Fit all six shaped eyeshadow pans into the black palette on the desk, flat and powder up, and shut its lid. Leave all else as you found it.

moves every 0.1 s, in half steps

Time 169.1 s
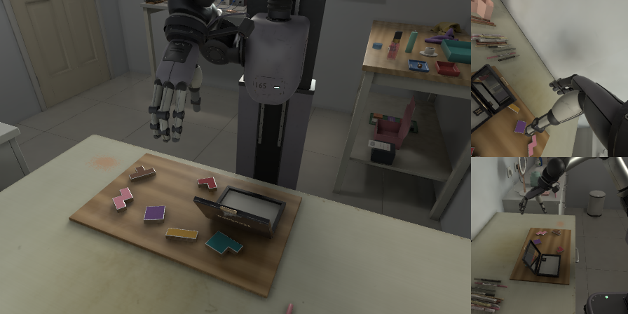C535 R483560357500600500474500403081t513490603i518589604m503590605r489590602e460506449

R503498501
hold
Ri501500500r500491501
Rm501500500r500464495
Ri502500500m502500500r502447472
Rr502458456
Rr502482465
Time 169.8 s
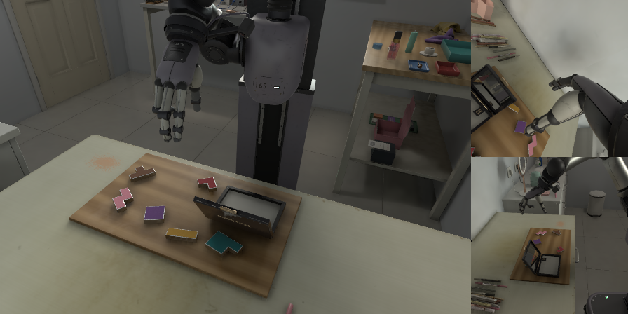C535 R483560357500600500474500403081t513490603i520589604m505590605r491536576e460506449

Rr501497483
Rr500499494
Rr500500495
R505504502
R519520505504496502500e496510489
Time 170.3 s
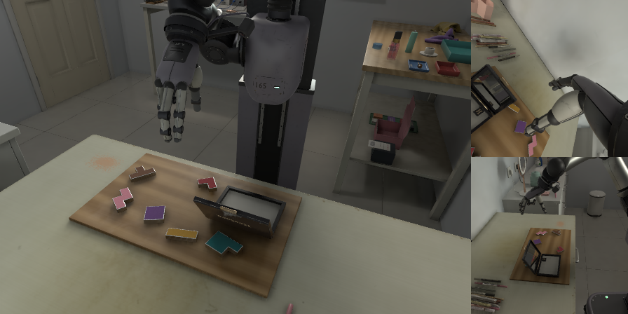C535 R483560357500600500474500403081t513489603i520589604m505590605r491533556e460506449

R542548513509492504500e489524472
R567578522515486506500e481542454
R590594529515482506500e474558439
R601594537510480506500e471572433
R605580539501482502500e470582434
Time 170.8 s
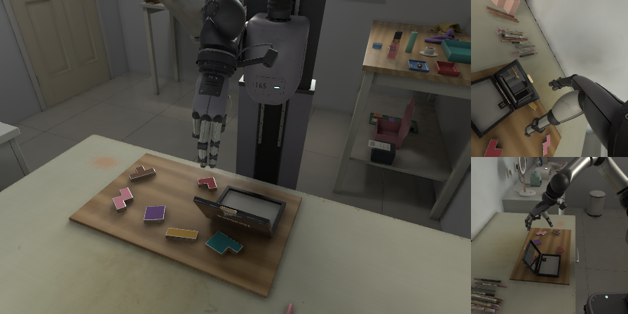C535 R497575361496600508483507402081t513489603i520589604m505590605r492533555e456514439

R598558539494484497500e470586443
R582536532487488494500e473580453
R562518524486494492500e479566466
R538506515489498493500e485544481
Re492524491
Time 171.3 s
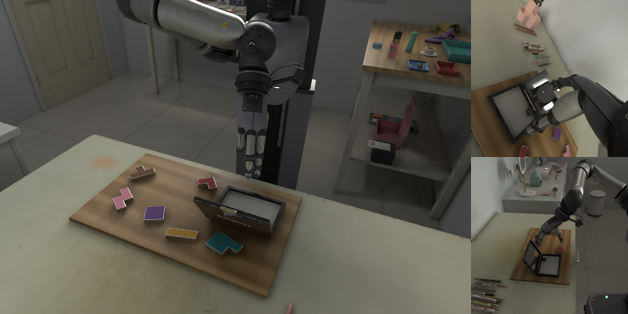C535 R512583367498600502491502400081t513489603i520589604m505590605r492533555e451529430

hold
R503500501
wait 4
R504498502
hold
hold
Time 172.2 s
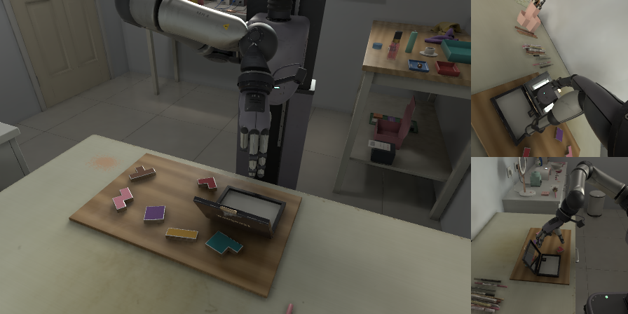C535 R514583367500600500491500400081t513489603i520589604m505590605r492533555e451531430

hold
hold
R503500501t500508501i500489501m500492500
R502504499t500512501i500485501m500488500
R502510499498500501500t500513501i500487500m500488500
R501518502497500502500t500512500i500489500m500488500
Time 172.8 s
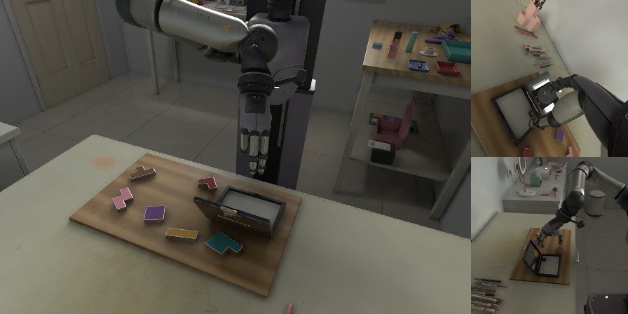C535 R514584367500600500491500400061t513502605i520573605m505577605r492533555e451531429

R501528502495500503500t500512500i500489500m500488500
R501536502494500501500t500511500i500495500m500488500
R503546501494500501500t500505500i500496500m500495500
R503554501494498501500t500503500m500496500
R503560501493498504500t500503500i500497500e502528483
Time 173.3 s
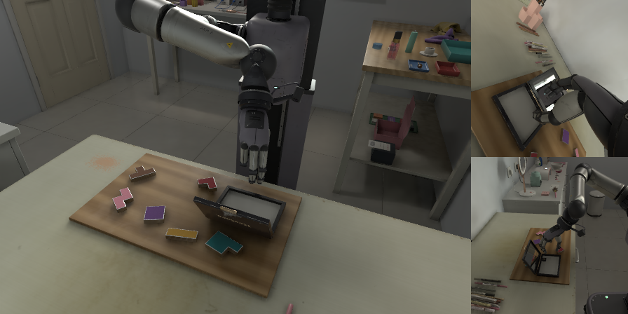C535 R514593367498600496492495400038t513513605i520564605m505564605r492533555e451533428

R501564502493500504500t501513498i499492499m500492498r500501498
R501564502493500504500t500503500i500498500m500498500r500501500
R500558500492500502500t500498500i500502500m500502500r500500501
R502550499
R503544501494500501500
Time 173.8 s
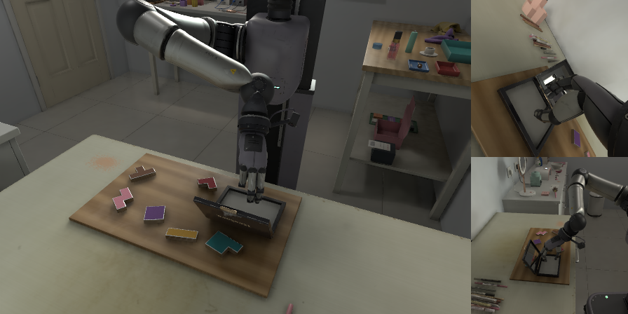C535 R514606367496600491492490401035t513516604i520563605m505563605r492534556e451539425

R503538501
R503532501t500499500
R501524502
R501516502
R501508502
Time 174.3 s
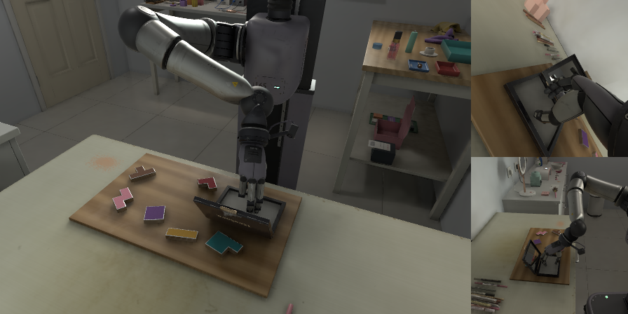C535 R514612367496599489492489401036t513515604i520564605m505564605r492534556e452542423

hold
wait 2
R500504500
R501506502499500503500
R502508503
R503504505
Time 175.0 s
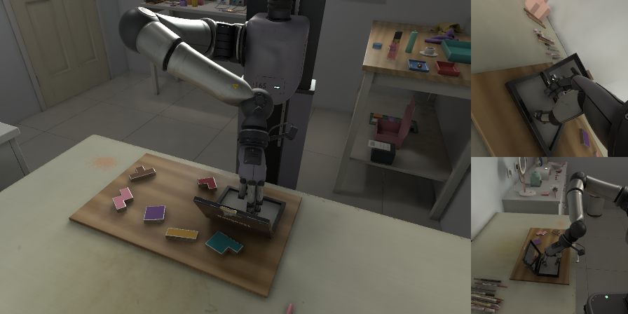C535 R514613367495599489492489401036t513515604i520564605m505564605r492534556e453542422

R506502510
R509500516
R511500524
R514500529
R515500535e497504499
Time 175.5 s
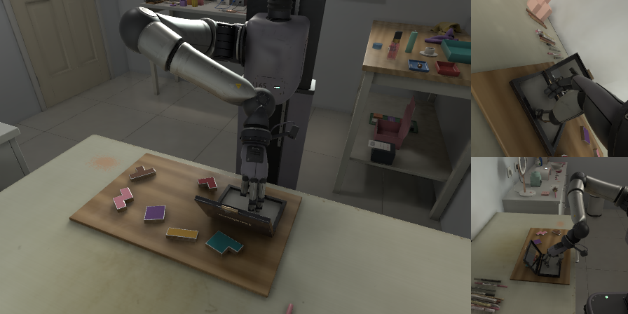C535 R515613370495599489492489401032t512519604i520564605m505564605r492534556e453542422

R515498535t501495501
R513498532t501494501
R511498524t501493501
R507496512t501493501
R504492502
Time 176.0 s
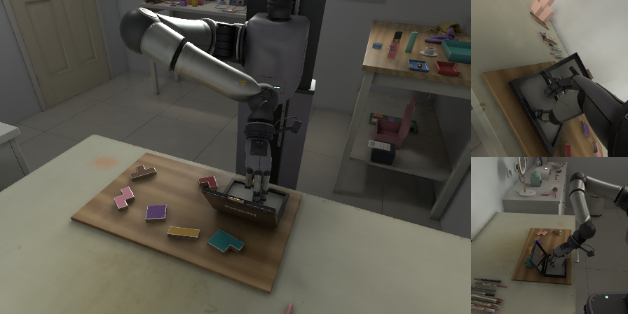C535 R517613376495599489492489401034t512517605i520564605m505564605r492534556e453543422

Rt501493500
Rt501495500
hold
Rt501499500
hold
Rt500501500
R500492500t500503500
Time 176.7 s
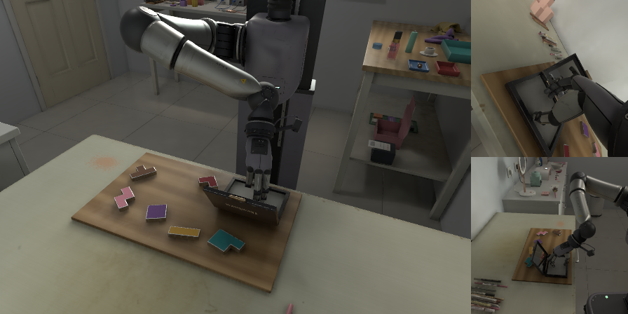C535 R517612376495599489492489401040t513511605i520564605m505564605r492534556e453542422

R500482500t499503500
R491472505i500499500
R472468511t500510498i500494499m500495499r500500499
R437470515502500499500t500503500i500498500m500498500r500500499
R397472513505502497500t501511498i500495499m500495499
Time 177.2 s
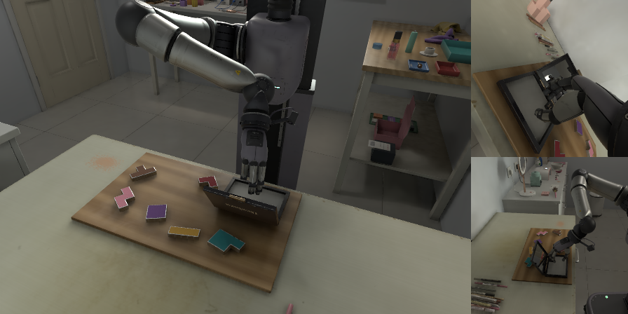C535 R513608377495599489492489401029t513519604i520560605m505561605r492534555e449539426

R367478497507504496500t500498501i500501501m500500501r500500501e401506605
R351482472509504495500m500501501r500500501e409518607
R357492439510504494500t499495501e439524576
R378500403510504494500i500501500e474518531
R416510384507504496500
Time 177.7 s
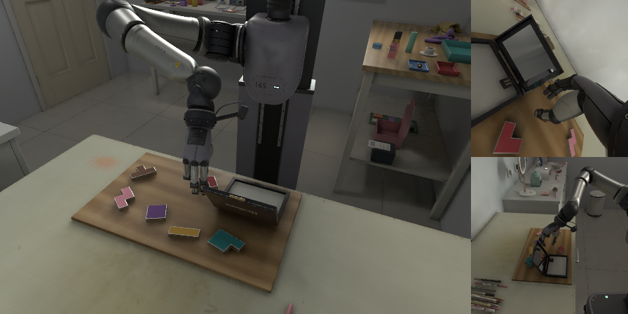C535 R485605370499600496489496401031t513518605i520561606m505561605r492534556e433542444

R458516381
R485520400
R500522427
R501518458500500500500
R503510480
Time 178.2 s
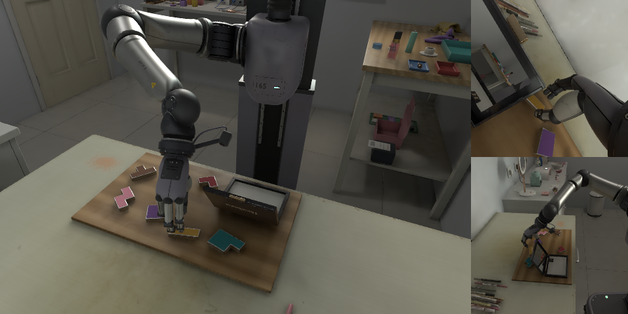C535 R478608351500600498488498401032t512517605i520561606m505561605r492534556e440543434

hold
hold
hold
R503488501
R504480502
R504488502499500503500
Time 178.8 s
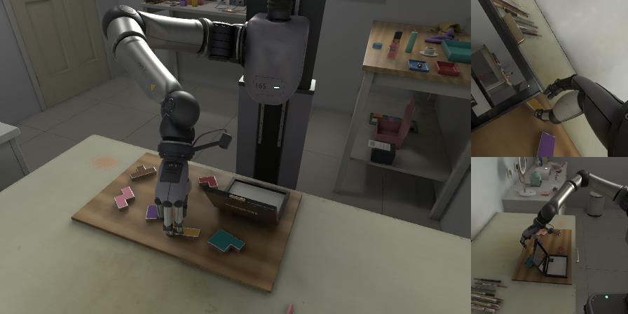C535 R478608350500600498488498401032t512517605i520561606m505561605r492534556e440543434

R504506502
R504514502
hold
hold
hold
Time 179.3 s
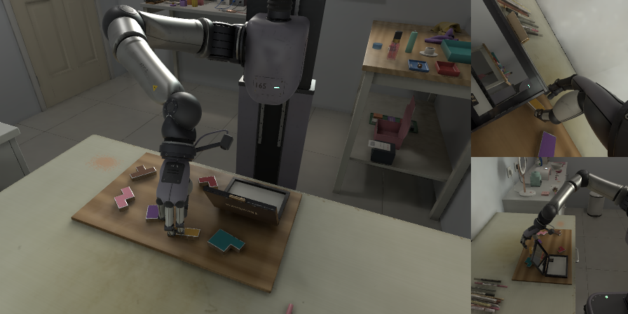C535 R479609350499600497488497401032t512517605i520561606m505561605r492534556e440543434

R501508502
R500518500502502499500
R500528500e499520494
R502528499t500506500i500495500m500495500
R503524501t500507500i500494500
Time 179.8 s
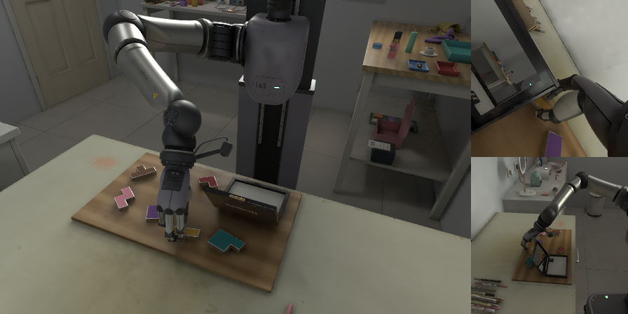C535 R479614350500600498487498401026t512520605i520559606m505559606r492534556e440546433

R503514501t500506500i500494500m500494500
Rt500505500i500494500m500494500
R501502502t500505500i500494500m500494500
Rt500501500i500494500m500494500
R501500502t500505498i500498499m500498499r500500499
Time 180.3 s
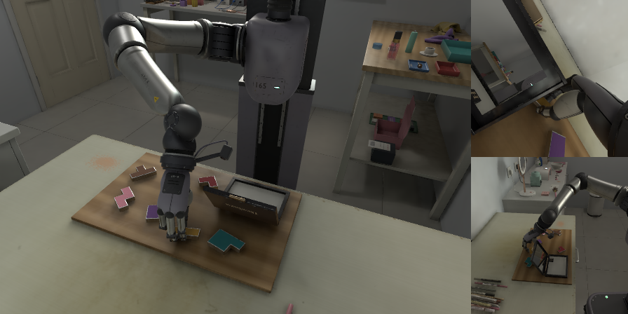C535 R479615350500600498487498401016t512524605i520552606m505553606r492534556e440547432

Rt501511497i499497498m500497498r500500498
Rt502515495i499496498m500496497r500500497
Rt501513496i499495498
Ri499494498r500500498
R503492501r500500498
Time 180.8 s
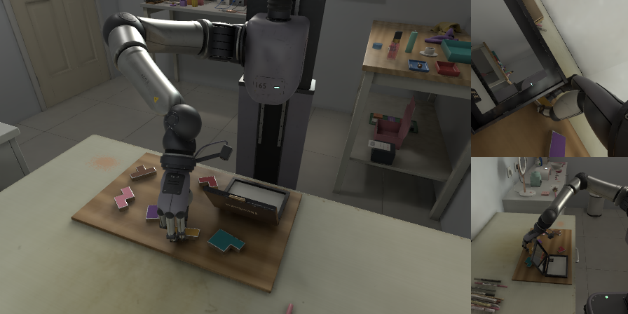C535 R479615350500600498487498401015t513526604i520553605m506553605r492534552e440547432

R503480501r500500498
R501474511497496499500
R499476531497486499500r500500498
R495482556500470500500
R493486577500448500500
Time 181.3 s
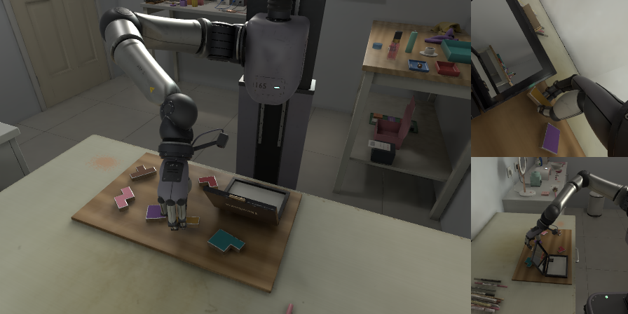C535 R478612355500600498497498400015t513526604i520553605m506553605r492534550e437545437

R500486585500430500500r500501498
R512486585500418500500e453510579
R527486576500412500500e466514561
R545486567500408500500e480518534
R562486552500408500500m499494498r500501499e494516506
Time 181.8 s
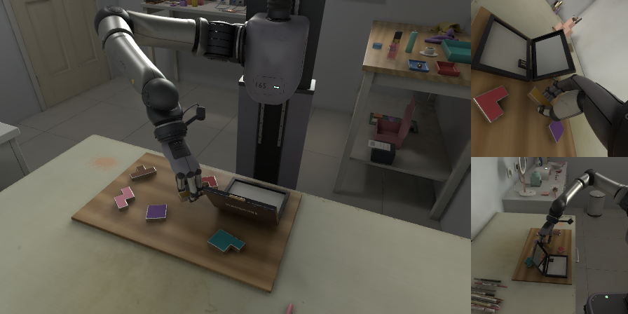C535 R482609372501600498554498416015t513526604i520553605m506553605r492535548e429546451

R577488539500410500500e506518478
R586494525500416500500
R588500512500426500500
R575506503500444500500
R556510501500462500500
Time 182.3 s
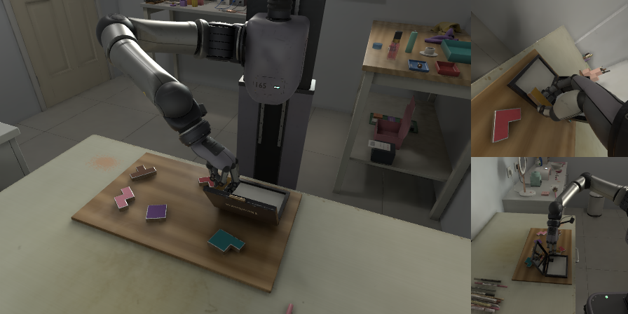C535 R499609376502600499589498455015t513526604i520553605m505553605r491536547e432549443

R534512499500478500500
R516508500500488500500
hold
hold
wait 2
R504500502
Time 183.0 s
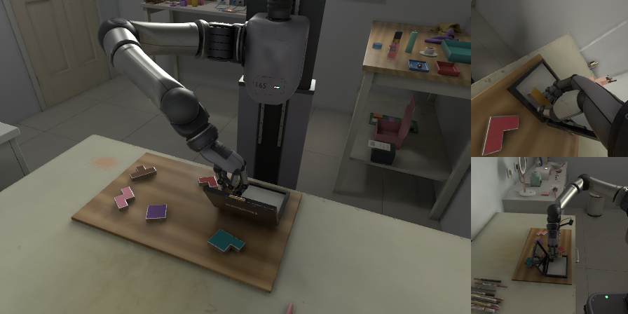C535 R502610376502600499592498462015t513526604i520553605m505553605r491536547e434551439

R504502502
R504506502
R503508501
R501510502
R500508500498498501500
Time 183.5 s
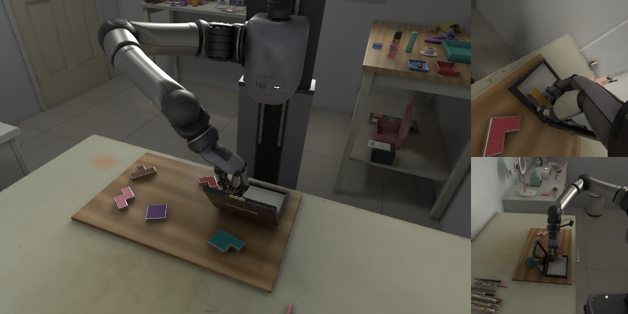C535 R502611376502600499592498462015t513526604i520553605m505553605r492536547e434551439

hold
Rt500508498i500495499m500496498
R503500501t500503499i500498499m500499499
R503500501t500499500i500501500m500501500
Rt500498500i500502500m500502500
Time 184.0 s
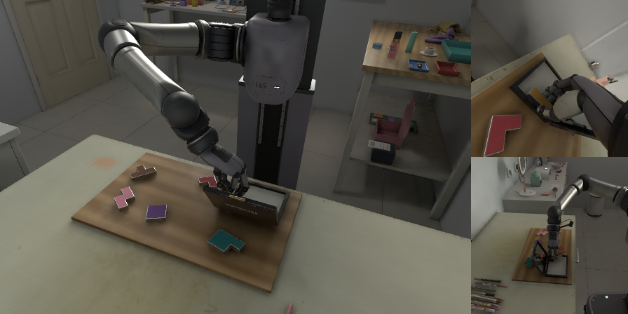C535 R502612376502600498593498463017t512525604i520554605m505554605r492536547e434552439

Rt500497500i500504500m500503500
Rt500497500i500504500m500504500
Rt500497500r500499502
Rr500499504
Rr500499506
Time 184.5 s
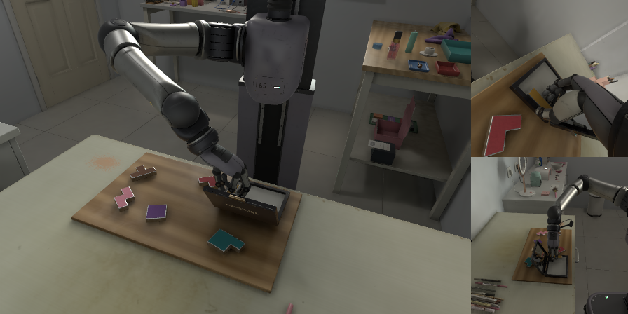C535 R502612376502600498593498463025t512521604i520558605m505558605r492535549e434552439

hold
Rr500499504
hold
Rr500500502
Rr500500501
hold
R503492501
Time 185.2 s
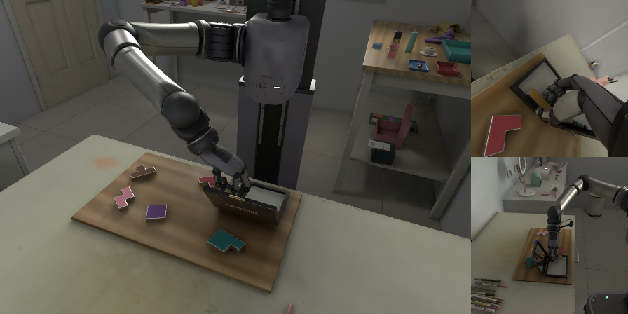C535 R502612376502600498593498463025t512520604i520558605m505558605r492534555e434552439

R503482501
R499468503500496500500t500492500i500508500m500508500
R493458508500492500500t500487500i500513500m500513500
R482456517500476500500
R470464528502458499500
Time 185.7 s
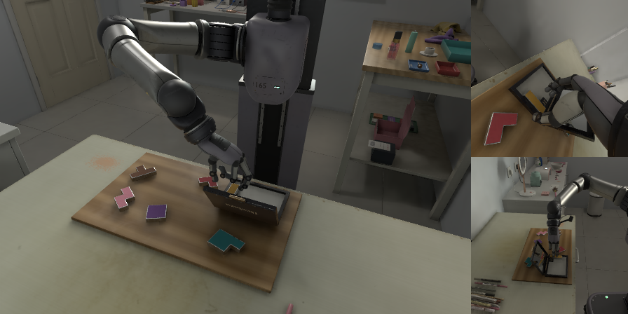C535 R500605377502600499595498470049t512509605i520570605m505570605r492534555e433550441

R460480539503440501500e487524514
R454496545503430501500
R454508545501430502500
R459516542500436500500
R468522532500450500500
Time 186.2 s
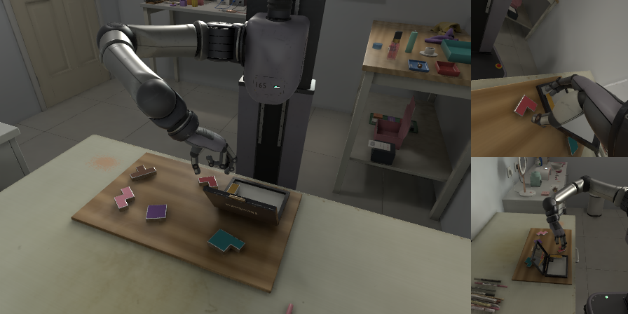C535 R491606386502600500599498516051t512508604i520571605m505571605r492534555e431554443

R478526522500468500500
R489524513501482502500
hold
hold
R501500502500500500500
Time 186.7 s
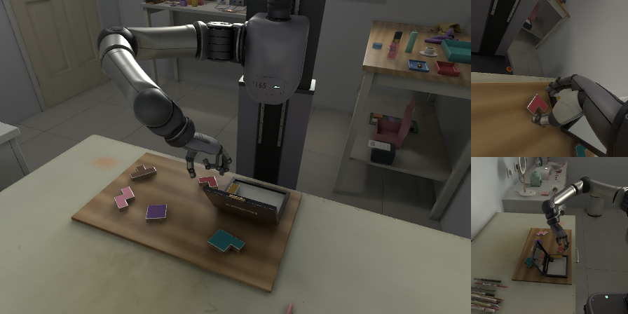C535 R488609388502600501596498527051t512508604i520571605m505571605r492534555e431556443

hold
hold
R503508501
R503518501
R502526499
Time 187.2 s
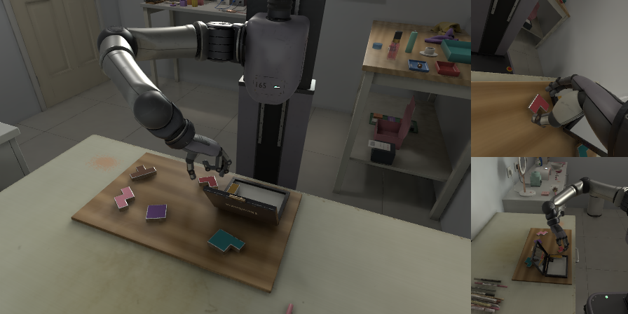C535 R488611389502600501596498527051t512508604i520571605m505571605r492534555e431556443

R502528499t501505500i500496500m500496500
R502522499t501506500i500495500m500495500
R501516502t500506500i500495500m500495500
R501508502498502501500t500505500i500495500m500495500
Rt500504500i500495500m500495500
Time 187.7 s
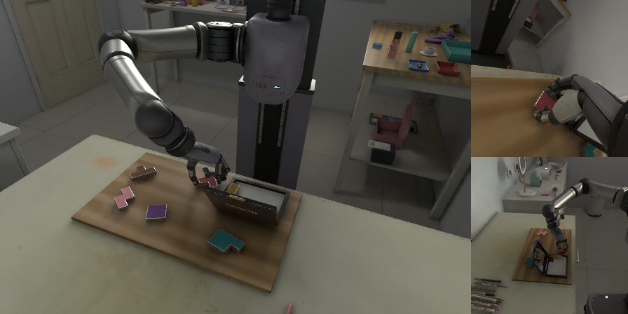C535 R488615388502600500596498527038t513514605i520565605m505565605r492534555e431558442

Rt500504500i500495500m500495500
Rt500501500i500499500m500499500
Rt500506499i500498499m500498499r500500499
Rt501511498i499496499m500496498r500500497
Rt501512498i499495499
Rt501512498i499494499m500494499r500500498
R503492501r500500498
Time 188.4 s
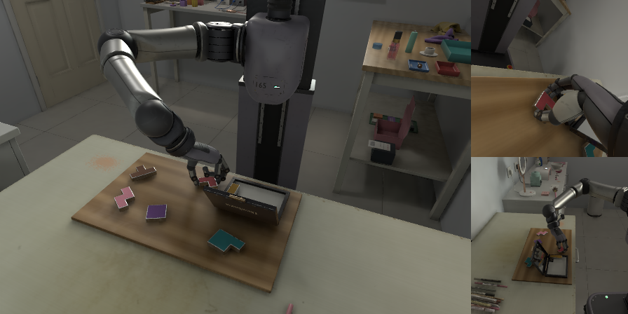C535 R488615388502600500596498526035t513516604i520563605m505563605r492534553e431558443

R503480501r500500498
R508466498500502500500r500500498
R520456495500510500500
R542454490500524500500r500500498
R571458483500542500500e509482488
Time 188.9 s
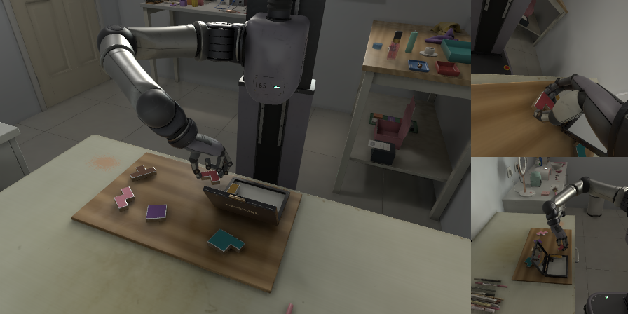C535 R491609388502600500598498521033t513517604i519562605m505562605r492534550e432555443

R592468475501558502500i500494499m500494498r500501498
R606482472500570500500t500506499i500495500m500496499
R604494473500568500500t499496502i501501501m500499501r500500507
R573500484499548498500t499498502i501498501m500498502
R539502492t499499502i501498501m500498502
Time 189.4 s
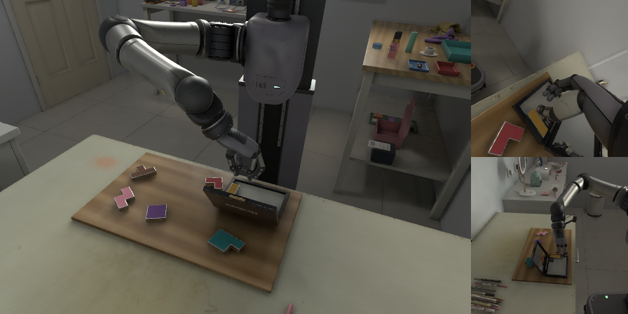C535 R510605382501600500598499479019t513525604i520557605m505556605r492534554e436549437

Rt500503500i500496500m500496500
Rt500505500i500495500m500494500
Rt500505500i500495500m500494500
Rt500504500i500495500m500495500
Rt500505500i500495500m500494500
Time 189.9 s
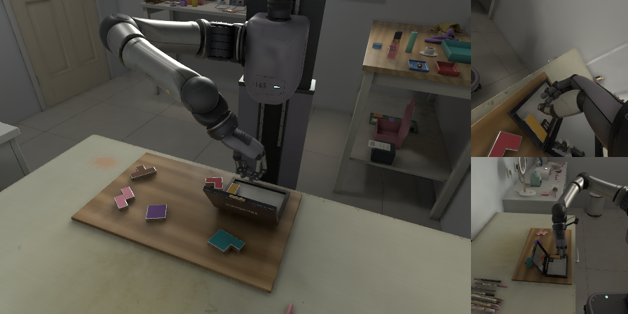C535 R511606382501600500597499475006t513530605i520549605m505548606r492534555e436548437

Rt500505500i500494500m500494500
R501494502500498500500t500491500i500508500m500509500
R498482501500494500500t500481500i500515500m500519500
R495474503500482500500t500475500i501523500m500523500
R488474502500462500500i500518500m500518500
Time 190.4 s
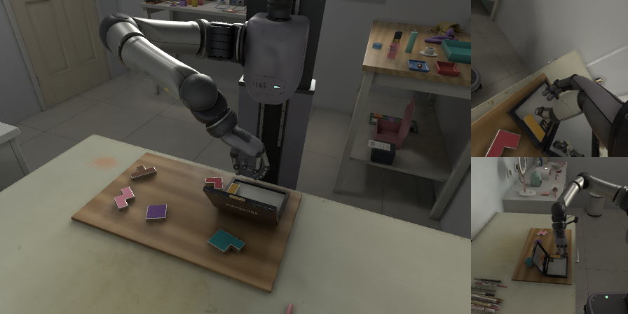C535 R511604382502600500598498479032t513517605i521561606m505562606r492534555e436548437

R482480505501440502500m500510499
R476488507501420502500
R474494508500410500500
R474498508500404500500e532524459
R474502508500402500500
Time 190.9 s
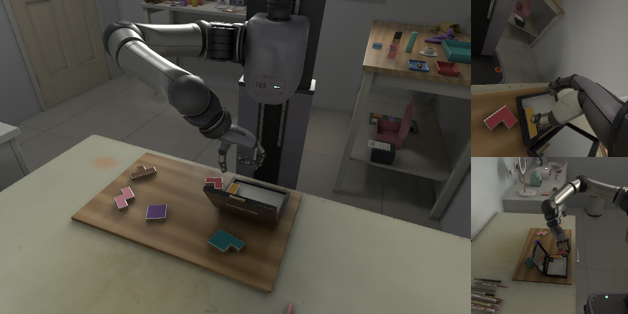C535 R506601383501600500595499532052t513507605i520571606m505572605r492534555e440551431

R472506507500402500500
R472510507500402500500
R472512507501404502500
R473512509501404502500
R473514509501406502500
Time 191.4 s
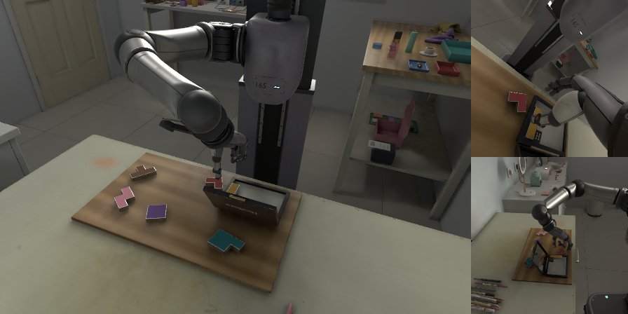C535 R499603385501600501552499586052t513507605i520571606m505572605r492534555e449553423

R474516508500410500500e539474476
R478518506500420500500e536462482
R482518505501436502500e532460487
R487522505501456502500e520482491
R491520505500474500500e509496495
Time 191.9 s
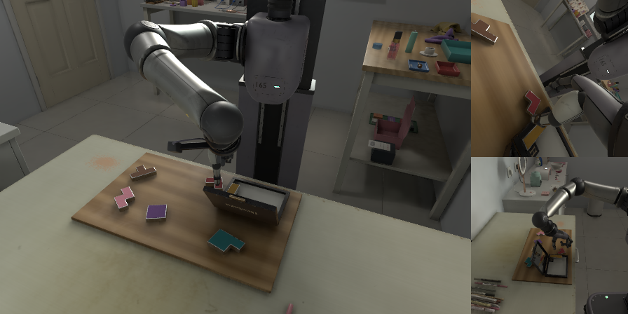C535 R495607386500600502500498600052t513507605i520571606m505572605r492534555e456548419

R495514503
hold
hold
hold
R501508502
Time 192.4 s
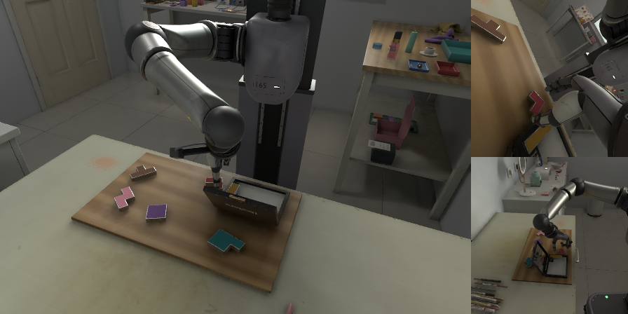C535 R494609386500600502495498600052t513507605i520571606m505572605r492534555e456548419

R501518502
R501528502
R503530501t500503500i499497500m500496501
R503524501t500504500i499496500m500495501
R503516501498502501500m500495500
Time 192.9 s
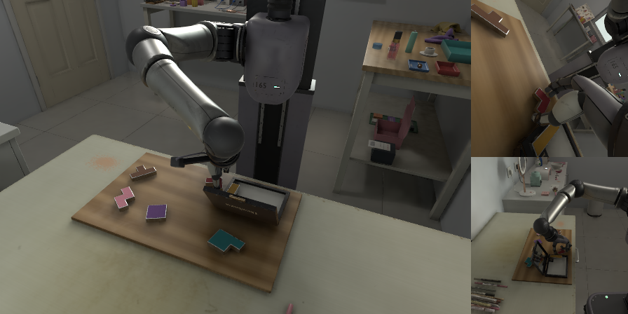C535 R494614386500600502495498600048t513509605i520569606m505569606r492534555e456550418

Rt500504500i500495500m500494500
Rt500504500i500495500m500494500
Rt500504500i500495500m500494500
Rt500504500i500494500m500494500
Rt499500500i500494500m500499500
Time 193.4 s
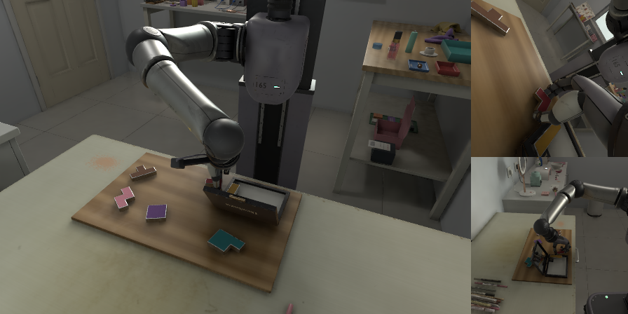C535 R494615386500600501496499600036t513512605i520561606m505561606r492534555e456551418

Rt500501499i500498499m500498499
Rt500507499i500498499m500497498r500500499
Rt501513498i500497499m500495498r500500497
R501492502t501514498i500495499m500495498
R501482502m500494499r500500498
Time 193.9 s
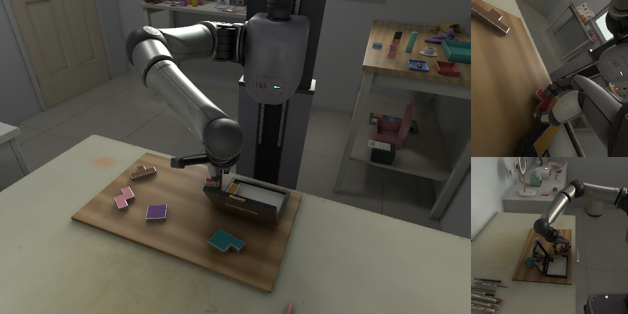C535 R494615386500600501496499600035t513513604i520561605m505560605r492534553e456551418

R507468501i499494499r500500498
R514458497500504500500r500500498
R535454492500514500500m500493498r500500498
R557458484500528500500
R582468479501540502500r500500498
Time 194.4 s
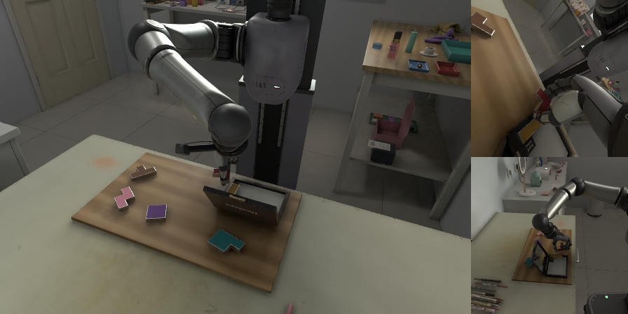C535 R498608385500600501502499600035t513513604i520561605m505560606r492534550e458547417

R595480473500546500500
R595494473500546500500e548514475
R584508478500542500500r500501498
R562520483500532500500
R541526491500520500500
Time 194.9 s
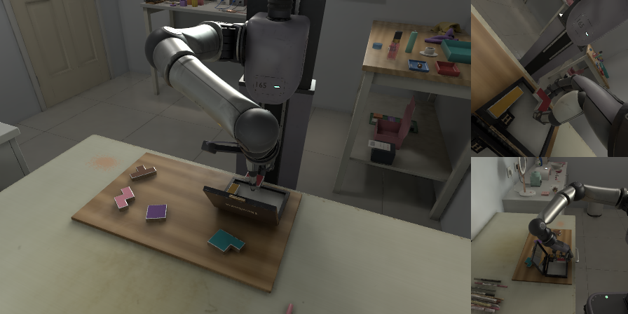C535 R516607380499600502532498595035t513513604i520561605m505560605r492535548e468549412

R522524494
Rr500501499
R504506500
hold
hold
hold
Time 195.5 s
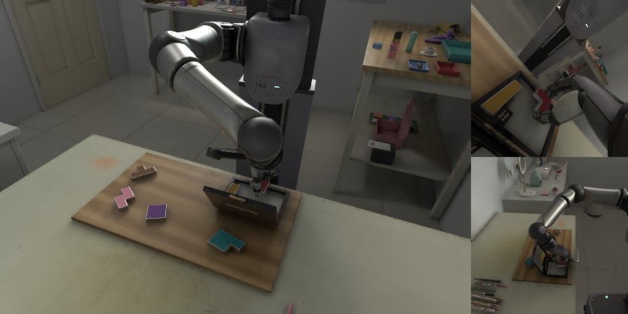C535 R519610379500600502536498593035t513513604i520561605m505560605r492536546e469551411

R501498502499500498500
R498500501
R498502501496498498500
R498506501
R501508502
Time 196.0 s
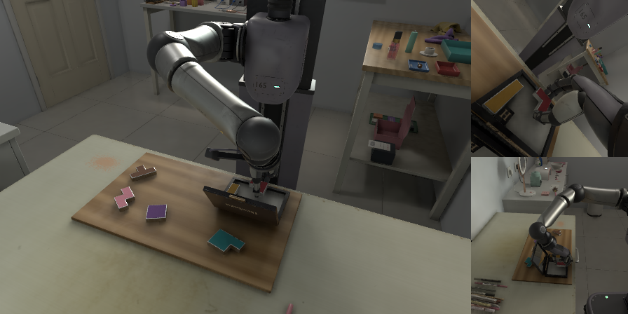C535 R518611379501600500535499594035t513513604i520561605m505560605r492536546e469551412

R501508502
R502506503
R502504503
Rt501509499i500496499m500495498
Rt500503500i500499500m500498500
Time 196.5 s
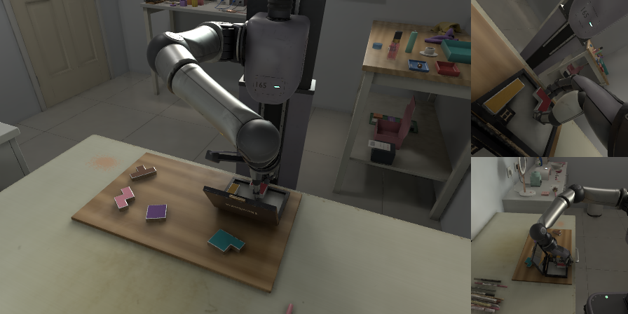C535 R518612379501600500535499594035t513513604i520561605m506560605r492536546e468552412

Rt500499500i500501500m500501500
Rt500498500i500502500m500502500
Rt500497500i500503500m500503500
Rt500496500i500504500m500504500
Rt500498500i500505500m500506500r500499504
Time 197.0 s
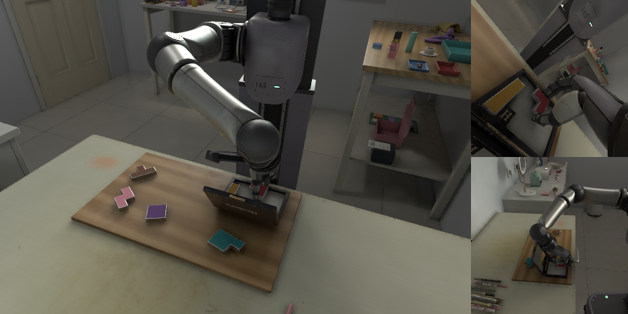C535 R518612379501600500535499594043t513509605i520565605m506565606r492536547e468552412

Rt500501500i500504500r500499505
Rr500500505
Rr500499505
hold
Rr500499503
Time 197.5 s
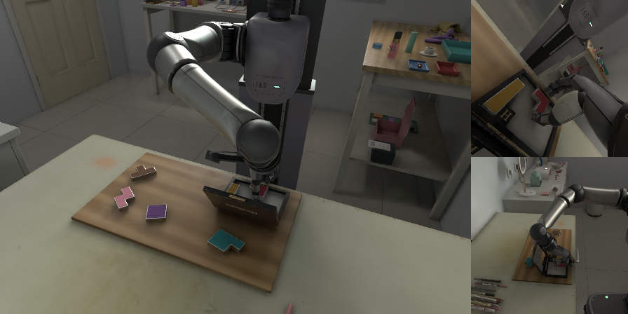C535 R518612379501600500535499594045t513510605i520568605m506568606r492534555e468552412

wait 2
R501488502
R498476501t499497500i500503500m500503500
R487462501500502500500
R467458498500506500500
R433460495500516500500t500499500
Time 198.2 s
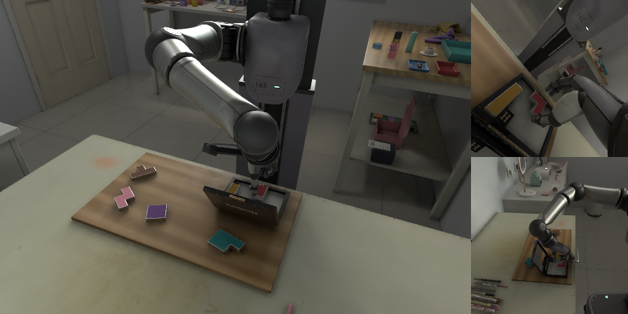C535 R516607379501600500536500593050t512508605i520571605m506571606r492534555e467549413

R401468492500524500500i500501500
R375478490500532500500
R361486489502536499500e417502549
R353494489502538499500e423508551
R353498489501538502500e433514547
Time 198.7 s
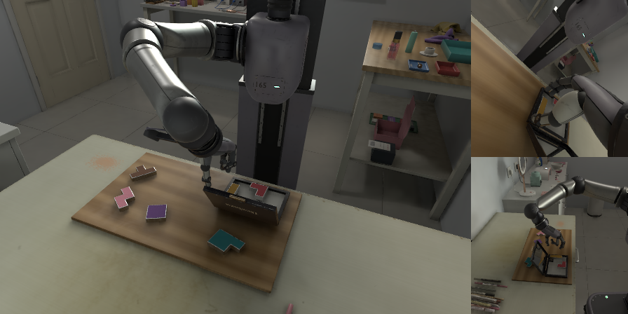C535 R491603377502600500556499583051t512507605i520571605m506571606r492534555e451548422

R353504489501538502500
R353506489501540502500
R356510490501538502500
R361514489501538502500
R378516491501532502500
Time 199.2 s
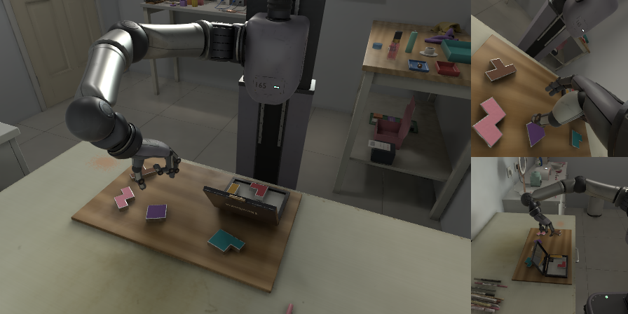C535 R460604375502600501577498564051t513507605i520571605m506571606r492534555e442551429

R398520491500528500500
R428520495500518500500
R452522497
R477514499
R491508500
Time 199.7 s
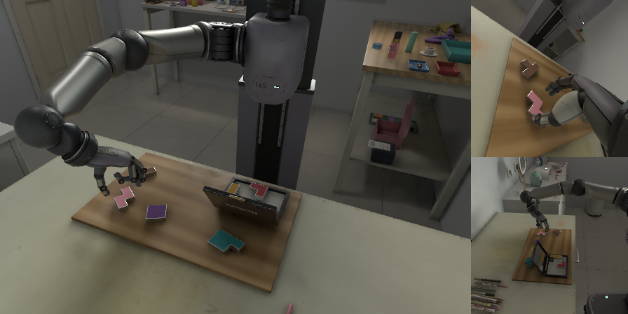C535 R445609374502600501584498554051t513507605i520571605m506571606r492534555e442555428

hold
hold
hold
R503508501499500503500
R503516501
R503526501499502503500
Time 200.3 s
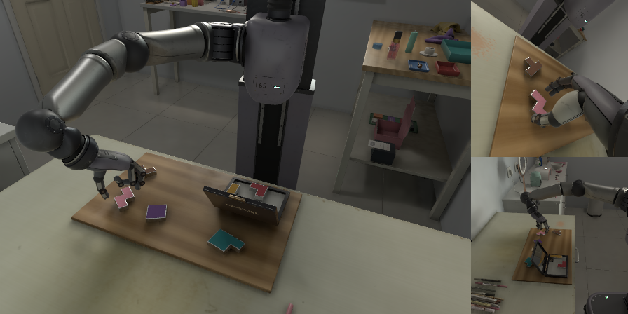C535 R444611374501600501584499554051t513507605i520571605m506571606r492534555e442555428

R503528501t500504500i500496500m500495500
R503522501t500505500i500495500
R503514501i500495500m500494500
R503506501t500504500i500495500m500494500
Rt500504500i500495500m500494500
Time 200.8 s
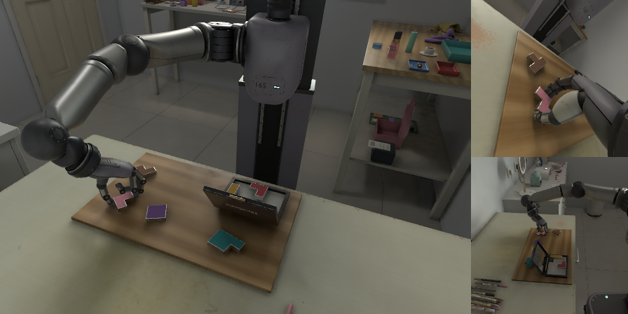C535 R444615374501600501585499553040t513512605i520566605m506564606r492534555e442557428

Rt500504500i500495500m500494500
Rt500499500i500495500m500499500
Rt500501500i500499500m500498499
Rt500506499i500499499m500497498r500500499
Rt501512498i499497499m500495498r500500497
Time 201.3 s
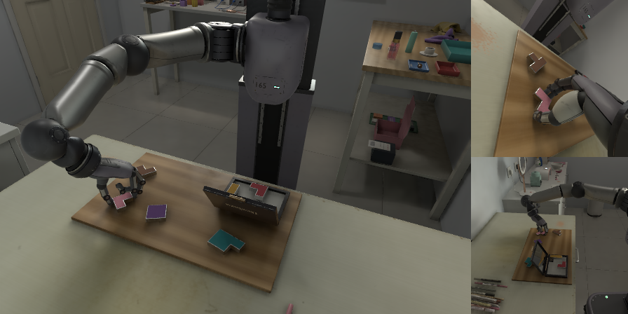C535 R444615374501600500585499553036t513513605i520562605m506561605r492534555e442557428

Rt501514498i499495499m499494499
R503492501t501512498r500500498
R503480501i500494499m500493498r500500498
R508468502500504500500m500493498r500500498
R521462504500510500500r500500498
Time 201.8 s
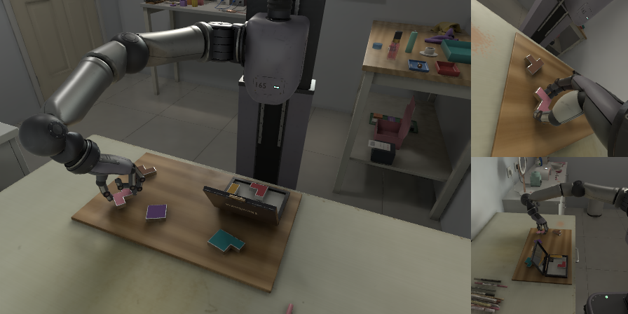C535 R445612374501600501585499552035t513514604i520561605m505561605r492534551e442556428

R535464505500526500500
R552470507500548500500t500512498r500500498e458482551
R563476510500568500500
R572480510500580500500
R575482510499586498500r500501498
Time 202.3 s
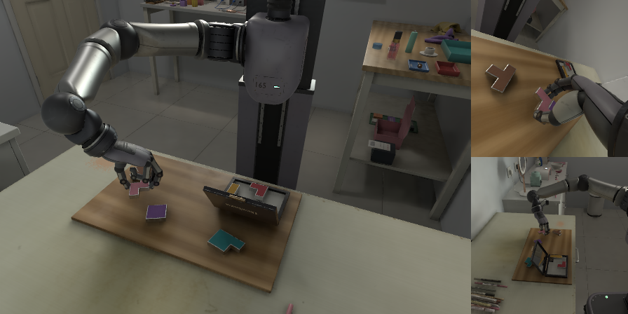C535 R454607375500600500598500521035t513514604i520561605m505561605r492534549e434552439

R579486510499588498500
R579488510499588498500
R579490510499588498500
R578492511500588500500r500501499
R578494511500588500500e494464538
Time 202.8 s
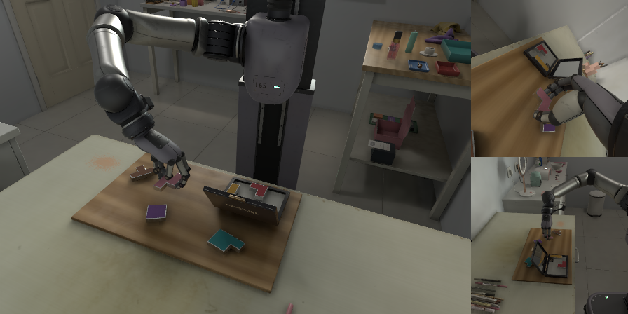C535 R472605377500600500588500453035t513514604i520561605m505561605r492536547e428546453

R577496509499586498500
R574496509499580498500
R569496509498574497500
R562496508499568498500
R558498509499564498500e552422470
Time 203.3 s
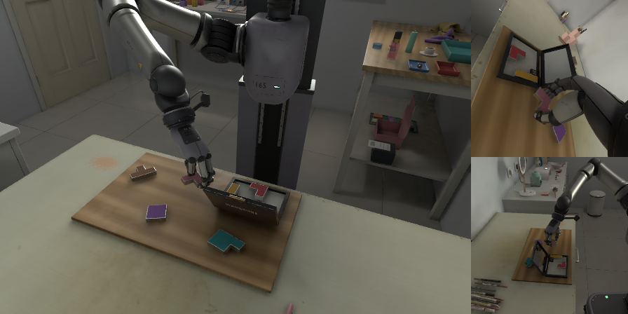C535 R486605378500600499551500414035t513514604i520561605m505561605r492536546e433532453

R556500510502564499500e539460464
R562502508499572498500e540480452
R567502505499580498500
R574502504497586499500
R576504505497586499500
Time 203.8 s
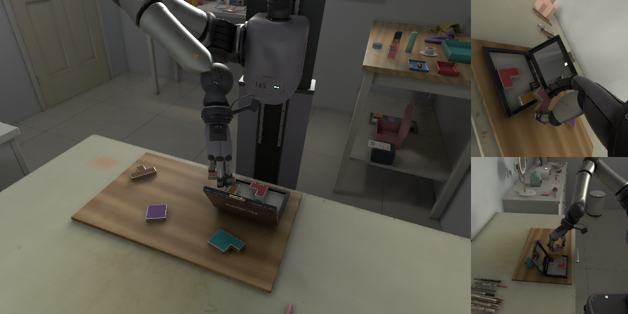C535 R499606380500600500499500400035t513514604i520561605m505561605r492536546e444524442

R568510507497576499500
R560514508497564499500
R545518507497544499500
R532522505499526498500
R520516503
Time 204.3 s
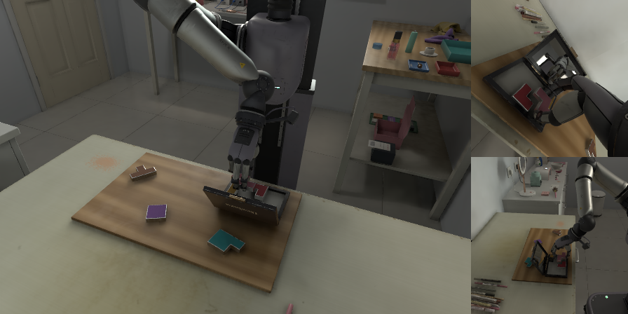C535 R510609381500600499463499407035t513514604i520561605m505561605r492536546e460523428

hold
hold
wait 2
R500500500502500503500
R501504502
R501508502500500504500
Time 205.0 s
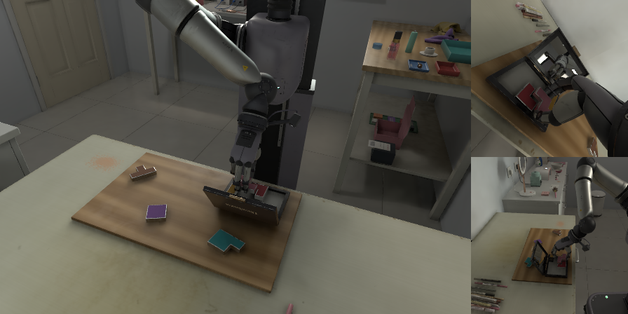C535 R510610381499600499462499407035t513514604i520561605m505561605r492536546e462523426

R501510502499498503500
R501510502499496503500
R503508501
R503506501500496500500
Rt500508499i499496500m500495499
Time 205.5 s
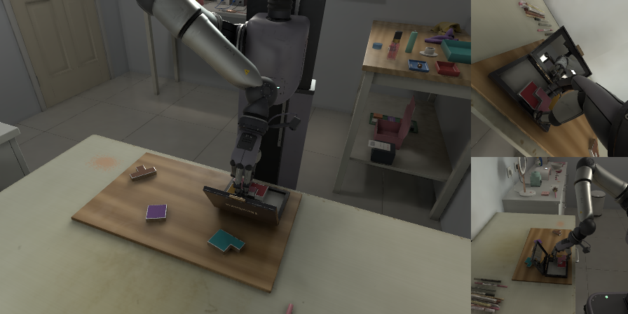C535 R510612381498600499464499407035t513514604i520561605m505561605r492536546e463524425

Rt500502500i500499500m500499500
Rt500499500i500501500m500501500
Rt500498500i500502500m500502500
Rt500497500i500503500m500503500
Rt500496500i500504500m500504500
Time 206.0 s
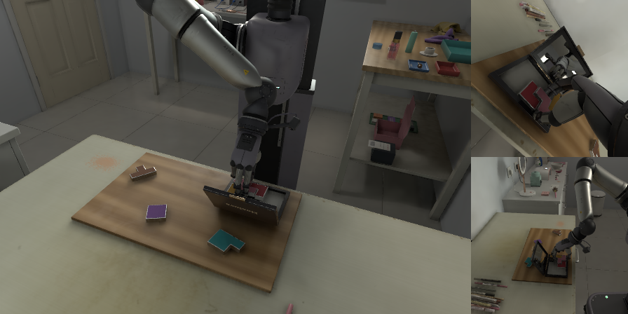C535 R510612381498600499465499406039t513512604i520564605m505564606r492536546e462524425

Rt500495500
hold
Rt500501500i500502500m500503500r500499504
Rt500502500r500498505
Rm500501499r500498506
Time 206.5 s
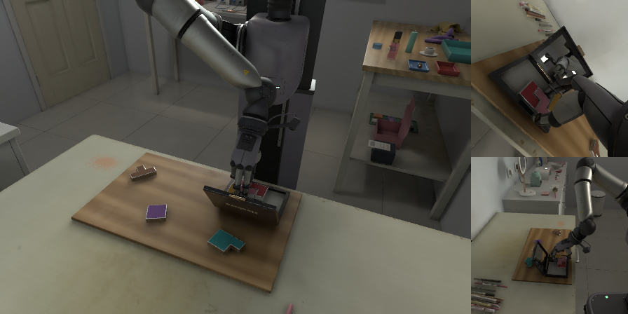C535 R510612381498600499465499406046t513509604i520568605m505568606r492535550e462524425

Rr500499505
Rr500500504
hold
hold
R501488502
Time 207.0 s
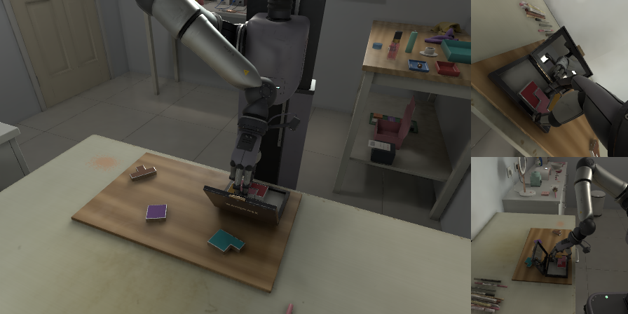C535 R510612381498600499465499406046t513510604i520568605m505568605r492534555e462524425

R498474501t500496500i500504500m500504500
R486462503500504500500t500488500i500513500m500513500e479484524
R467456507500508500500t500488500e467482535
R434460514500520500500e447484548
R404466522500530500500e434488563
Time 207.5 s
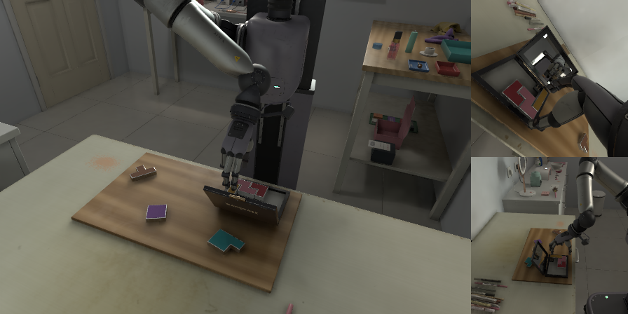C535 R504605382498600499459499409070t513498604i520581605m506581605r492534555e457521431

R378478528500540500500e424498573
R364488531500546500500
R358496533500548500500
R355502532500548500500
R358508533500546500500e431532581
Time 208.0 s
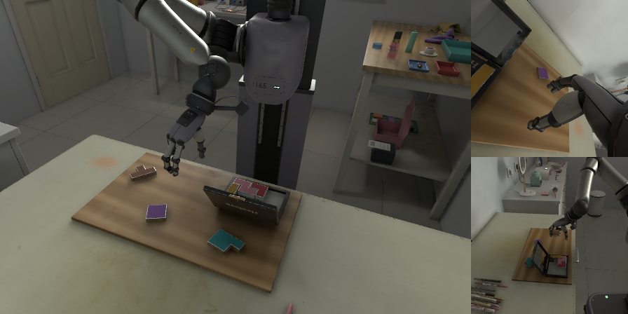C535 R475603389499600500432499427071t513497604i520581605m506581605r492534555e442522447

R363512530500546500500e436538578
R378518528500542500500
R396520524500536500500
R425524517501524502500
R451522512499514503500
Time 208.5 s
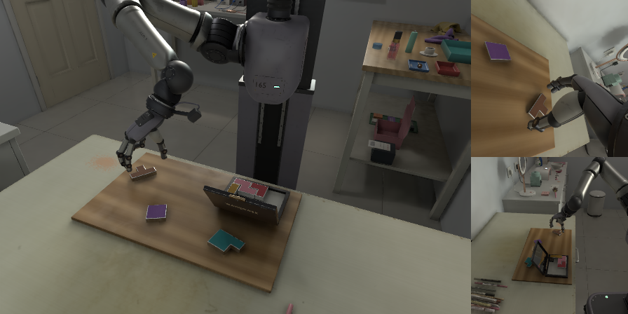C535 R452607394500600500415500447071t513497604i520581605m506581605r492534555e431530461

R475516505
hold
hold
hold
R503510501
R504520500
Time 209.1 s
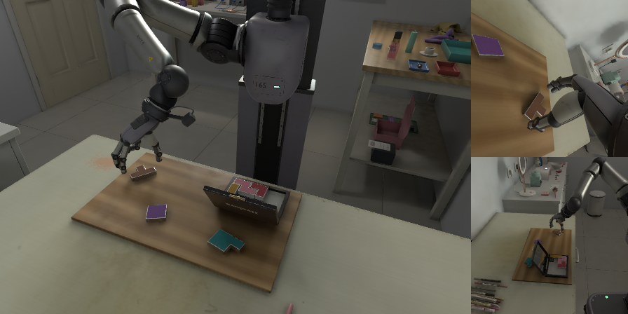C535 R450609395499600499414499448071t513497604i520581605m506581605r492534555e430531462

R504530500
R503530498t500505500i500496500m500495500
R502524499t500506500i500495500
R500516500t500505500i500495500m500495500
Rt500505500i500495500m500495500
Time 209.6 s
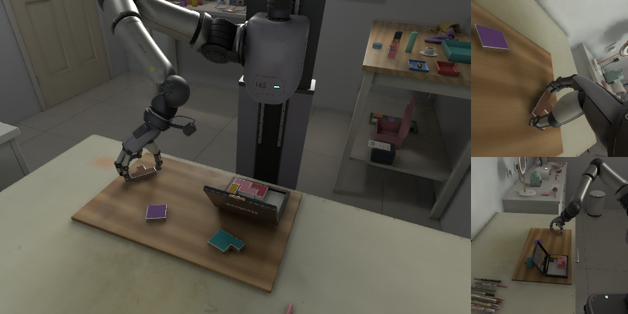C535 R450615395499600500414499448061t513503604i520576605m505576605r492534555e431533459

Rt500505500i500495500m500495500
Rt500505500i500495500m500495500
Rt500502500i500499500m500499500
Rt500507500i500498500m500498500r500500499
Rt500512500i499496500m500496500r500500497
Rt500513500i499495500m500495500
Rt501513499i499494500m500493499r500500498
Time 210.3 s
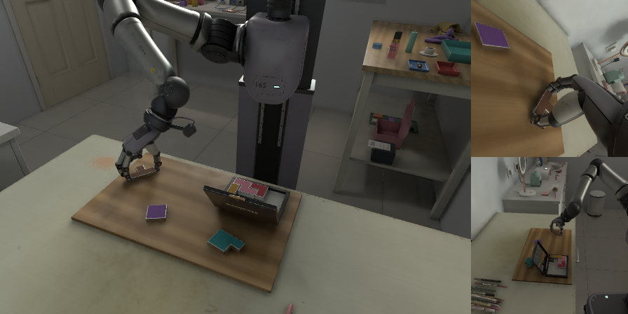C535 R450615395499600500414499448055t513506605i520573605m506573605r492534553e431533459

R503492501i500493500r500500498
R503482501r500500498
R508470498500496500500t500512500r500500498
R519464494502488499500
R537464488502472499500r500500498e500492512
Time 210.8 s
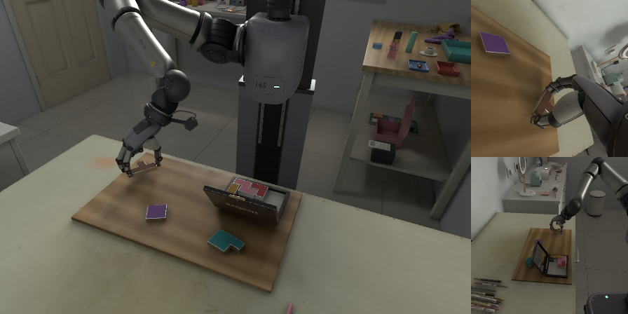C535 R451611394499600500416499445055t513505605i520573605m506573605r492534550e431531460

R555468483500452500500
R566474479500434500500
R574480476499424498500t501513499i499494500r500501499
R579484473499418498500
R581488472499416498500
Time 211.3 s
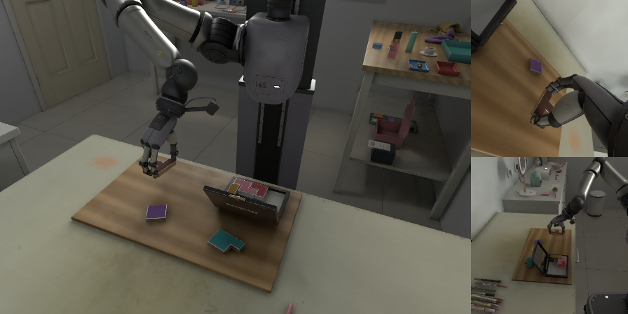C535 R465606389500600500452500412055t513506604i520573605m506573605r492535548e431530462

R581488472498414501500r500501499
R581492472498414501500
R582494474499414498500
R582494474499414498500
R581496472499414498500e526482460
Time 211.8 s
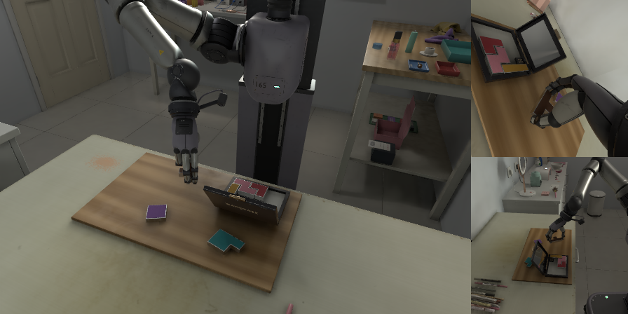C535 R482605384501600499513499401055t513506604i520573605m506573605r492536547e434527458

R581496472500414500500e534480451
R583498471499416498500e530494444
R583500471497416499500e515524441
R581502472497416499500e498560439
R579506473497414499500
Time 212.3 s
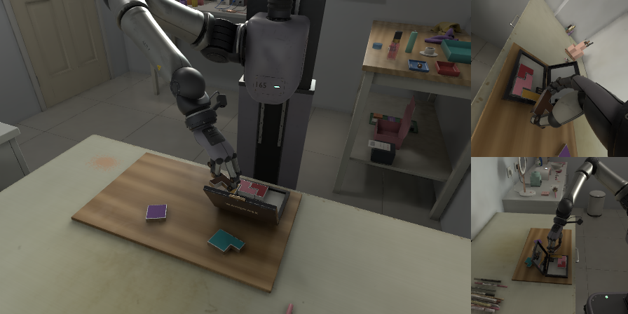C535 R499605377501600499567499426055t513506604i520573605m506573605r492536547e438528446

R574508476499420498500
R569512479499428498500
R556516485499446498500
R541522488499464498500
R527520491
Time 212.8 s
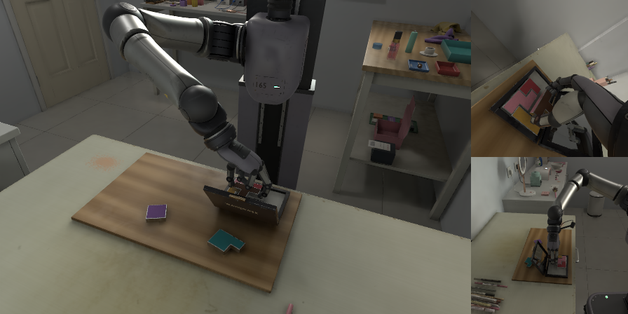C535 R511609373502600500592498460055t513506604i520573605m506573605r492536547e441542434

hold
R507504501498498501500
hold
hold
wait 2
R500502500
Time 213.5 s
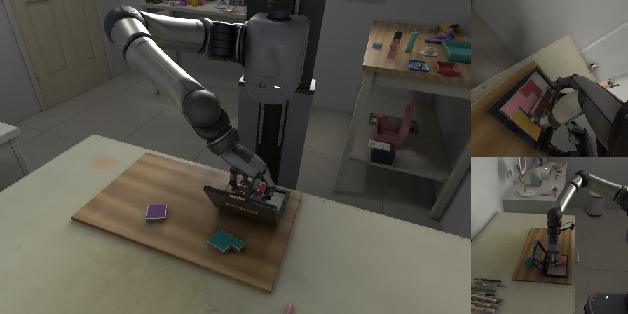C535 R512610373502600499592498462055t513506604i520573605m506573605r492536547e442543432

R500504500499500503500
R500506500
R503506501
R501504502
R500502504500498500500
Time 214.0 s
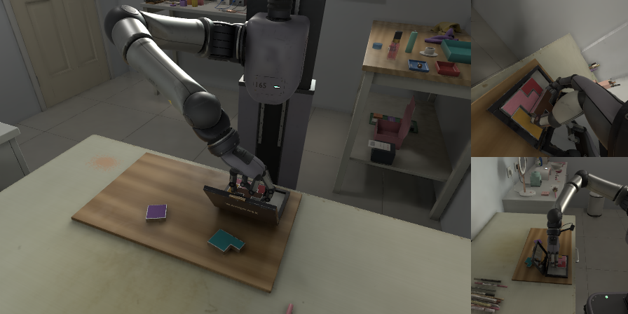C535 R512611373501600499592499462055t513506604i520573605m506573605r492536547e442543432

hold
Rt500509500i500495500m499495500
Rt500503500i500498500m500498500
Rt500499500i500501500m500501500
Rt500498500i500502500m500502500
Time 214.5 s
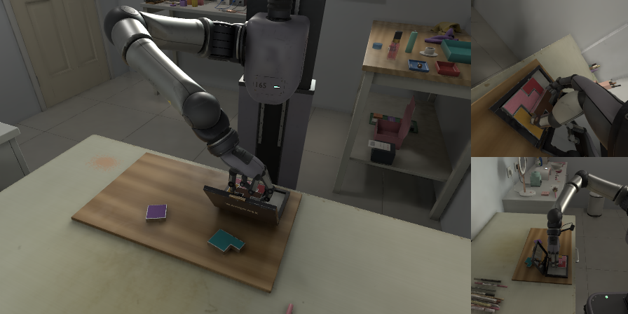C535 R511611373501600499593499463057t513504604i520573605m505573605r492536547e442544432

Rt500497500i500504500m500504500
Rt500496500i500504500m500504500
Rr500500501
Rr500499504
Rr500498505
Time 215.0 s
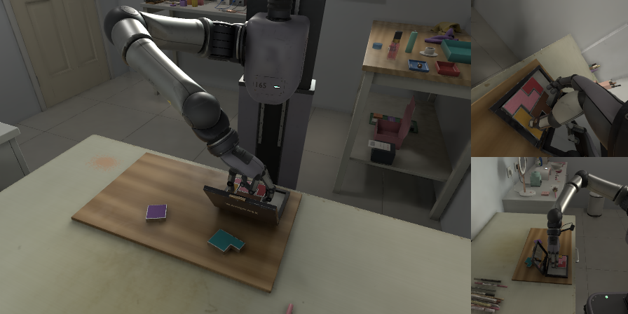C535 R511611373501600499593499463065t513500604i520578605m505578605r492535549e442544432

Rr500498505
Rr500499504
Rr500500503
hold
hold
R503488501
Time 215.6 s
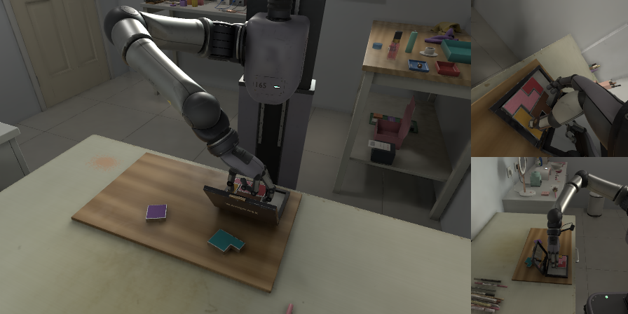C535 R511611373501600499593499463066t513500604i520578605m505578605r492534555e442544432

R498476501t500505500i500496500m500496500
R482468505500496500500t500506500i500495500m500495500
R460470507500490500500i500495500m500495500
R426478507500482500500i500499500m500499500
R396486504500472500500t500507500i500497500m500497500r500500499
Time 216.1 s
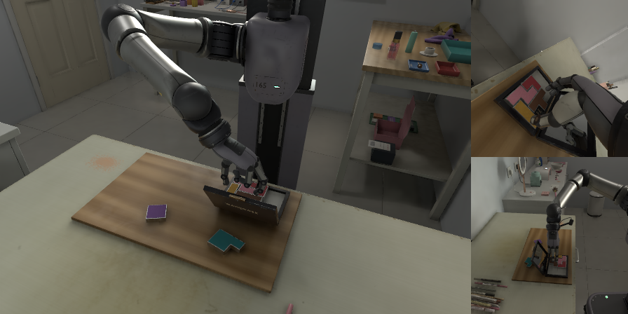C535 R506606374501600499594498467055t513505604i520573605m505573605r492534555e438544436

R375494495500464500500t500502500i500499500m500499500r500500501e464544534
R365502485502458499500t500506500i500496500m500496500r500500499e477544520
R367508472502456499500t500499500i500499500m500499500r500500501e495540496
R374512461501456502500t500498500i500501500e513532474
R393512453501462502500i500501500m500501500
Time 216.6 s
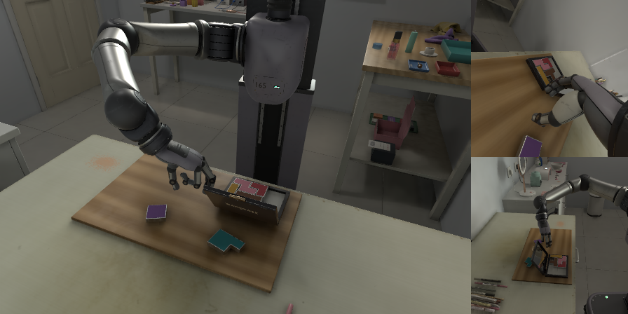C535 R478607371502600500600498495049t513509604i520571605m505570605r492534555e434552439

R414512450501468502500i500501500
R438512459500478500500
R458510471
R475506484
hold
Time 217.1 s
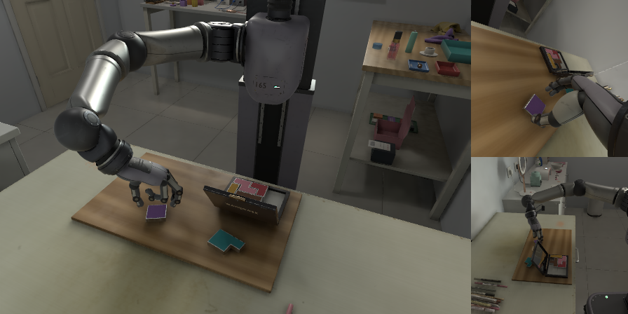C535 R465609363503600501599497510051t513507604i520571605m505571605r492534556e441556430

hold
hold
hold
R503506501499500503500
R503516501
R503526501
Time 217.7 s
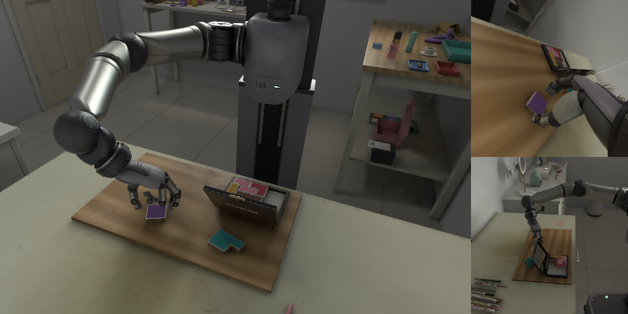C535 R464611363501600500599499510051t513507604i520571605m505571605r492534556e441556430

R503528501t500505500i500496500m500496500
R503524501i500495500m500495500
Rt500505500i500495500m500495500
R501506502t500504500i500495500m500495500
Rt500504500i500495500m500495500
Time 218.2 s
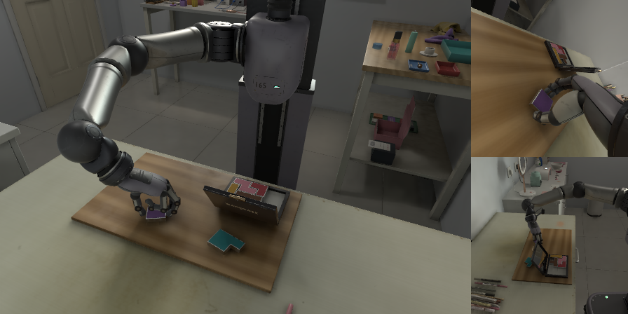C535 R464615363501600500599499510039t513513604i520565605m505564605r492534556e441558429

Rt500504500i500495500m500495500
Rt500499500i500495500m500499500
Rt500504500i500499500m500499500r500500499
Rt501509499i500498499m500497499r500500498
Rt501513498i499496499m500495498r500500497
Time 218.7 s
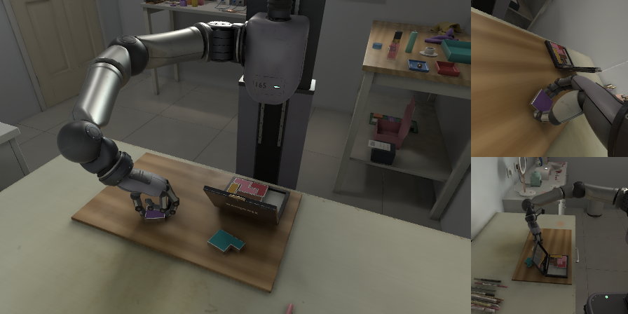C535 R464615363501600500599499510036t513514605i520562605m505563605r492534555e441558429

hold
R503492501t501512498i499493499m500493498r500500498
R503482501r500500498
R509472508498496501500r500500498
R522468522500490500500
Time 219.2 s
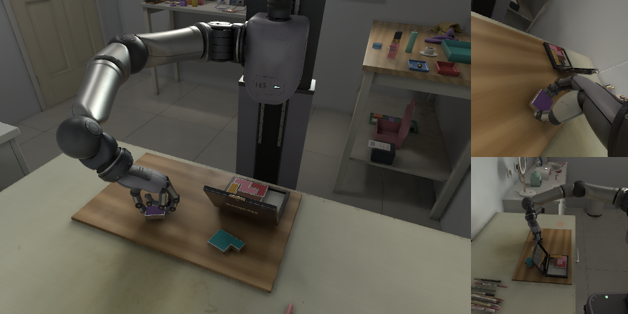C535 R465612363501600500599499511035t513515605i520562605m506562605r492534551e441557430

R541470536500478500500t500512498r500500498
R563472547500462500500
R584476551501450502500
R604478549501440502500r500501498e520486482
R615482545500438500500e531492469
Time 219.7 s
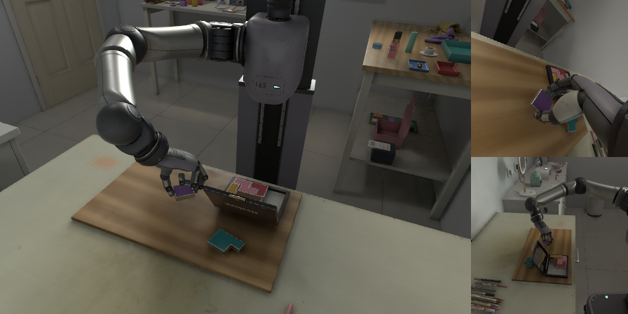C535 R480607372500600500591500541034t513515605i520562605m506562605r492534548e441553430

R623484538502438499500e544496459
R627490529502440499500
R632492522500440500500i500494499r500501499
R632498515500440500500
R631502508500442500500
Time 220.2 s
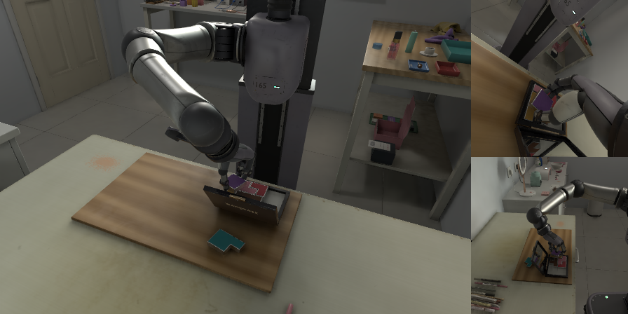C535 R506606377500600501565500576034t513515605i520562605m506562605r492536547e453552420

R621508503502446499500
R606514497500452500500
R584518494500462500500
R557520495500474500500
R533516497500484500500
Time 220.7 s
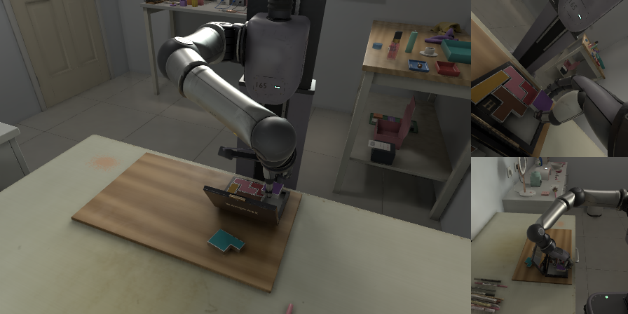C535 R525609376500600502540499592034t513515605i520562605m506562605r492536547e474554410

R513510499
hold
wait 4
R502498499498500501500
R502500499
R502504499
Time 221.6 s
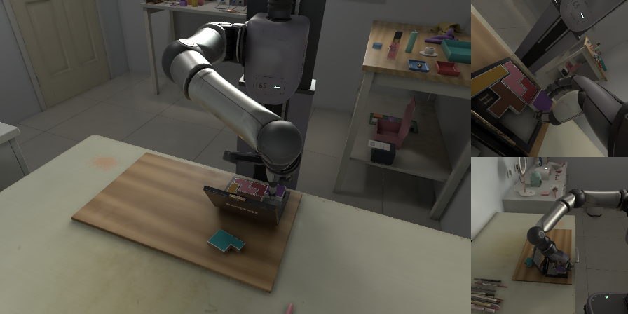C535 R526610375500600501538499593034t513515605i520562605m506562605r492536547e476554409

R501508502498502501500e496508500
R499510503e496512498
R499508503
hold
Rt501509498i499495499m499496499
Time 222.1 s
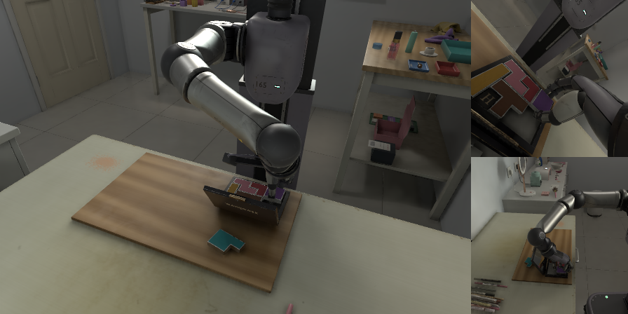C535 R526612376499600500538500592034t513515605i520562605m506562605r492536547e476556409

Rt500503500i500498500m500498500
Rt500499500i500501500m500501500
Rt500498500i500502500m500502500
Rt500497500i500504500m500504500
Rt500496500i500505500m500504500
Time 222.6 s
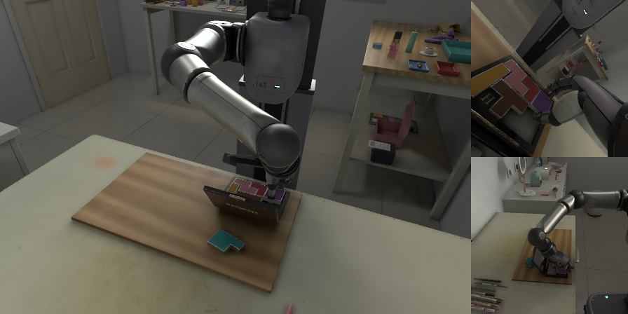C535 R526612376499600500538500592040t513512605i520564605m505565605r492536547e475556409

Rt500497500m500504500r500499502
Rt500499500r500499504
Rr500498505
Rr500499505
Rr500500504
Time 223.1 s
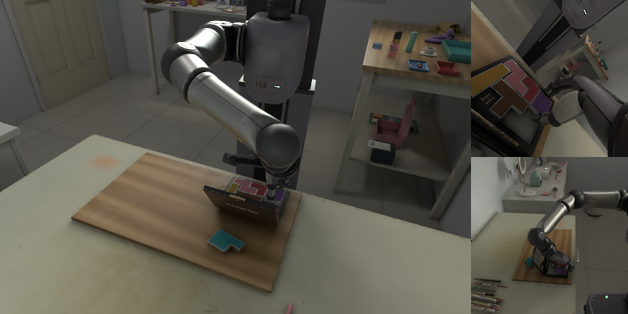C535 R526612376499600500538500592046t512510605i520568605m505568605r492534552e475556409

Rr500500503
hold
hold
R501488502
R503476501t500497500i500503500m500503500
R505460497500508500500
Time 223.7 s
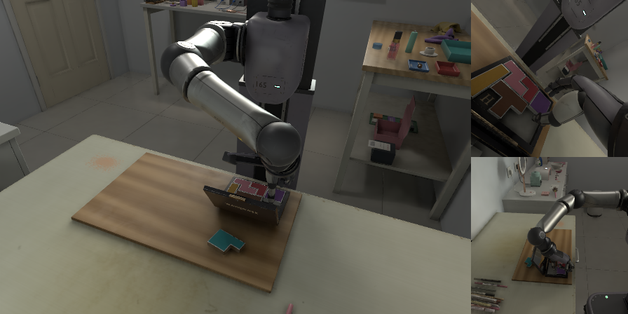C535 R526611376499600500538500592047t512509605i520569605m505569605r492534555e475555409

R510454490500520500500i500503500
R518458478500542500500
R525468467500560500500
R528482461499570498500
R528492464499566498500
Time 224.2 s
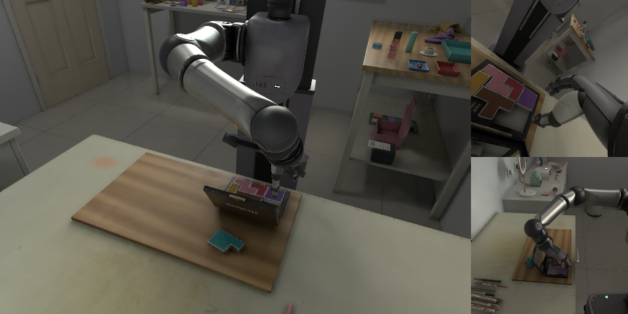C535 R529604372499600500560500580052t512507605i520572605m505571605r492534555e475552410

R521498472499552498500
R516500479500536500500
R509500488500520500500
hold
hold
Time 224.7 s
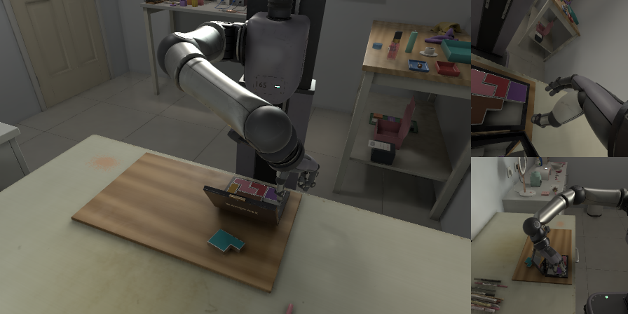C535 R533603366500600501582500558052t512507605i520572605m505571605r492534555e474551410

hold
B501501501
B509505507
B522513517
R502502496500500500500 B534521527
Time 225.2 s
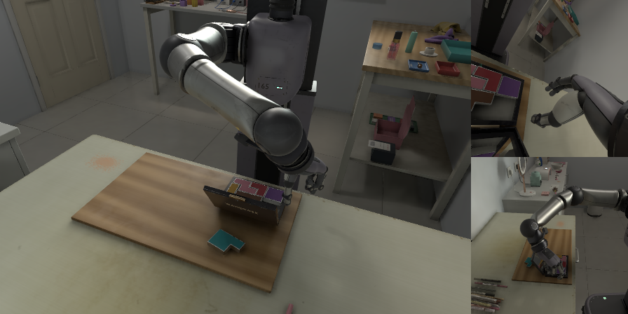C535 R537603361500600500580500560052t512507605i520572605m505571605r492534555e477551405

B539525531
B536522529
B525515519
hold
hold
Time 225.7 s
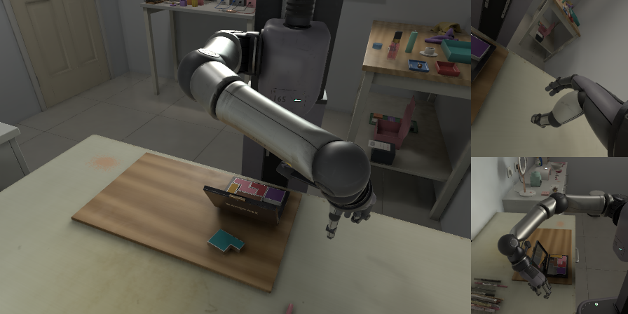C535 R551604346500600500576500566052t512507605i520572605m505571605r492534555e488551384

hold
hold
hold
hold
hold
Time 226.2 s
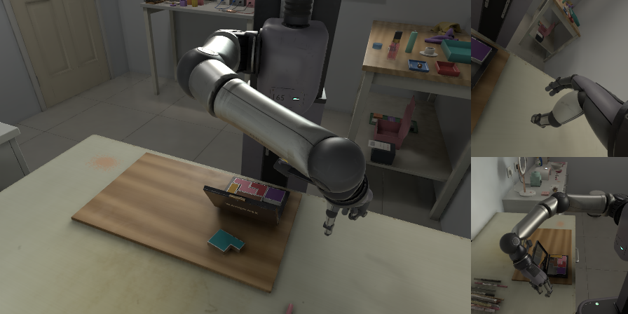C535 R551603346500600500576500565052t512507605i520572605m505571605r492534555e488551385

R496496489
R486498471
R457508453
R425522441
R387532442
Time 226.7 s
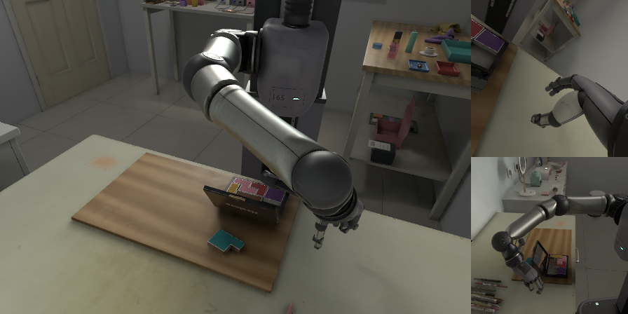C535 R545605340500600500576500565052t512507605i520572605m505571605r492534555e490553384

R360536448
R342528465
R336522483
R343508506502494503500
R360500524507484508500e436502520
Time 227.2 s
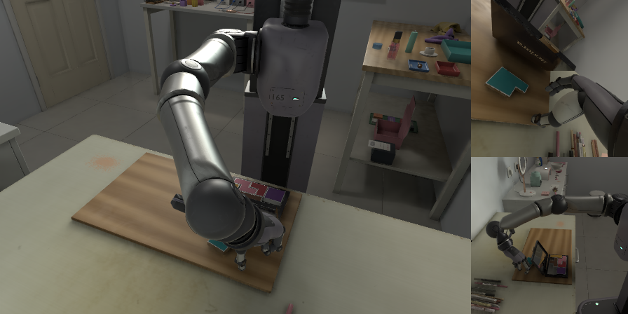C535 R510611334500600501575500566052t512507605i520572605m505571605r492534555e480557386

R396494536511472512500
R435494539515464514500
R471498535515468514500
R493504529511476512500
hold
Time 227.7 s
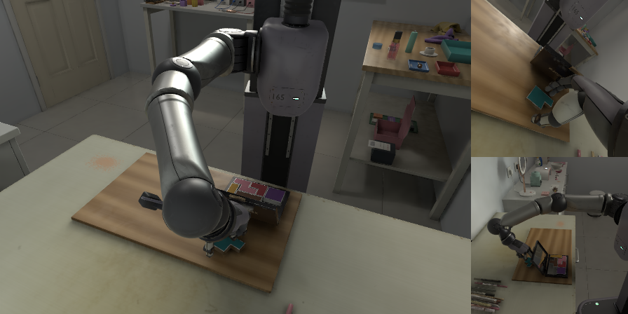C535 R498611341490599509560499580052t512507605i520572605m505571605r492534555e476557387

R503502510502494503500
hold
hold
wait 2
R503506505
R506512510
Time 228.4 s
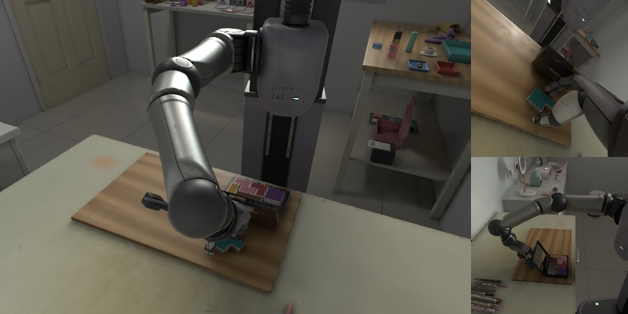C535 R499611342489599509558499581052t512507605i520572605m505571605r492534555e476557387

R508520514
R508520514t500504500i500496500m500496500
R506516510t500505500i500495500m500495500
R504510507t500505500i500495500m500495500
Rt500504500i500495500m500495500
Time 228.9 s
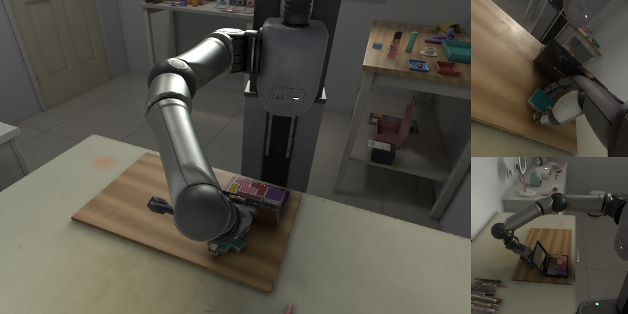C535 R499615344489599509558499581042t513512605i520567605m505566605r492534555e474558388

R502502503t500504500i500495500m500495500
Rt500504500i500495500m500495500
Rt500501500i500495500m500495500
Rt500502500i500499500m500499500
Rt500507499i499498499m500498499r500500499
Rt501512498i499496499m500497498r500500497
Rt501513498i499495499m500495498
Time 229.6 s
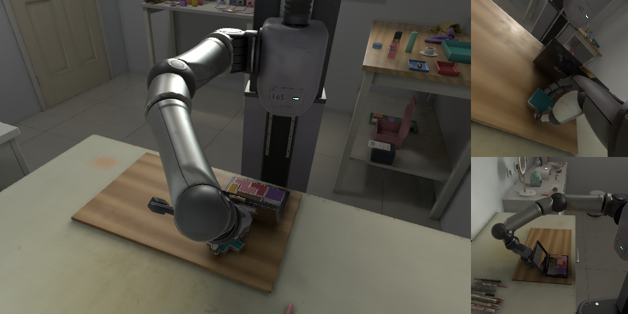C535 R499615344489599509558499581036t512514605i520562605m505562605r492534554e473558388

R502492499i500494499m500494499r500500498
R500480496r500500498
R490472487500502500500r500500498
R477472476500508500500r500500498
R458474478500522500500
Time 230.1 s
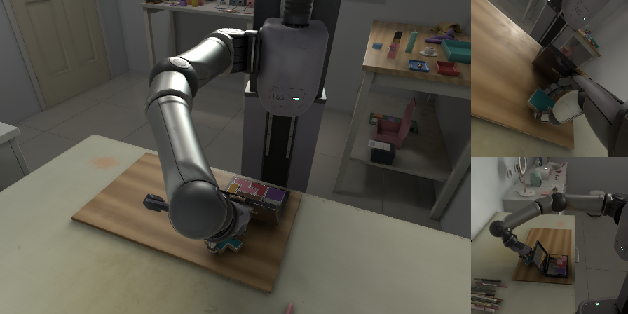C535 R498612342490599509559499580035t513515604i520562605m506562605r492534550e475557388

R438472492500542500500i499494499r500500498
R425464510500562500500
R424454527500576500500
R435450535500584500500r500501499
R449446540500588500500e382472592
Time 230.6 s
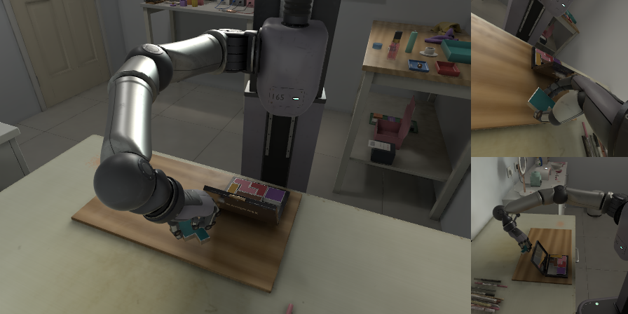C535 R484605344494599513587499549035t513515604i520562605m506562605r492534548e459552396

R463444540500590500500
R476444539500592500500
R488444539500594500500r500501499
R499448539502594499500
R510450538502596499500
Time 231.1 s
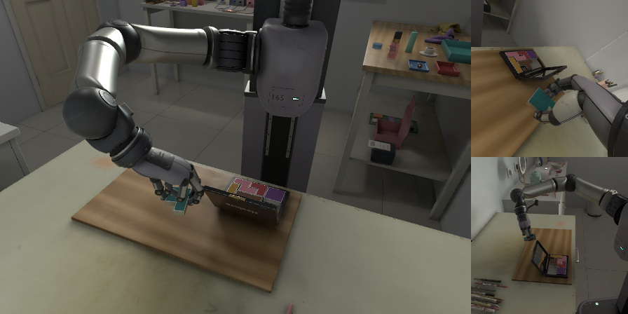C535 R479594352503599513599499484035t513515604i520562605m506562605r492536547e440547419

R521454534502596499500
R532460532500596500500
R540466530500594500500e474502579
R549474530499594498500
R559482526499594498500
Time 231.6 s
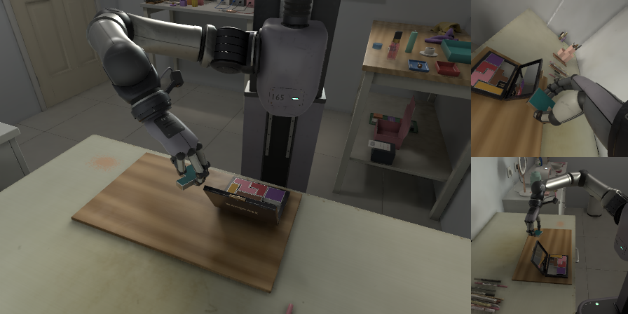C535 R485586358510599509566500425035t513515604i520562605m506562605r492536547e433545438

R567492524501594497500
R576502521499592498500
R583516520499590498500
R588530517500586500500
R591548515499582498500e563432400
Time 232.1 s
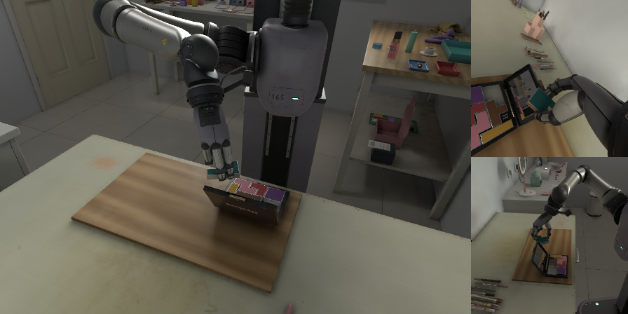C535 R500587363513599500506500400035t513515604i520562605m506562605r492536547e436537435

R593566514499576498500e585442374
R590582513497562499500e594464366
R580590515497546499500e596488374
R563584515499528498500
R541568516
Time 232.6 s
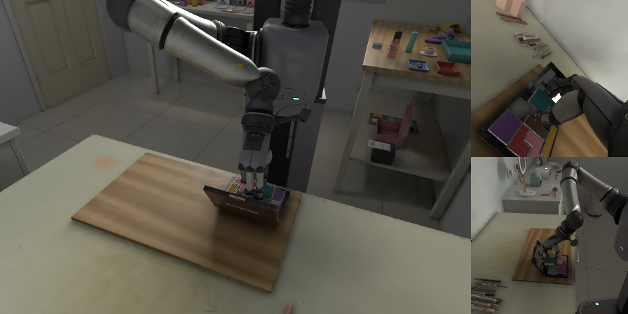C535 R517604365512599494465499406035t513515604i520562605m506562605r492536547e454530410

R523546512
R509524508
hold
hold
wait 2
R503502501499502503500
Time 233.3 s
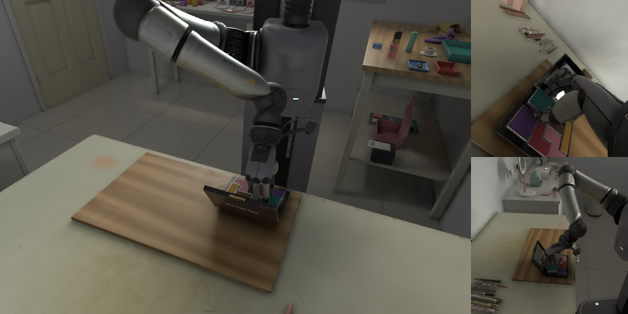C535 R520610367513599494463499407035t513515604i520562605m506562605r492536547e457532405

R503504501
R503506501
R501506502
R501506502
Rt501509499i500496500m499495499
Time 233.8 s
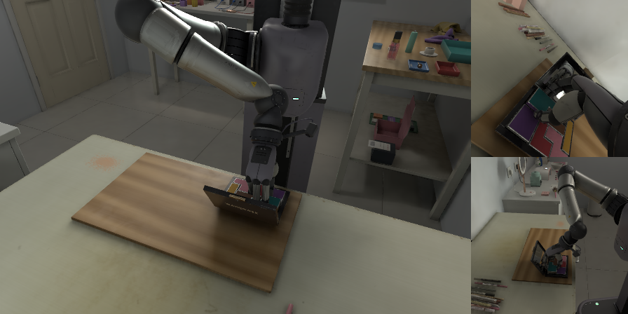C535 R520611367512599494462499407035t513515604i520562605m506562605r492536547e458532404

Rt500503500i500499500m500498500
Rt500499500i500501500m500501500
Rt500498500i500502500m500502500
Rt500497500i500503500m500503500
Rt500495500i500504500m500504500
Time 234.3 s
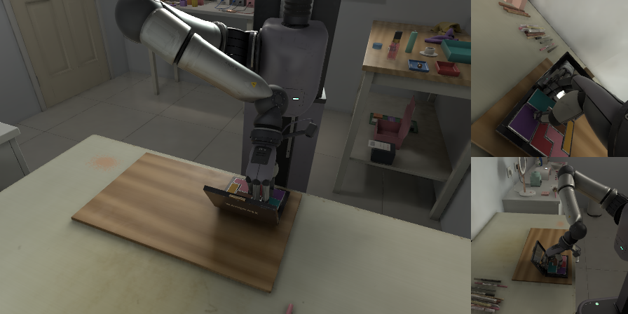C535 R520611367512599494462499407039t512513604i520564605m505564606r492536547e458532404

hold
Rt500495500
hold
hold
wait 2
R502488499
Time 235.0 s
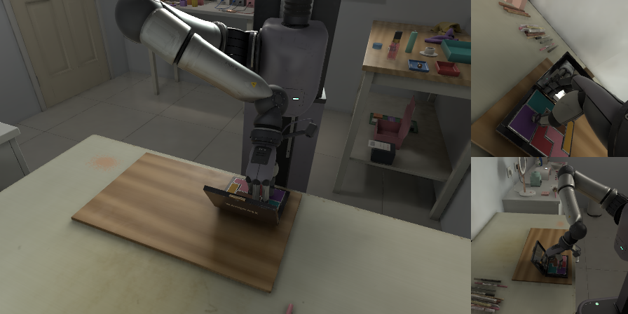C535 R520611367512599494462499407047t512508604i520567605m506568606r492536547e458532404

R502474499t500504500i500495500m500495500r500498509
R498456497501492502500t500512500m500494499
R494442494501484502500i500495500m500494500
R485430486502464503500t500505500i500495500m500495500
R476422474500446504500i500498500m500499500e434494579
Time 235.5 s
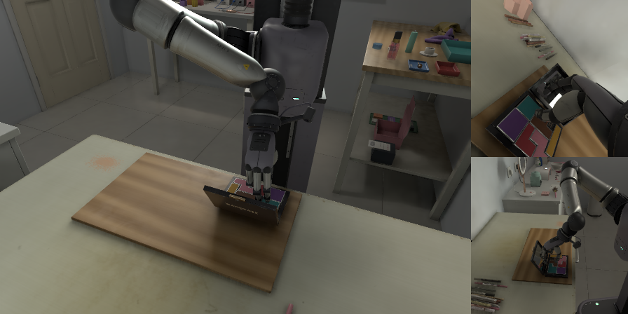C535 R519601365511599496474499403030t512518605i520560606m506560606r492534556e455528410

R467424461500428504500t500504499i499497499m500497499r500500499
R462432453501420506500t500502500i500498500m500499500r500500499
R460446447501414506500t500503500i500498500m500498500
R464458440499410507500t501506499i500496500m500496499r500500498
R465472439497408506500t500500501i499500500m499500500r500500501e477540504
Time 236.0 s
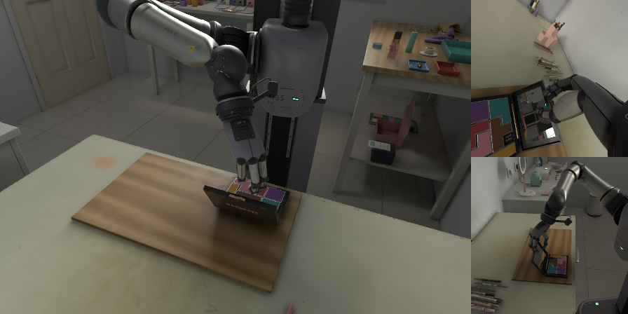C535 R511589355507600503532501405021t513523604i520557605m505556605r492534554e443531424

R467484438496406505500t500498500i500501500m500501500r500500501e487548482
R472496442496406505500e495554466
R478508448496404505500
R484522459494404506500
R488532470493404504500
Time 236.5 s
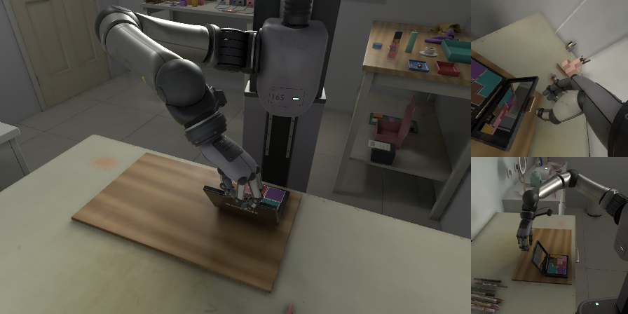C535 R505589345502600504580501440026t513520604i520558605m505558605r492534555e443541417

R493540483494414501500
R495544496494428501500
R493540504496448500500
R491532505497468502500
R491520505498484501500
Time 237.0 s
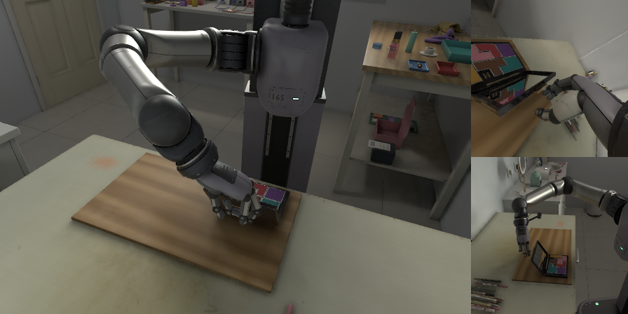C535 R502598343500600501599500486026t513520604i520558605m505558605r492534555e446548409

hold
hold
hold
hold
R508492514
R514484529
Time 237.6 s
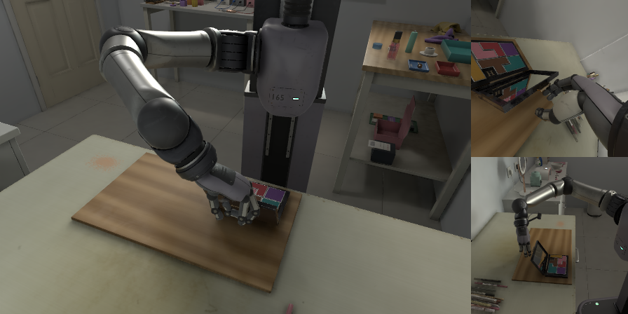C535 R502599343500600500599500487026t513520604i520558605m505558605r492534555e446549409

R522472552e481490527
R528462569e475488537
R535464586e472490544
R537472594
R540490599i500501500
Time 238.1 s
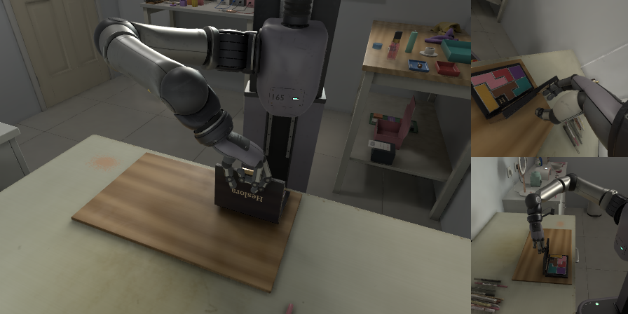C535 R508592359500600500599500487026t513520604i520558605m505558605r492534555e441546417

R539506597
R539528593
R536544588
R531560575
R525566560
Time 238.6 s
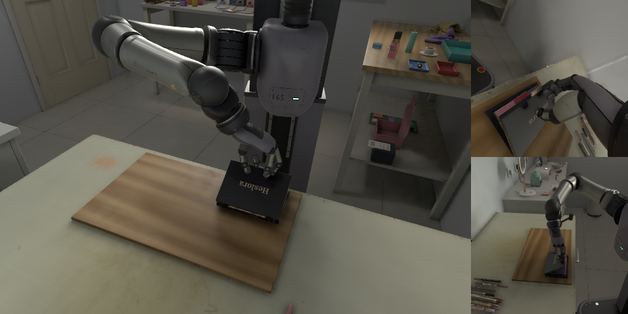C535 R516600377500600500599500487026t513520604i520559605m505558605r492534555e437547425

R516562541
R512548525
R508534514e497516499
R504524507
R502518503
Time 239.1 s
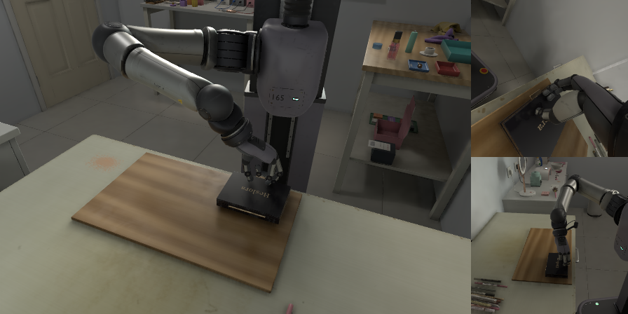C535 R518609382500600500599500487026t513520604i520559605m505558605r492534555e436550425

R501516502
R501514502i500499500
R501516502
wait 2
Ri500501500
Rt500505500i500499500m500498500r500500499
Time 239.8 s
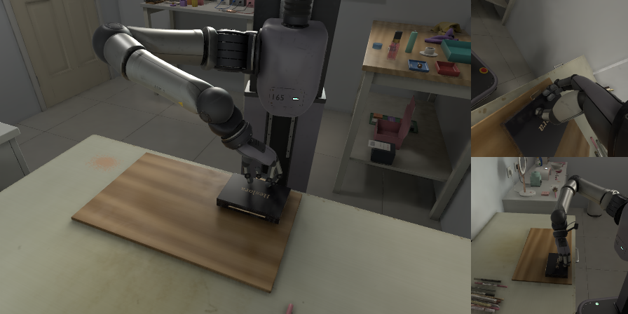C535 R518610382500600500599500487026t513519604i520558605m505558605r492534555e436551425

Rt501509498i500496499m500496499r500500498
Rt501511498i499495499m500495499r500500497
R502504499t501510498m500497499
R502492499t500504499i500498500m499500500r500500498
R498472501t500499501i500501501m500503501
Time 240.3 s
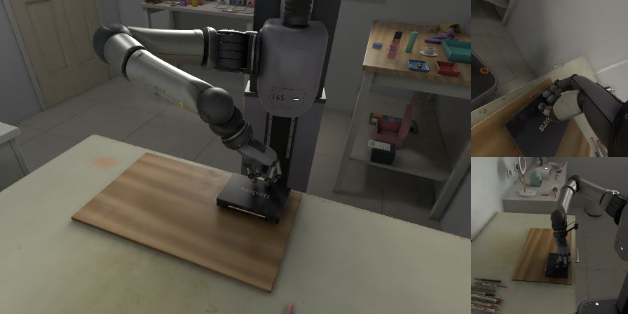C535 R518610382500600501599500487012t513529602i519555604m505553604r492534552e436551425

R497450502t499490502i501507501m500508501r500500501
R493430504t499483502i500513501m500514501r500500503
R485418506t500482501i500514500m500514500r500500504
R474412510i500509500m500509500
R465414515t500494500
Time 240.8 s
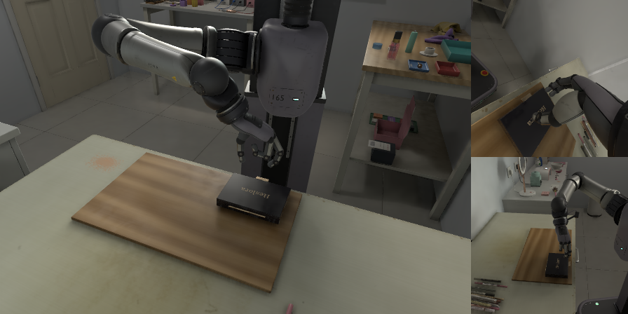C535 R515597383500600500599500487047t513510605i520569605m505570605r492534555e435547430

R463424516
R467442514
R475460509
hold
hold
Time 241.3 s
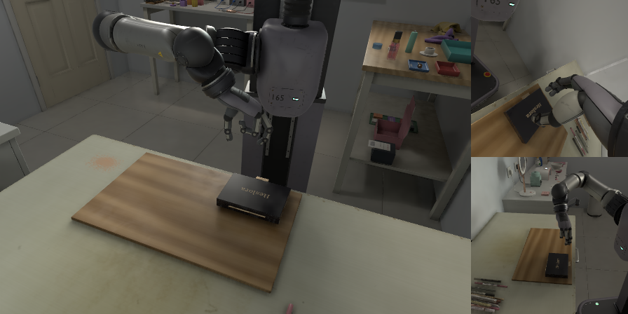C535 R509585386500600500599500487050t512508605i520570605m505570605r492534556e433547437

hold
hold
hold
hold
hold
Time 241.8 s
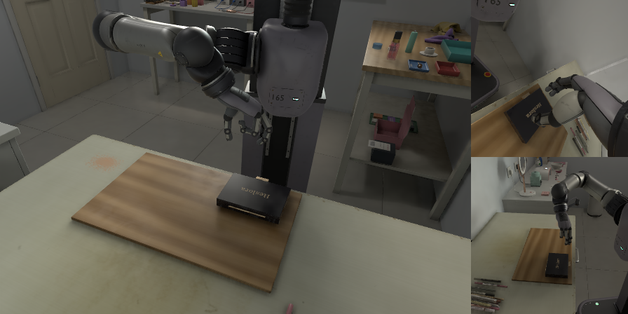C535 R509585386500600500599500487050t512508605i520570605m505570605r492534556e433547437

hold
hold
hold
hold
hold
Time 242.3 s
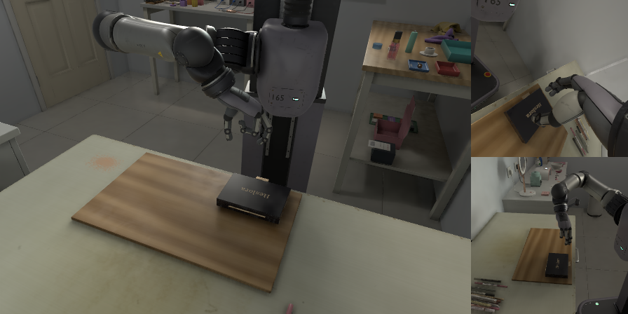C535 R509585386500600500599500487050t512508605i520570605m505570605r492534556e433547437

done
